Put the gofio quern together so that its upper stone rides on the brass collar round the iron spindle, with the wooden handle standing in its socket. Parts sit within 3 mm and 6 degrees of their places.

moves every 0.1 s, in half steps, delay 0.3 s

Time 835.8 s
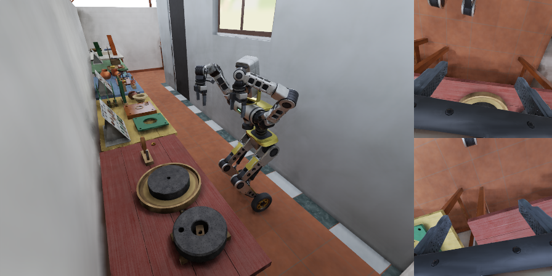C531 R489629583500600500539500408110e513588650 L543619514500600500539500408110e607593500

hold
R500494500 L500496500
R500482500e500482500 L500482500e500482500
R500466500e500464500 L500466500e500464500
R500454500e500456500 L500454500e500454502
R500450500e500458498 L500448500e497454503
R500452500e500458498 L500450500e498456502
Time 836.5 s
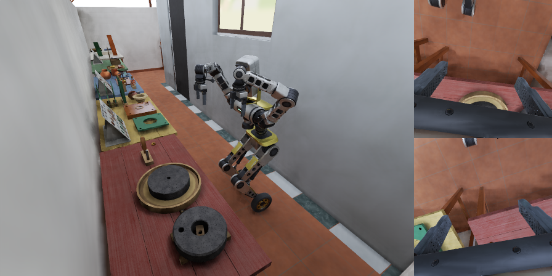C531 R489626583500600500539500408110e513587650 L543616514500600500539500408110e607592501

R500454500e500458498 L500456500e500458500
R500460500e500458500 L500462500e500460498
R500462500e500458500 L500462500e500460498
R500468500e500460502 L500466500e503462497
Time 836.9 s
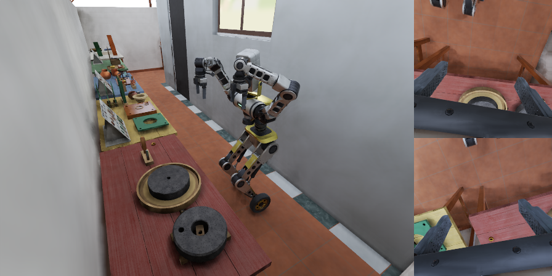C531 R489616583500600500539500408110e514578649 L543605514500600500539500408110e607582501

R500480500e497470503 L500480500e503472497
hold
hold
hold
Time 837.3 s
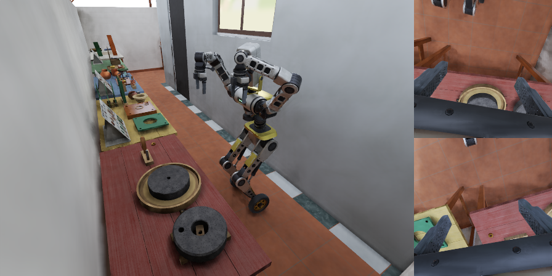C531 R489608583500600500539500408110e514569649 L543598514500600500539500408110e607574501

hold
hold
B500500503
B500500510
B500500520
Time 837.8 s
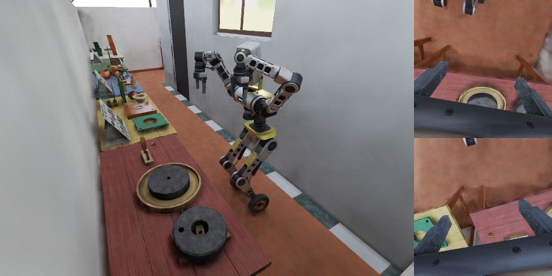C531 R489608583500600500539500408110e513567650 L543598514500600500539500408110e607572500

B500500531
R500500498 L502500498 B500500541
B500500549
B500500557
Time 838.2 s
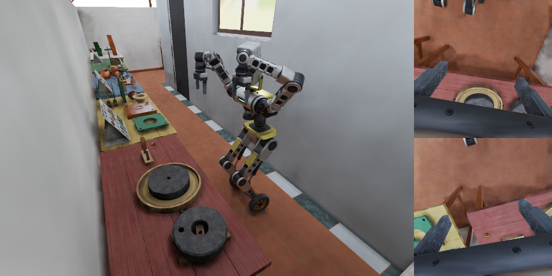C531 R490608579500600500542500409110e512567647 L546598512500600500542500409110e610572501

B500500564
B500500570
B500500575
R502500498 B500500578
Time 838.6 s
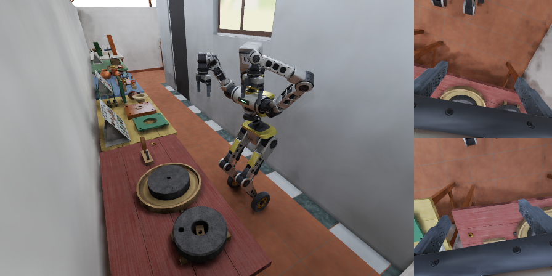C531 R495608564500600500556500417110e506567636 L561598506500600500556500417110e625572505

L502500500 B500500580
B500500581
B500500581
B500500579
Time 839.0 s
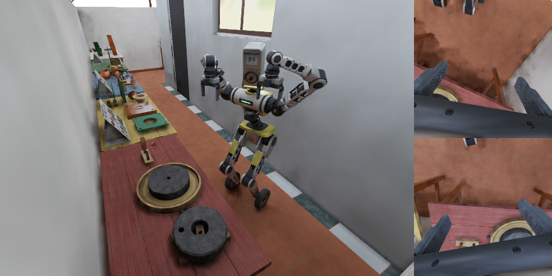C531 R507608544500600500573500432110e501567617 L584598503500600500573500432110e646572516

B500500575
B500500570
B500500565
B500500558
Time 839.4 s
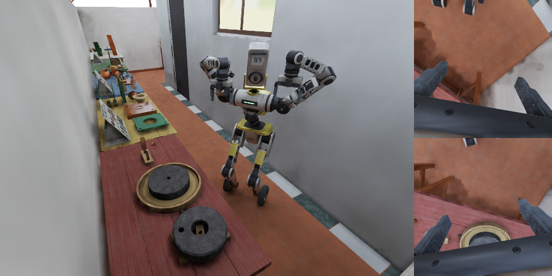C531 R523608526500600500587500451110e501567596 L608598505500600500587500451110e665572532

R498500500 B500500550
L498500500 B500500541
R498500502 B500500532
B500500522
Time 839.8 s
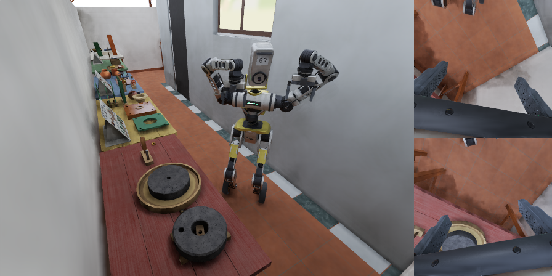C531 R539608516500600500595500468110e504567579 L627598511500600500595500468110e678572549

L498498500 B500500512
R498498500 B502500504
L498500500 B507500500
B516500499
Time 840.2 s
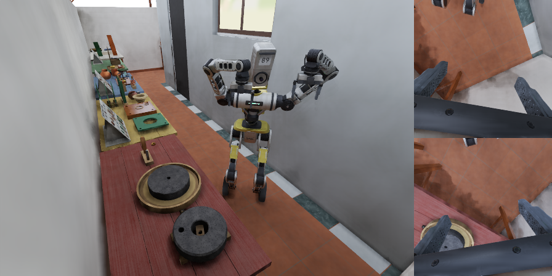C531 R546608512500600500597500477110e507567571 L634598514500600500597500477110e683572558

B525500499
B533500499
B540500499
B547500499
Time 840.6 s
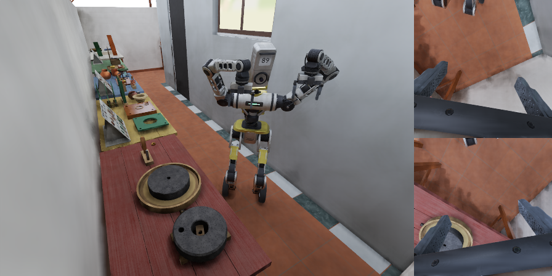C531 R545607508500600500597500477110e506567568 L633597510500600500597500477110e682572556

B553500499
B559500499
B563500499
B567500499
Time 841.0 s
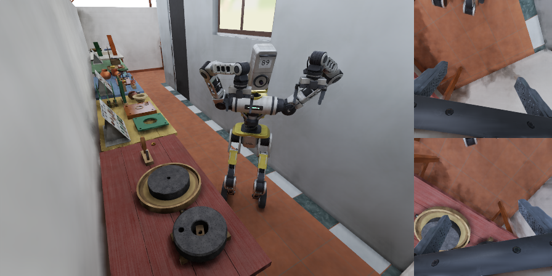C531 R541608490500600500597500477110e502567552 L629598492500600500597500476110e678572539

R500502500 B569500498
B571500498
B571500498
B571500499
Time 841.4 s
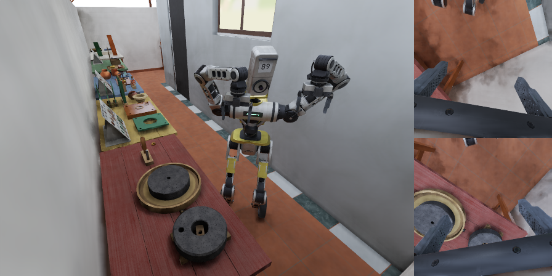C531 R534608463500600500597500476110e496567526 L622598465500600500597500476110e672572513

B569500499
B567500498
B563499498
B559499499
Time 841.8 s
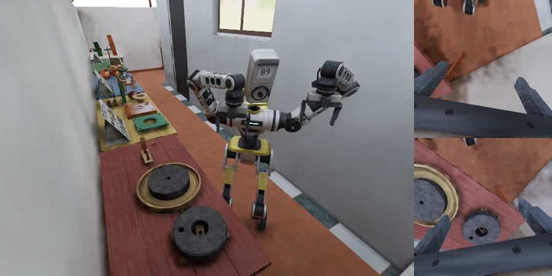C531 R526608434500600500597500476110e488567496 L614598435500600500597500476110e664572483

B554500499
B548500499
B540500499
B533500499
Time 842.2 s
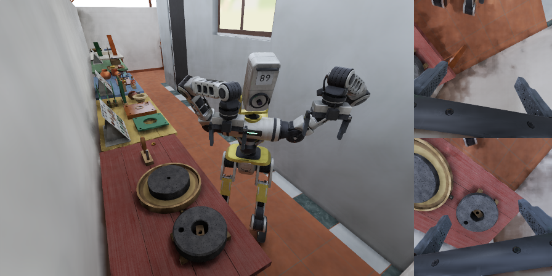C531 R519608408500600500597500475110e481567470 L607598409500600500597500475110e657572455

B525500499
B517500500
B509500500
B503500497
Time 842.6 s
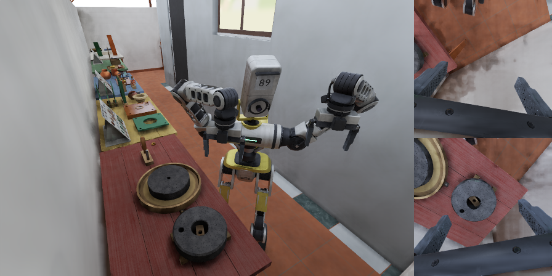C531 R514608392500600500597500475110e476567453 L602598393500600500597500475110e652572438

B502500488
B504500476
L498500498 B507500464
R496500499 B509500453
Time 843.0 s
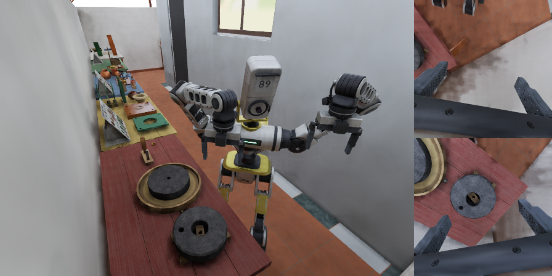C531 R513608389500600500597500474110e475567448 L601598389500600500597500474110e651572432

L498500500 B510500443
B511499435
L498500500 B513499430
B514499425
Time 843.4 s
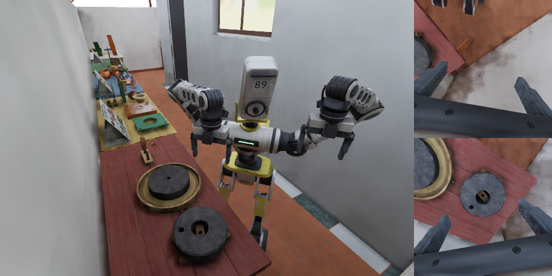C531 R502608392500600500593500463110e472567454 L589598382500600500593500463110e645572421

B514499422
B514499421
R500500502 B513499423
B513499426
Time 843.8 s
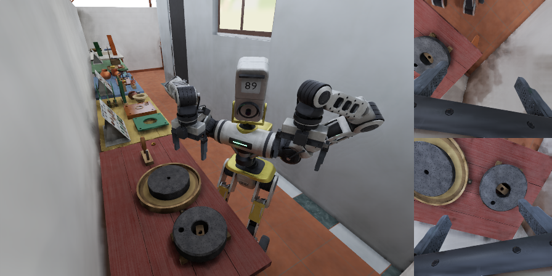C531 R482608401500600500583500444110e466567468 L565598372500600500583500444110e629572399

B512499431
B511499438
B509500447
B508500456
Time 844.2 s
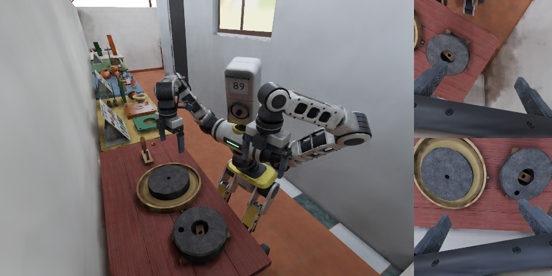C531 R464608415500600500568500427110e464567484 L538598367500600500568500427110e606572379

R502500498 B506500467
R500500498 B504500479
L502500500 B501500491
R502500498
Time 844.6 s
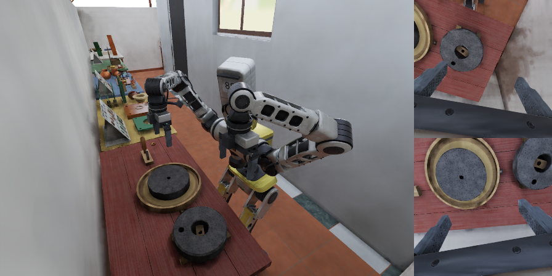C531 R454608426500600500556500417110e464567495 L520598368500600500556500417110e588572369

R502500498
hold
hold
hold
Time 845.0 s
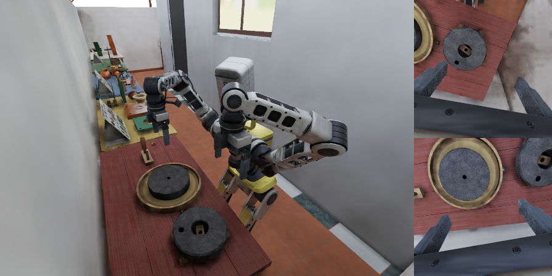C531 R453608428500600500554500416110e465567497 L518598368500600500554500416110e583572367

R487514522500500500480
R471530547500500500467
R456544566
R452550575500500500489e460534575
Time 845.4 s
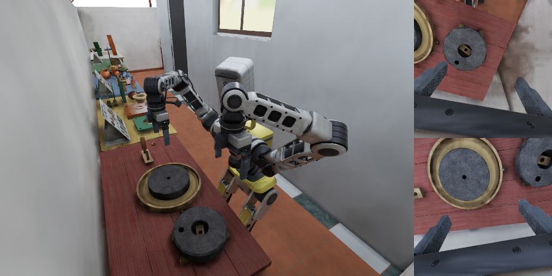C531 R453608428500600500554500416110e465567497 L518598368500600500554500416110e583572367

R450554577
R449554579500500500490
R449554579
R452554577502500500494e470556571
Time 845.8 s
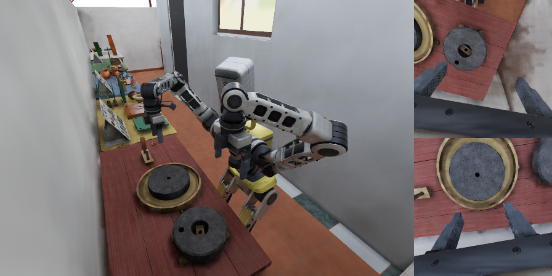C531 R444618442500600500554500416066e458572510 L518598368500600500554500416110e583572367

R452556575e475558566
R450558577e487554565
R450558577500500500500e490562563
R452556575e491568559
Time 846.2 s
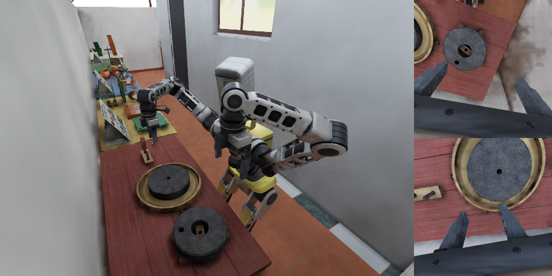C531 R433630459500600500554500416050e452582527 L518598368500600500554500416110e583572367

R452560575
R453562573
R453562571e504564546
R453564571
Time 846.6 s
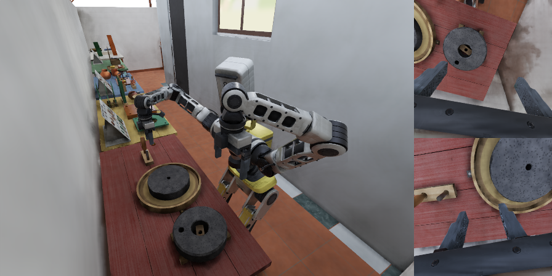C531 R422642476500600500554500416050e449596540 L517598368500600500554500416110e583572367

R455568570
R459572564
R465574554
R472574543e510542521
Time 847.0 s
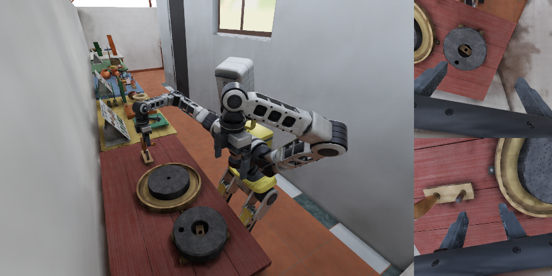C531 R412656491500600500554500416050e450609551 L517598368500600500554500416110e583572367

R484566525e504534511
R494556509
R500548500
R500544500
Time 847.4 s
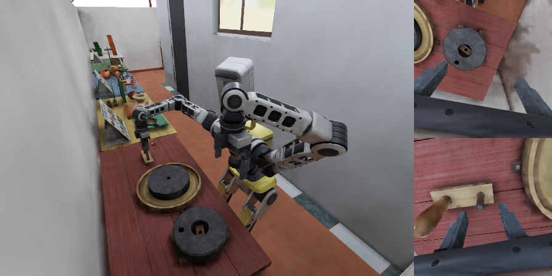C531 R406672502500600500554500416050e453619556 L518598368500600500554500416110e583572367

R500528500
hold
hold
hold
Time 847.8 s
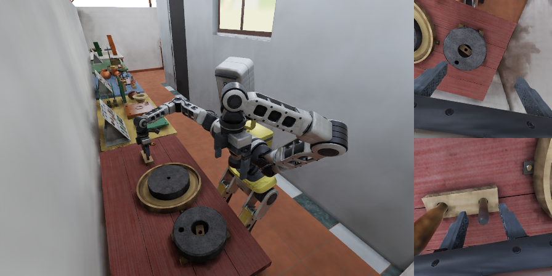C531 R405682503500600500554500416050e453622557 L518598368500600500554500416110e583572367

hold
R500500500500500500460
R500500500500500500460
R500500500500500500460
R500500500500500500485
hold
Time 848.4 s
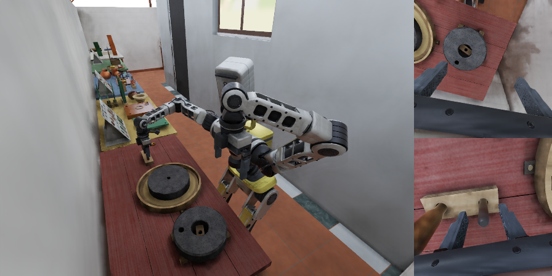C531 R405682503500600500554500416042e453622557 L518598368500600500554500416110e583572367

hold
R500484500
R500466500
R500444500
R503430495
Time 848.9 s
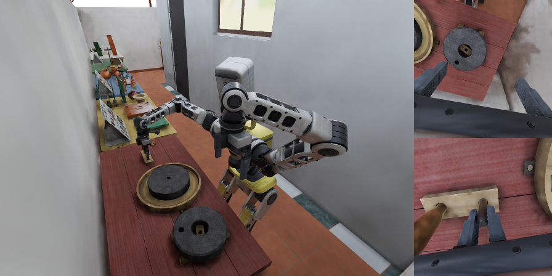C531 R405682503500600500554500416015e453622557 L518598368500600500554500416110e583572367

R518432475
R535444455
R551458436
R560466423e482468471
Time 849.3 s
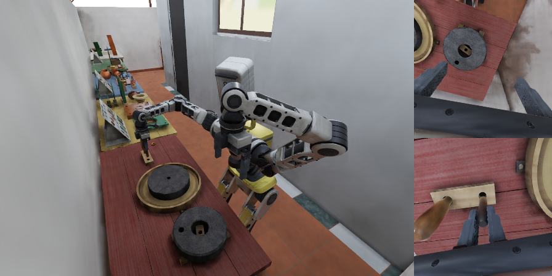C531 R406670502500600500554500416015e453621557 L517598368500600500554500416110e583572367

R566474417e480460463
R567480415
R567486415
R567490415
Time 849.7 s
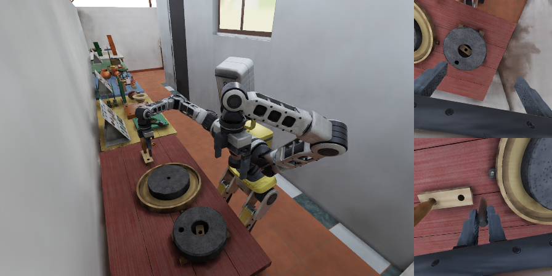C531 R417661487500600500554500416015e450616552 L517598368500600500554500416110e583572367

R568494415e478458435
R569496413
R567502415
R564512418
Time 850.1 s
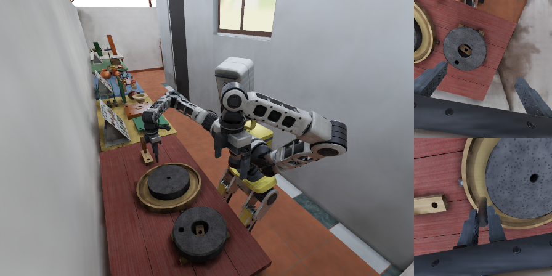C531 R431659469500600500554500416015e444608541 L517598368500600500554500416110e583572367

R550526435e487482431
R534532457e491494451
R517524479e496500474
hold
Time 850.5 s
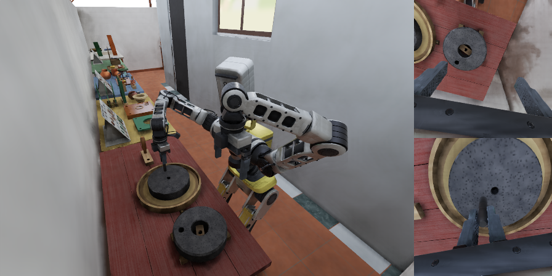C531 R445660451500600501554501416015e440600525 L518598368500600500554500416110e583572367

hold
hold
R498508500
R498520500
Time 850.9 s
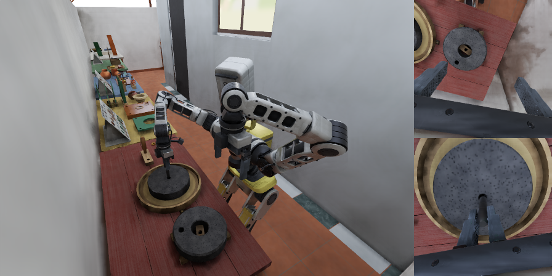C531 R448664447500600500554500416015e439599518 L518598368500600500554500416110e583572367

R500528500
R500528500
R500530500
R500530500
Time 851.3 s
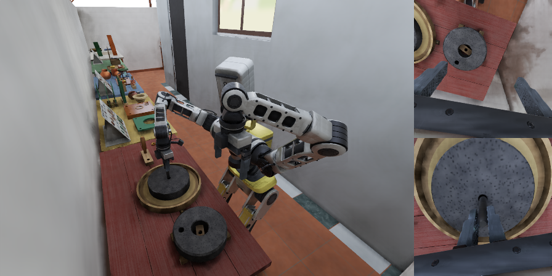C531 R448667447500600500554500416015e438600518 L518598368500600500554500416110e583572367

R500528500
R500526500
R500516500
hold
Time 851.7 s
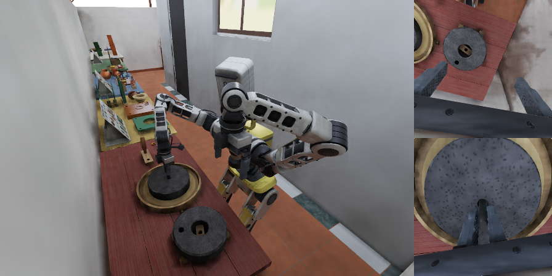C531 R448673447500600500554500416015e437603517 L517598368500600500554500416110e583572367

hold
R500500500500500500523
hold
hold
hold
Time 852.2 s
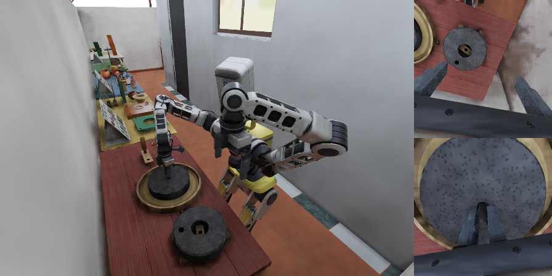C531 R448676447500600500554500416015e436604516 L518598368500600500554500416110e583572367

hold
hold
R500484500
R500466500
R498446500e511474507
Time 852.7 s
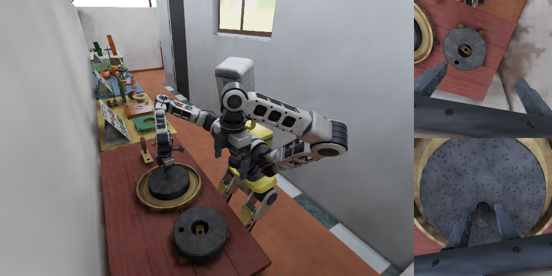C531 R448676447500600500554500416038e436604516 L518598368500600500554500416110e583572367

R497438505500502500507e513472513
R487448532500506500500e515486540
R471468563500512498505e517506571
R460486587500518498500
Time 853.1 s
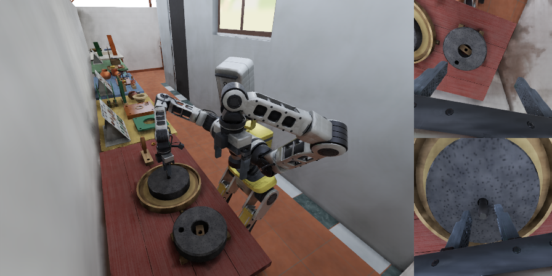C531 R448670447500600500554500416038e438601518 L517598368500600500554500416110e583572367

R455498599502520500503
R457506601502520500500
R455510600502522500503
R454514602502522500500
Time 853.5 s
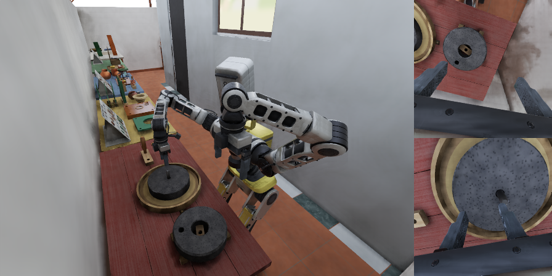C531 R443662459501600499547499412050e441602531 L518598368500600500554500416110e583572366

R454516602502520500503
R454516602502520500500
R453518600502520500500
R453522600502520502500
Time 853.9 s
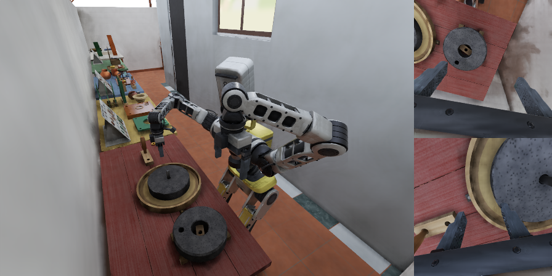C531 R434663481501600500533500405056e449614551 L518598368500600500554500416110e583572366

R452524602502520502500
R454524602502522500500
R455526600502522500500e538540523
R455530599502520500500e533540518
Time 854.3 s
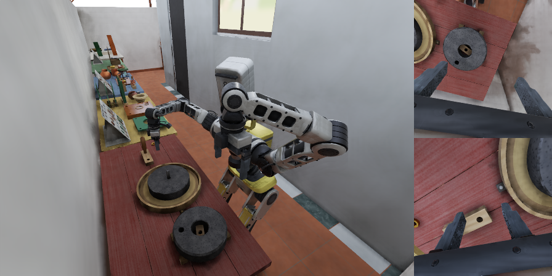C531 R424667502500600500518500402059e460626563 L518598368500600500554500416110e583572366

R453534598502520500500e527528514
R453536598502520500500e520508511
R456540597502520500500e517508508
R456546593502522502500
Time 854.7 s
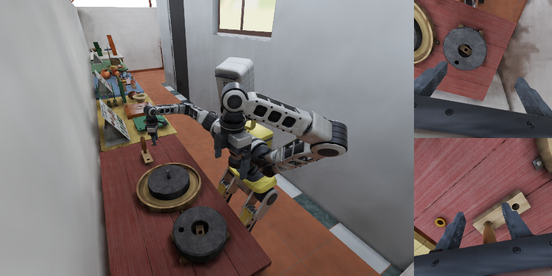C531 R415673524501600500503500400059e468635569 L518598368500600500554500416110e583572367

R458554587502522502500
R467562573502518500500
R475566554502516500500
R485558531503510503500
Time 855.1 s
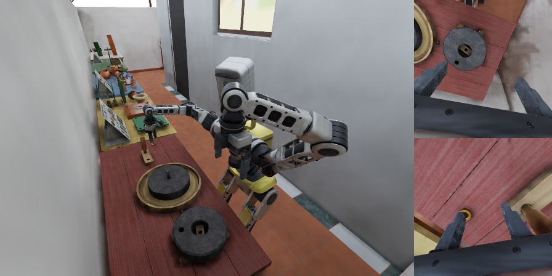C531 R406682544501600499488499401059e472637571 L518598368500600500554500416110e583572366

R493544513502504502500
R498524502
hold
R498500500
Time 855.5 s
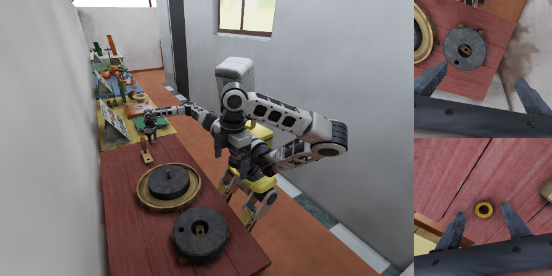C531 R401695556501600500476500403059e471636570 L517598368500600500554500416110e583572366

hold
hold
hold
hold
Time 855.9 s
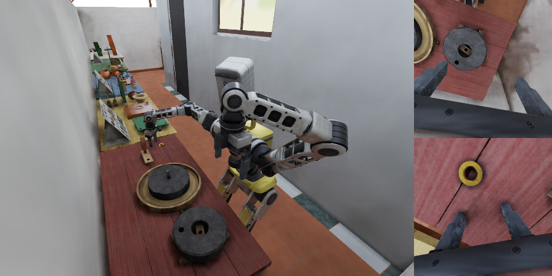C531 R401698556500600500476500403059e471636570 L518598368500600500554500416110e583572366

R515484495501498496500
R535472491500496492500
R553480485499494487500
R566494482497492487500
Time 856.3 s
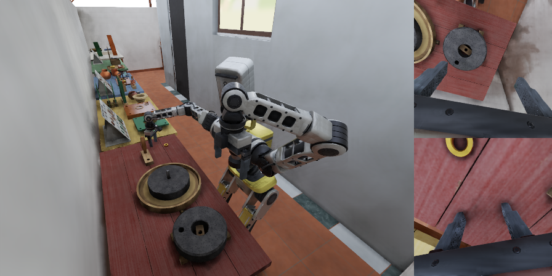C531 R400698556500600500476500403059e471636570 L518598368500600500554500416110e583572366

R572500479497492485500
R572502481497492485500
R559502483496494489500
R546500488498496491500
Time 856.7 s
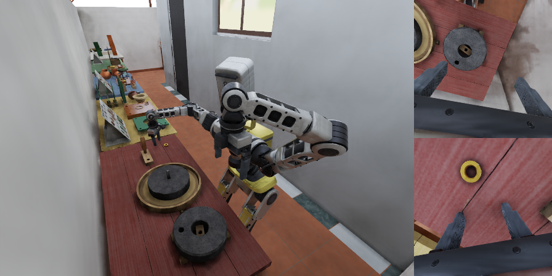C531 R411694553508600499480501402059e476639573 L517598368500600500554500416110e583572366

R526500494
hold
hold
hold
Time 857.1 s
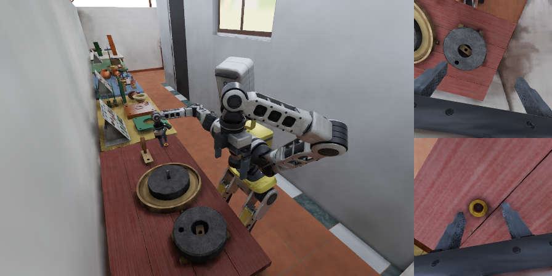C531 R424694550516599498485501401059e483641575 L518598368500600500554500416110e583572367

R500514508498498498489
R501526515498498498460
R499520512498498500460
R503516505500500498475
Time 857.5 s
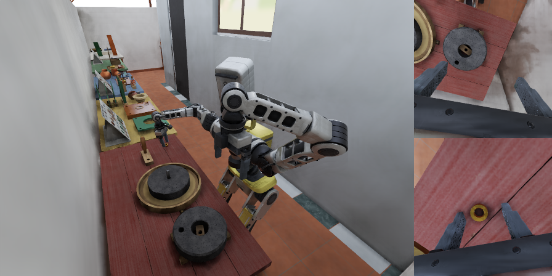C531 R425694549517599498485500401059e483641575 L518598368500600500554500416110e583572367

hold
R503516503500500498500
hold
hold
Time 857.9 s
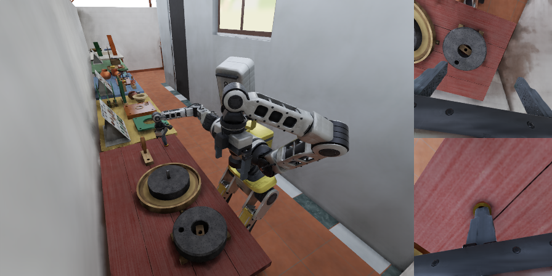C531 R424696551517598498486500401000e483641575 L518598368500600500554500416110e584572366

R502506502
R500496502
R500494502
R500494500500500500540
R500498498500500500540
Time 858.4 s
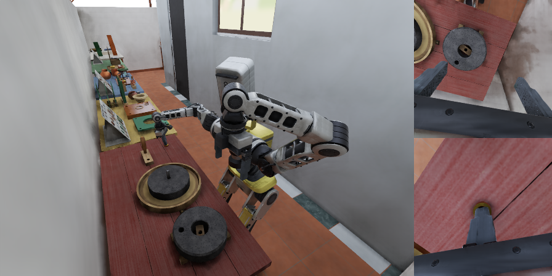C531 R424696551517598498487500401000e483641575 L518598368500600500554500416110e584572366

R500500500500500500537
R500500500
R500502500
R504510501
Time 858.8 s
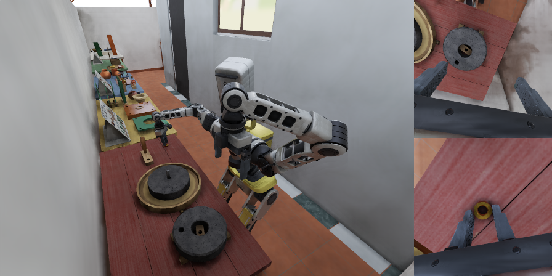C531 R424695551518598498487500401040e483641575 L518598368500600500554500416110e583572367

R506518501
R506514501
R502506500
hold
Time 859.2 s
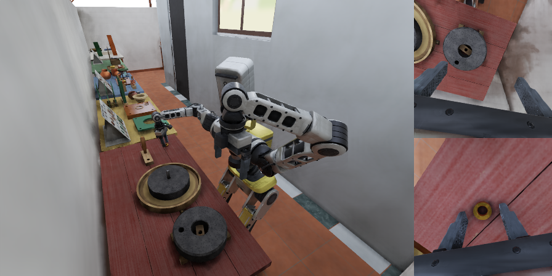C531 R425696551518598498487500401052e483641575 L518598368500600500554500416110e583572367

hold
R500500500500500500460
R500500500500500500460
R500500500500500500460
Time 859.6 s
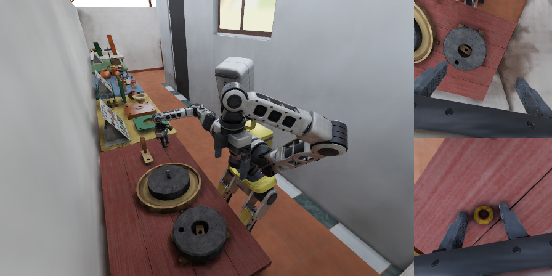C531 R425698551518598498487500401052e484641575 L518598368500600500554500416110e583572366

R500500500500500500490
R500500500500500500490
R500500500500500500490
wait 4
R500490500
R501478494
R507462471500494500500
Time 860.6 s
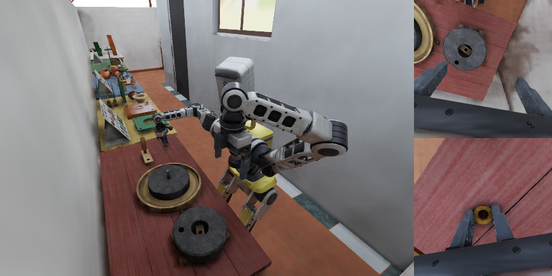C531 R425698551518598498487500401029e484641575 L518598368500600500554500416110e583572366

R513450443500488500500
R518448420500486500500
R522452404500484500500
R523456399500482498500
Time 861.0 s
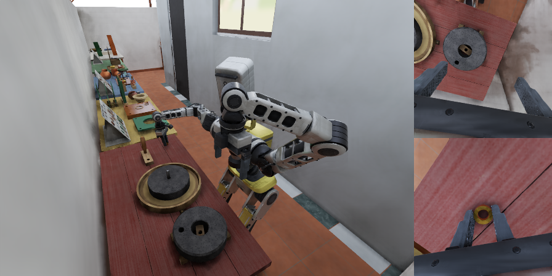C531 R426693549518598498488500401029e484640575 L518598368500600500554500416110e583572366

R525460397498482498500
R525462397498484500500
R523464397498484500500
R524466395498482500500
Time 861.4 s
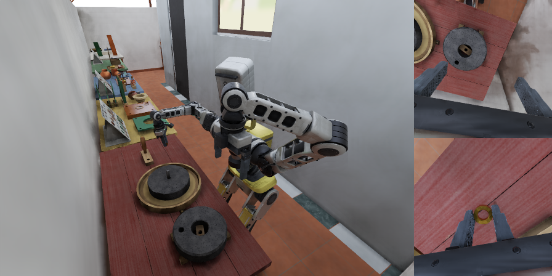C531 R430683530517598501500501400029e477636573 L518598368500600500554500416110e583572367

R524468393498482500500
R526468393498484500500
R524470393498484500500
R524472393500482500500e432450419
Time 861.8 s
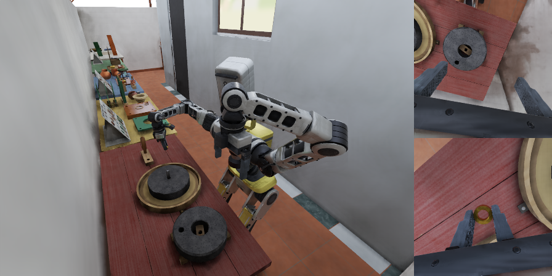C531 R435675508517598503513500401029e464630567 L518598368500600500554500416110e583572367

R524472393500482500500e438446410
R524474393498484500500e446452402
R524478393498484500500e454460397
R523482390498484500500e462464395
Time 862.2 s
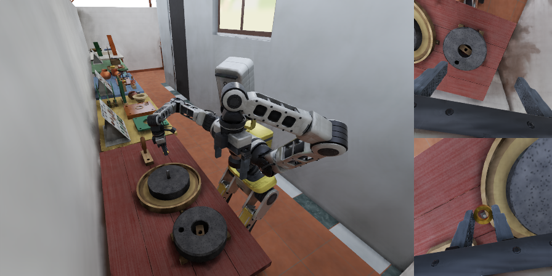C531 R440669485517598505526501403029e448620552 L517598368500600500554500416110e583572367

R522488394498484500500e471470393
R519504414498486500500
R514518438498490500500
R506516466
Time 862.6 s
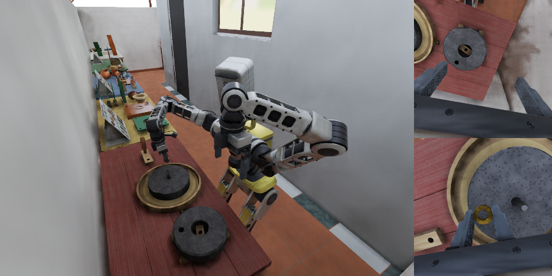C531 R445664462516598507537501407029e438611530 L517598368500600500554500416110e583572367

hold
hold
R500498502500498502500
hold
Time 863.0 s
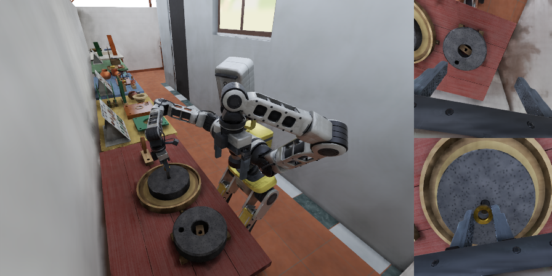C531 R449666447516598508544500410029e435609515 L517598368500600500554500416110e583572366

R500502500
R502512500
R502522502
R500528502
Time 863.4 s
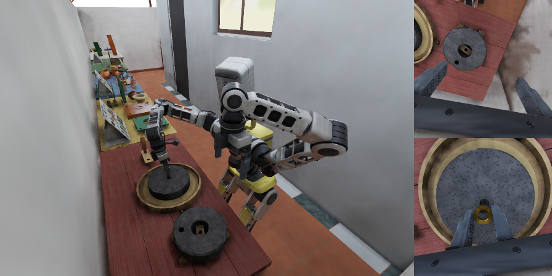C531 R449666447515599508545500411029e435609515 L518598368500600500554500416110e583572366

R500530500
R500534500
R500538500
R500540500
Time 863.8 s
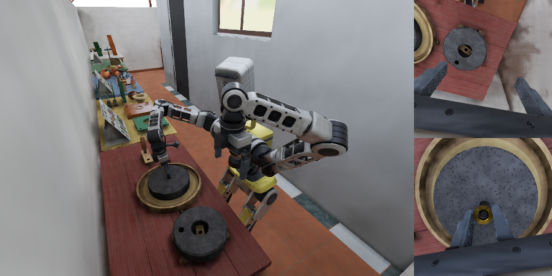C531 R449670448515599508545500411029e434611515 L518598368500600500554500416110e583572366

R500536500e498506498
R500522500e499504494
R500506500e500500498
hold
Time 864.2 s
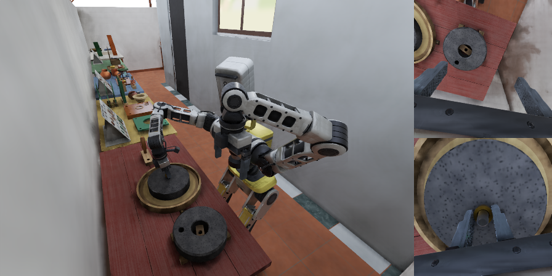C531 R449678448515599508545500411029e433614515 L518598368500600500554500416110e583572366

hold
R500500500500498500517
hold
hold
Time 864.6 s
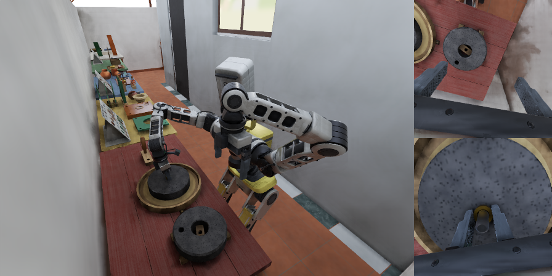C531 R449680448515599508545500411029e433615514 L518598368500600500554500416110e583572367

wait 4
L505500495500498500500
L511502488500494502500
L519504480499488504500e523508497
L525506471501484504500e531512499
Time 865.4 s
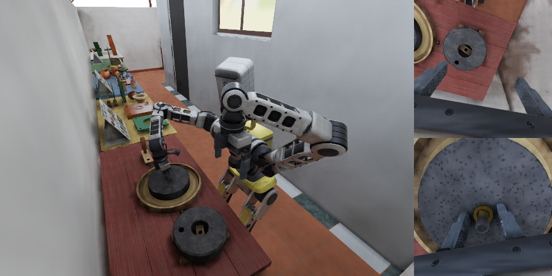C531 R449680448515599508546500411046e433615514 L518598368500600500554500416110e583572367

L533510464501480504500e537518498
L540514458503478507500e544526496
L545518455503476507500e549532493
L549526454505472507500e551538491
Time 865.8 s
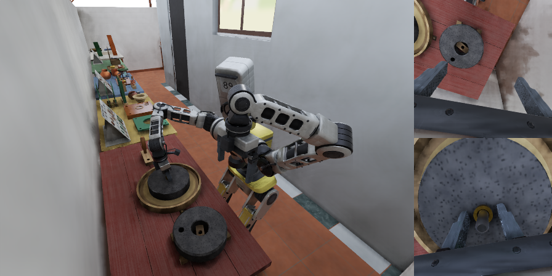C531 R449680448515599508546500411046e433614514 L521598364498600500560501420110e588574366

L551536454506472508500e552546489
L551544454509472506500e552554487
L547554455511474507500e546560486
L539562462513476507500e541568483
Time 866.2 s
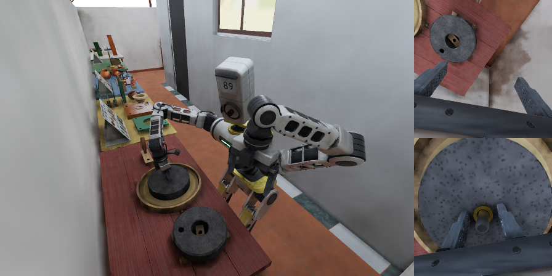C531 R449680448515599508546500411046e433614514 L531602355492600502574507433110e598581364

L531570470515480505500e534574479
L519578478516484504500e522576474
L504582484516488502500e512578472
L489582493516492502500e499578469
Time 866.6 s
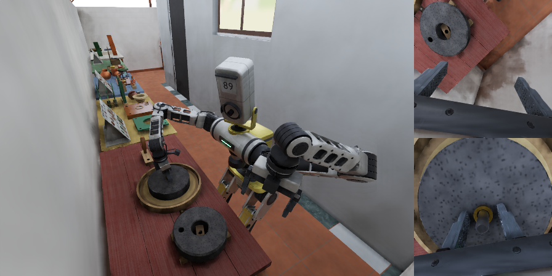C531 R449681448515599508546500411046e433615514 L540614345485599508585516450110e608594361

L477580503514496501500e487574468
L464576512511502498500e475570466
L454570522509506496500e466566461
L446560529505510495500
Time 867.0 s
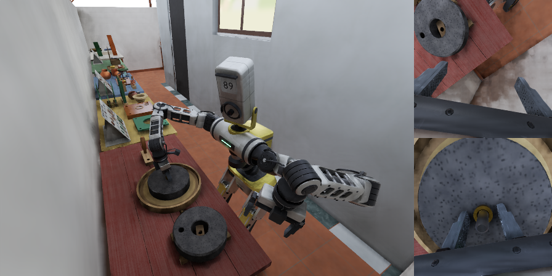C531 R449680448515599508546500411046e433614514 L542631342482597518589524460110e611612355

L441552534501514496500e444548465
Re502498500 L440544538497516495500e442534468
L442536540493516494500e439520470
L441528544489518495500e433510470
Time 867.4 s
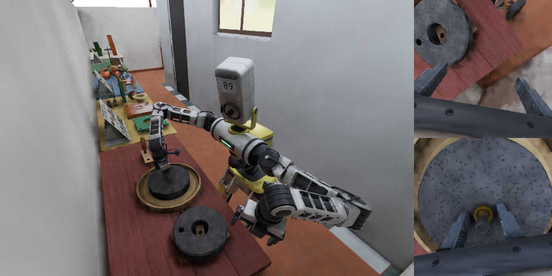C531 R449680448515599508546500411046e433614514 L532646346485595525588525459110e604626347

L445524543487518495500e432504476
L455518537487516495500e439494480
L461514534485516495500e446488484
L467510529484514496500e449486488
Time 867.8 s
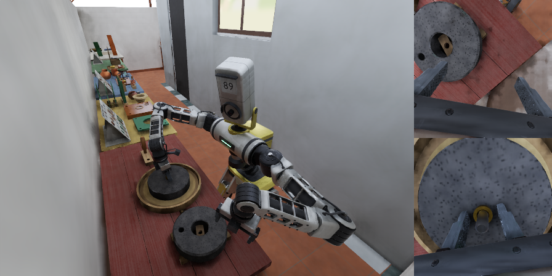C531 R449680448515599508546500411046e433614514 L520654355491597522583520447110e590631341

Re500500500 L474508525484512496500e457484492
L479506520486510497500e462484495
L484502517486508499500e470484497
L487502511488506499500e476486499
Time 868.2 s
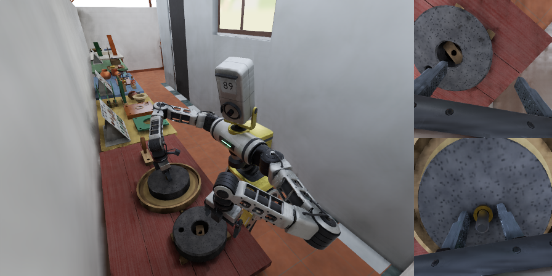C531 R449680448515599508546500411046e433614514 L511658362497599512577510436110e578629338

L492502508492504498500e482486500
L495502505496504499500
hold
hold
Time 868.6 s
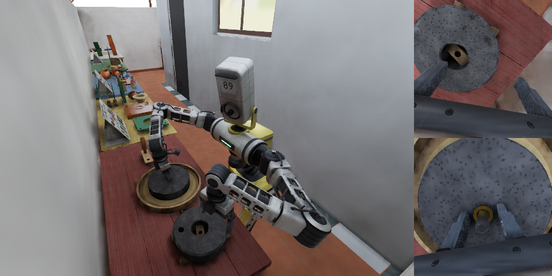C531 R449680448515599508546500411046e433614514 L508658366499600502573502431110e571626337

R500478500 L500510500500490500493
R500454500 L500522500500480500500
R500430500 L500534500500472500500
R503420497500498500525 L500538500500468500500
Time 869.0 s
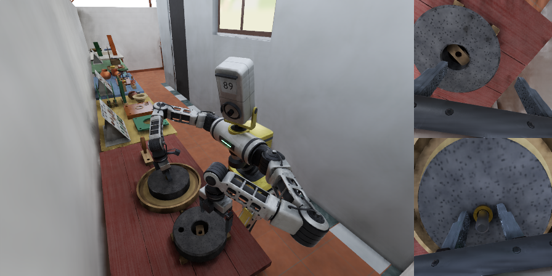C531 R449680448515599508546500411046e433614514 L507659366500600500571500430110e569625337

R513434470500488502500 L502540502500466500500
R526458440497476503529 L500540500502466500500
R537482416495470503500 L500542498502466500500
R544496403495466503513e508488399 L500540500500468500500
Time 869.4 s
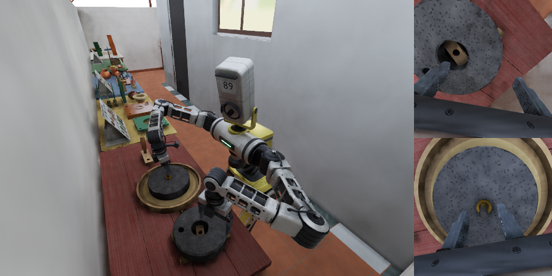C531 R449667447515599508546500411057e435609515 L507665366500600500583500445103e570627337

R545508400495464505500e516492393 L500536502500474500500
R545512400493464505503e522500396 L500530500500482500500
R545516400493466505500e527510399 L500516500
R545520400493466505500e535512401
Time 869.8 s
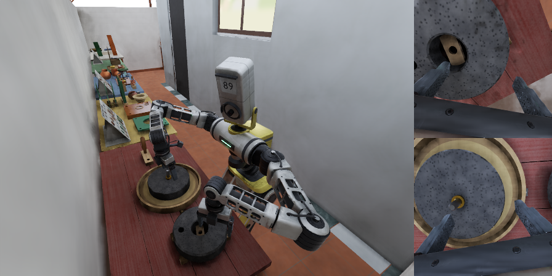C531 R456661431511599508564499423099e435605497 L507674367500600500595500467103e572630337

R545524400493464505500e540518406
R543528401493464505500e547518410 L500500500500498500500
R543534403493464505500 L500500500
R539540408493466505500
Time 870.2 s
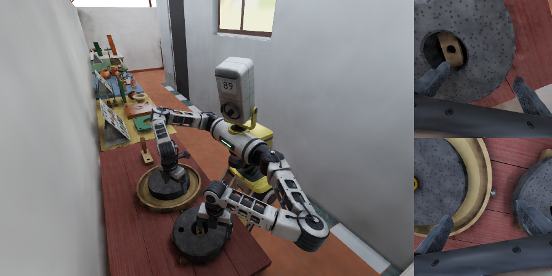C531 R466665409506600506582499442102e441606475 L507678367500600500597500475103e572631337

R530546431493472505500
R518548455495480503500
R507530477496488501500
hold
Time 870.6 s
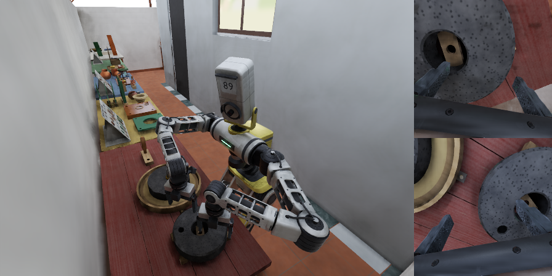C531 R475671389502600503594499466102e452612456 L507678367500600500597500476103e572631337

hold
hold
R500514500 L500512498
R500526500 L500524498
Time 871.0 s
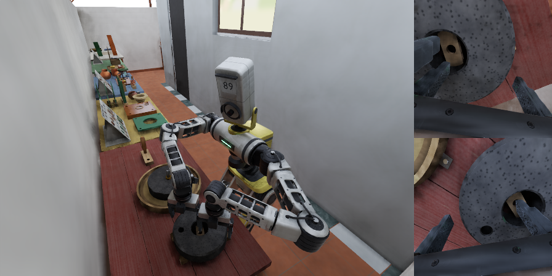C531 R477678383500600500597500476102e456616451 L507678367500600500597500476103e572631337

R500530500 L500530500500502500500
R500528500 L500530500
R500528498 L500528500
R500528498 L500526498
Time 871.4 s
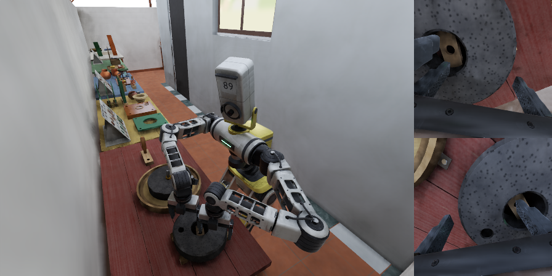C531 R477681383500600500597500475102e456617451 L507680366500600500597500476103e572632337

R500516500500500502500 L500516498
hold
L500500500
R500500500
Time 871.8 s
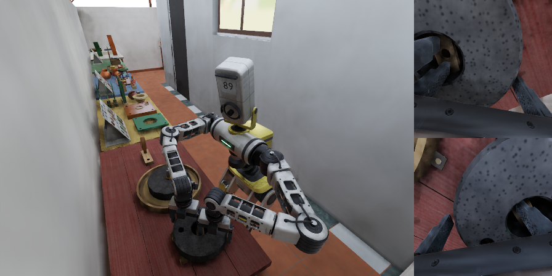C531 R477687382500600500597500475102e456621450 L507686366500600500597500475103e573634337

R500500500500500500460 L500500500500500500460
R500500500500500500460 L500500500500500500460
R498500502500500500460 L500500500500500500460
R503500503500498498490 L495498497500496502490
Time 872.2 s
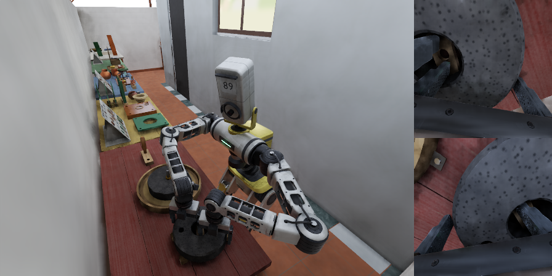C531 R477687383500600500597500475102e456621450 L507687366500600500597500475103e573634337

R503500503500498498490 L495498497500496502490
R503500503500496498490 L495498497500496502490
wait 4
R505498507 L494498490
R505498513 L493496486
R507492516 L491492484
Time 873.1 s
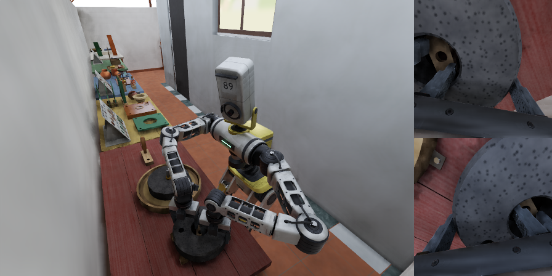C531 R477687382499600500596501474084e456621450 L508687367501600501596499473084e573634337

R507488516502496498500 L492486482
R507482516 L492482482495492503500
R507474516 L492474482495492503500
R505462522502496498500 L489460485495494503500
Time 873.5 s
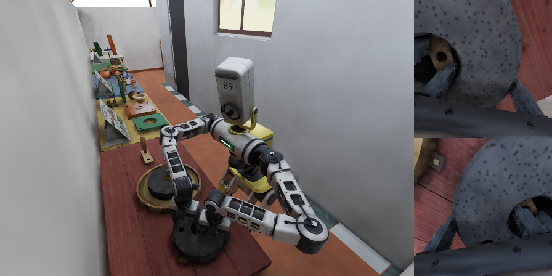C531 R477687383499600499596500472084e455620451 L507687367501600502596500471084e573634337

R503450531502500498500 L484448490495500503500
R495440550502508498500 L470440504493508503500e464476496
R489436567502514498500 L458434515495514503500
R483436582502518498500 L445434526495518503500
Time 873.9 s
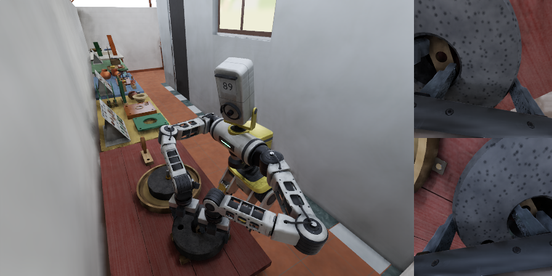C531 R477684384499600499594500467084e454619452 L506684367501600502594500467084e573634337

R479438592502520498500 L439438535495520505500
R480442596502522498500e463452584 L433442542495522505500
R480446598502522498500 L432444546495522505500
R482450598502522498500 L430448548495522505500
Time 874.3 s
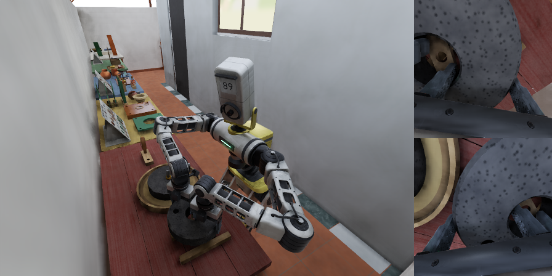C531 R473675396499600499586500449084e447612462 L498675373502600502586499449084e562630337

R482452596502522498500 L427450549495522505500e413458531
R483454595502522498500 L425452551495522505500e417444539
R483456595502522498500 L424454553495522505500
R485460593503522497500 L424458556495522505500
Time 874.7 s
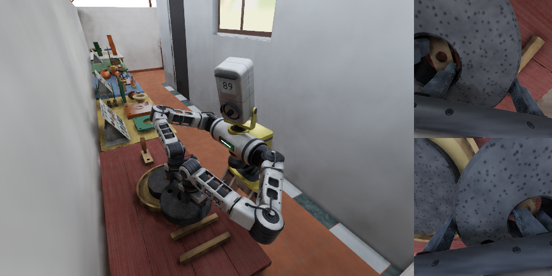C531 R466667415499600499570500429084e440604479 L485667386502600502570499429084e542627341

R485462593503522497500 L423460558497522505500
R485462591502522498500 L421460560496522507500
R486464589502522498500e508492592 L420462562496522507500e433458571
R486468587502522498500e512496593 L420466564496522507500e439450578
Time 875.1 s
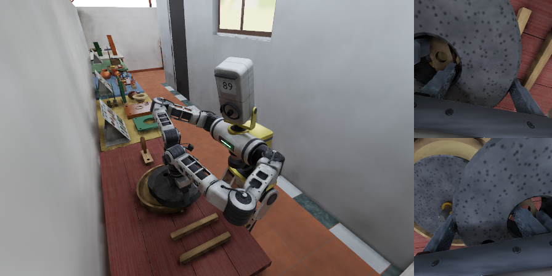C531 R460662433499600499550500413084e437601498 L471662400503600501550499413084e524620350

R487472585501522496500e517504588 L419468566496522507500
R488478579501520496500 L422474564496520507500
R490484572500518498500 L427482559496518507500
R498496553502512498500 L441494542496512507500
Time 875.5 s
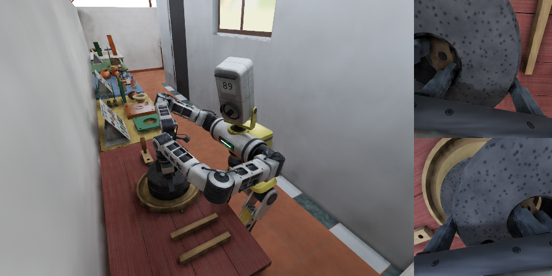C531 R454658450499600500527500404084e438601518 L457658416503600501527500404084e509615365

R507504534502504498500 L458502523496504507500
R513500517501496496500 L474496506496496507500
L482486496
hold
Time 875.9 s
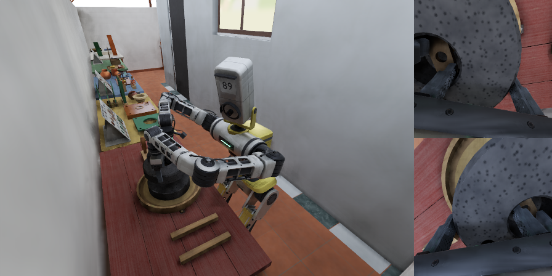C531 R450659463499600500507500400084e441605533 L446659429503600500507500400084e499614381

hold
R522492503 L492490490
R525502506 L495500493
R525508506 L495506493
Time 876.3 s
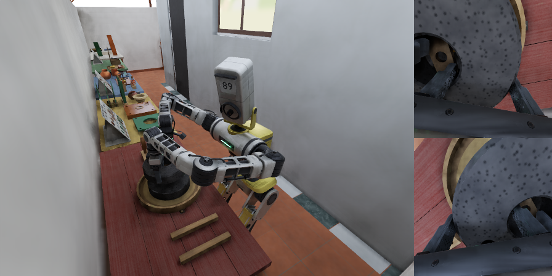C531 R449660464499600500505500400084e441607535 L445661430503600500505500400084e498615384

R520508504 L490506491
R518508502 L488506489
R518510502 L486506489
R518510502 L486506489
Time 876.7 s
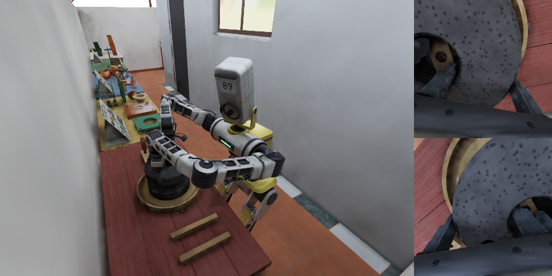C531 R451664464499600500505501400084e441608536 L446664430503600500505500400084e498617383

R518510504 L486506491
R518508504 L486506491
R518508504 L484506490
R518508504500488498500e500498498 L484506488
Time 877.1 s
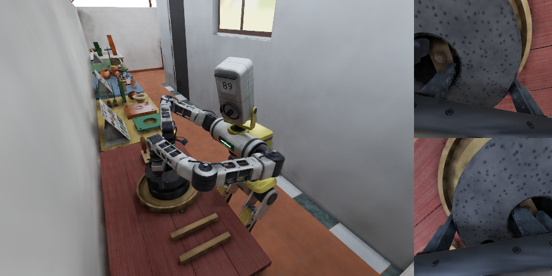C531 R451670464499600500505500400084e440610535 L446670430503600500505500400084e498619382

R518508502e500496498 L484504488
R518498502 L486496489
hold
hold
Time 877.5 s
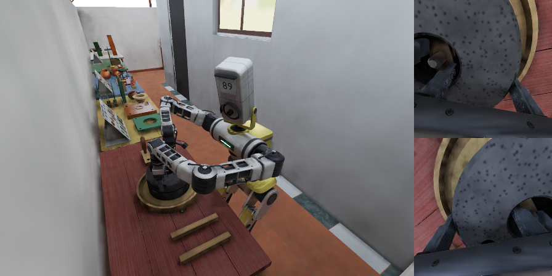C531 R451675464498600501505501400084e440612535 L446675430502600500505500400084e498622382

R510496502 L492494490
R504496501501488496519 L500494490497488503519
R504496501
R502498500
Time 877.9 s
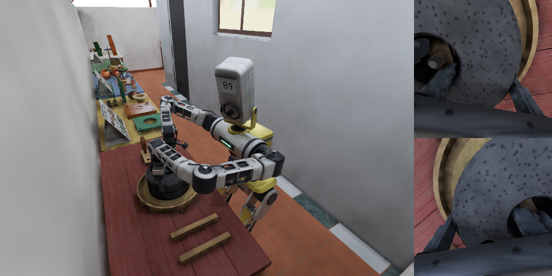C531 R451675464498600500505500400084e440612535 L446675430502600500505500400084e498622382

L500500500500496502500
L500500500
hold
hold
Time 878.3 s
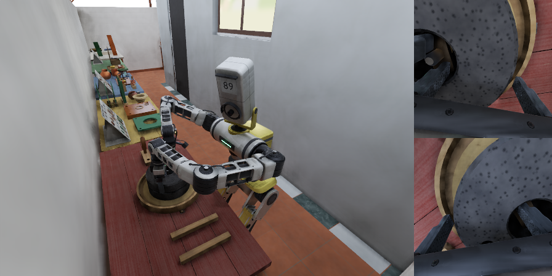C531 R451675464499600501509501400103e440612535 L446674429501600499509499400103e498622381

R500498500
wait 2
R500498500
hold
R500498500
hold
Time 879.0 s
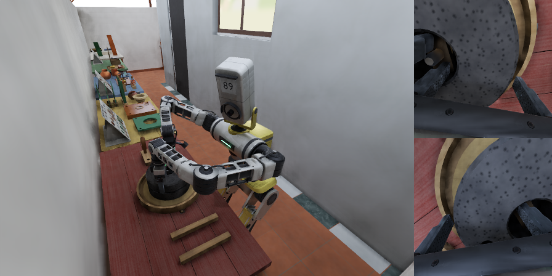C531 R451674464500600501510501401103e440612535 L446674429500600499510499401103e498622381

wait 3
R500482500 L500482500
R500464500 L500464500
R500444500 L500442500
R497434503500500500486 L500430498
R481438520 L510434484
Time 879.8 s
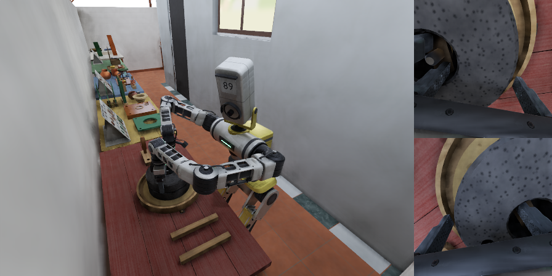C531 R451673464500600501510501401103e440612535 L446673429500600499510499401103e498621381

R460450540500498500491 L524448466
R442464557e526514555 L537460447
R432476567500498500492 L544470432
R428484572 L548478425502500500500
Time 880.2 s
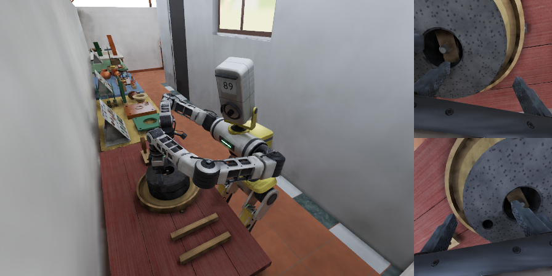C531 R449660466499600500510500401089e442609538 L447660428500600499510499401103e500615380

R426488573502498500494 L550484423
R425492575 L552490424
R425496575502498500500 L549492427e562490444
R424498575 L540496439e557480458
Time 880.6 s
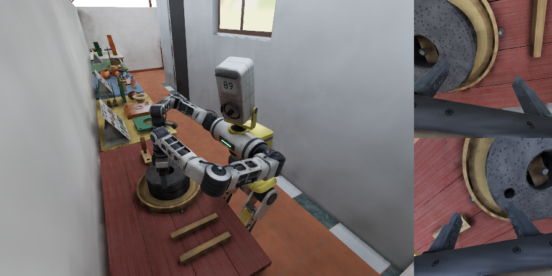C531 R436654480500600500511500401072e448614550 L455653414499600499510499401103e508612367

R424500575502498500500 L531496454e544486471
R424504575 L516498475e524494485
R426508573502498502500 Le507500495
R426514573500498502500
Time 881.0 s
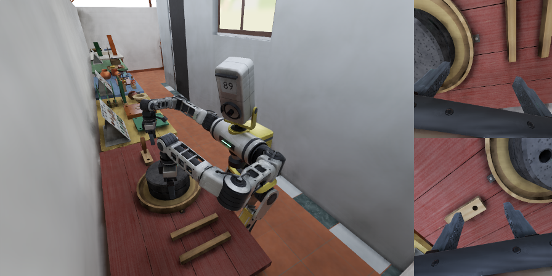C531 R420653496500600500513500401066e453619557 L466651399499600500510500401103e521610355

R429520570 L500500500
R442532555502498500500
R461542536
R480550518
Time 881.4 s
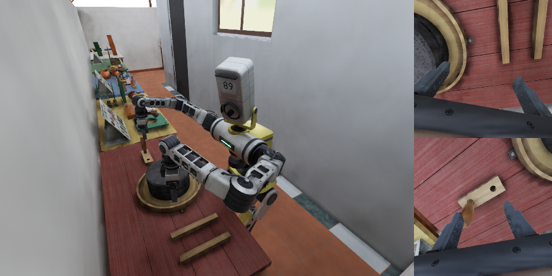C531 R405654512500600500514499401066e455622559 L468651396500600500510500401103e524610353

R492552506
R498552502
R500550500
R500548500
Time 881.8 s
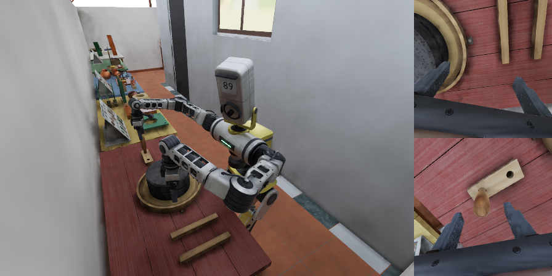C531 R396662521501600500515500401066e455623559 L468651396500600500510500401103e524610353

R500542500
R500526500
hold
hold
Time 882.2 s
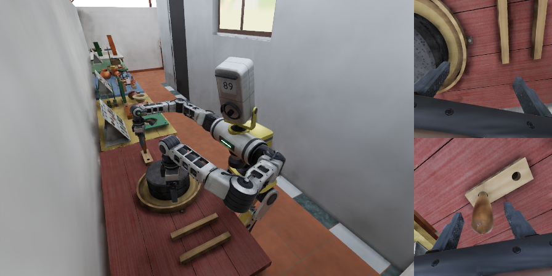C531 R396673521500600501515500401066e456626560 L468651396500600500510500401103e524610353

hold
R500500498500500500460
R500500500500500500460
R500500500500500500460
R500500500500500500469
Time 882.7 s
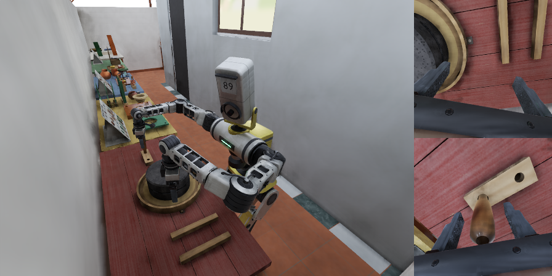C531 R396677521500600500515500401066e456626560 L468651396500600500510500401103e524610353

hold
hold
hold
hold
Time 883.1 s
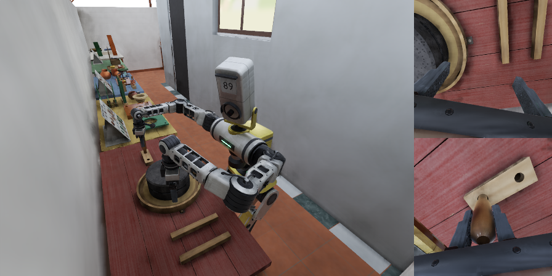C531 R396677521500600501515500401031e456626560 L468651396500600500510500401103e524610353

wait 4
R500486500
R500466500
R498444500
R503432497e497480493
R514432483
R528440465
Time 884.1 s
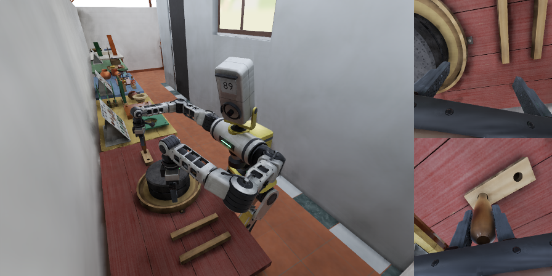C531 R396673521500600500515500401031e456626560 L468651396500600500510500401103e524610353

R543450446
R550454433
R555458428
R558464427498500500500
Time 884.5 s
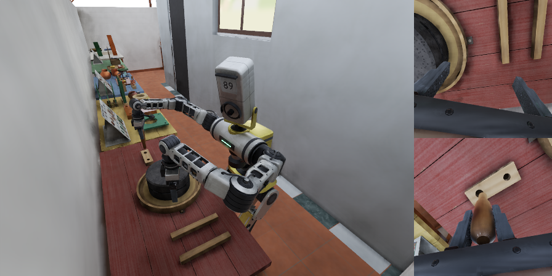C531 R399660517500600500515500401031e455622559 L468651396500600500510500401103e524610353

R558468425
R558470423e483470474
R560472423e482466469
R560474423e481466465
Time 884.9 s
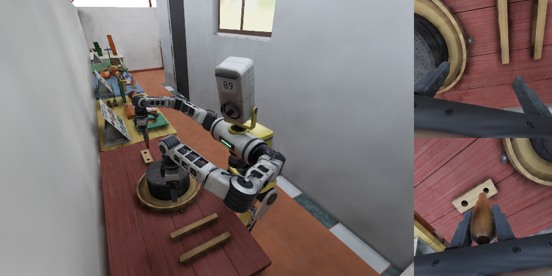C531 R410651502500600500515500401031e452619556 L468651396500600500510500401103e524610353

R560478423e481462459
R560482423
R560488423
R558496425
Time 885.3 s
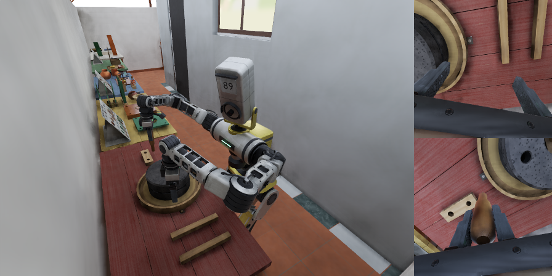C531 R423645486500600500515500401031e448612549 L468651396500600500510500401103e524610353

R544510440
R529522462
R514518483
hold
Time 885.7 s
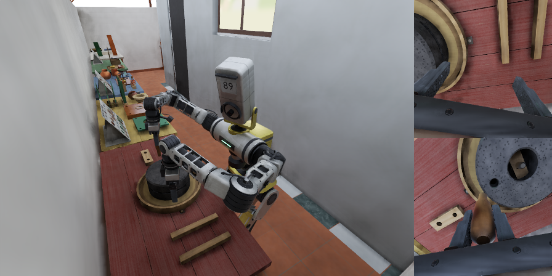C531 R436642469500600500515500401031e444605539 L468651396500600500510500401103e524610353

hold
R498500500
hold
R500500500
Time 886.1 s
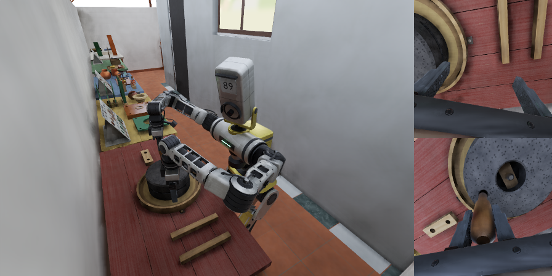C531 R440645464500600500515500401031e442604535 L468651396500600500510500401103e524610353

R500506500
R500518500
R500530500
R500534500
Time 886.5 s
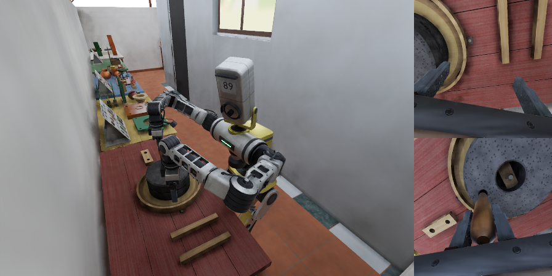C531 R439645464500600500515500401031e442604535 L468651396500600500510500401103e524610353

R500536500e499506504
R500536500
R500526500
R500514502
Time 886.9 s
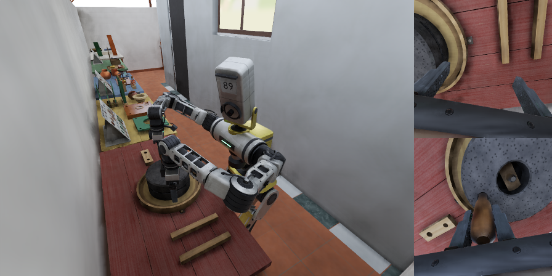C531 R439651464500600500515500401031e442606535 L468651396500600500510500401103e524610353

hold
R500500500
hold
R500500500502500500523
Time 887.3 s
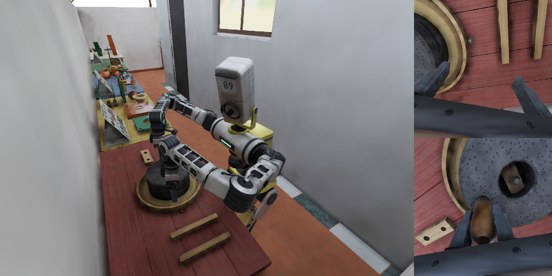C531 R440656464500600500515500401031e442607536 L468651396500600500510500401103e524610353

hold
hold
hold
hold
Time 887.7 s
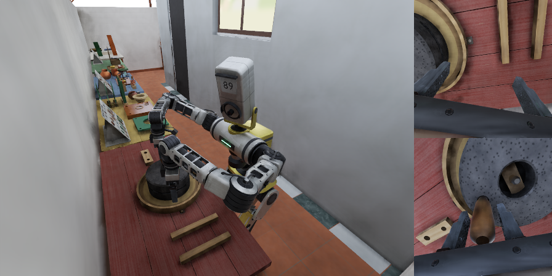C531 R440656464500600500515500401054e441607536 L468651396500600500510500401103e524610353

hold
R500472500
R500440500
R500412500
R496404507e513464495
R482422535
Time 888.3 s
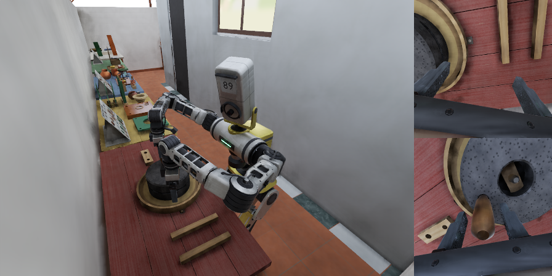C531 R439652464500600500515500401054e442607536 L468651396500600500510500401103e524610353

R467450564
R456476586
R453494592
R460500577
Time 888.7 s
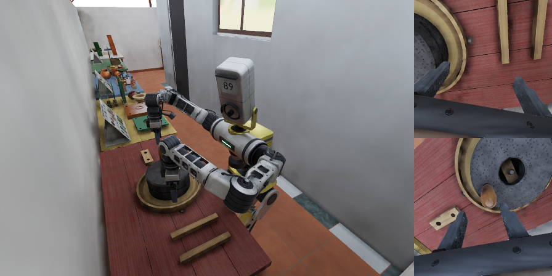C531 R437634469500600500515500401054e444601536 L468651396500600500510500401103e524610353

R471502555
R485502529
hold
hold
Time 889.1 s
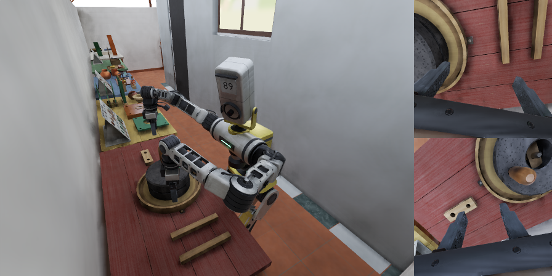C531 R428633486500600500515500401054e448608547 L468651396500600500510500401103e524610353

hold
hold
hold
hold
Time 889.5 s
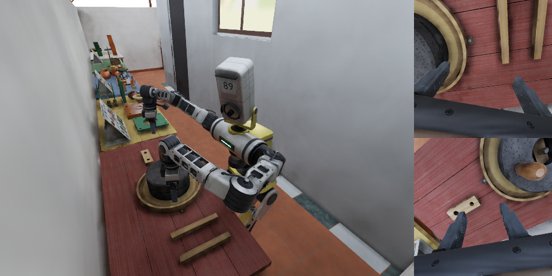C531 R427633489500600500515500401054e449610549 L468651396500600500510500401103e524610353

hold
hold
hold
hold
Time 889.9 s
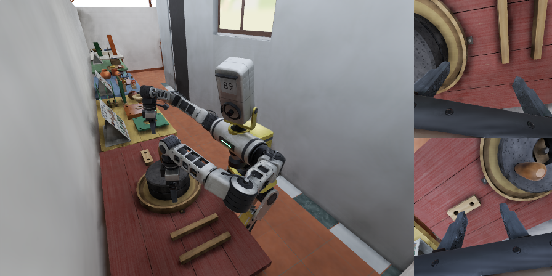C531 R427633489500600500515500401054e449610549 L468651396500600500510500401103e524610353

hold
hold
hold
hold
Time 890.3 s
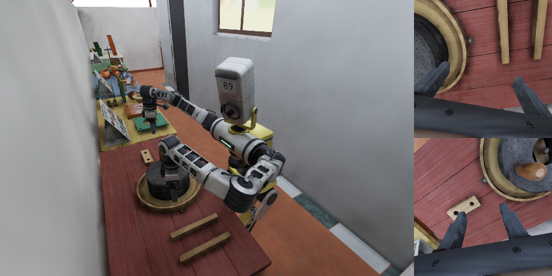C531 R427633489500600500515500401054e449610549 L468651396500600500510500401103e524610353

done
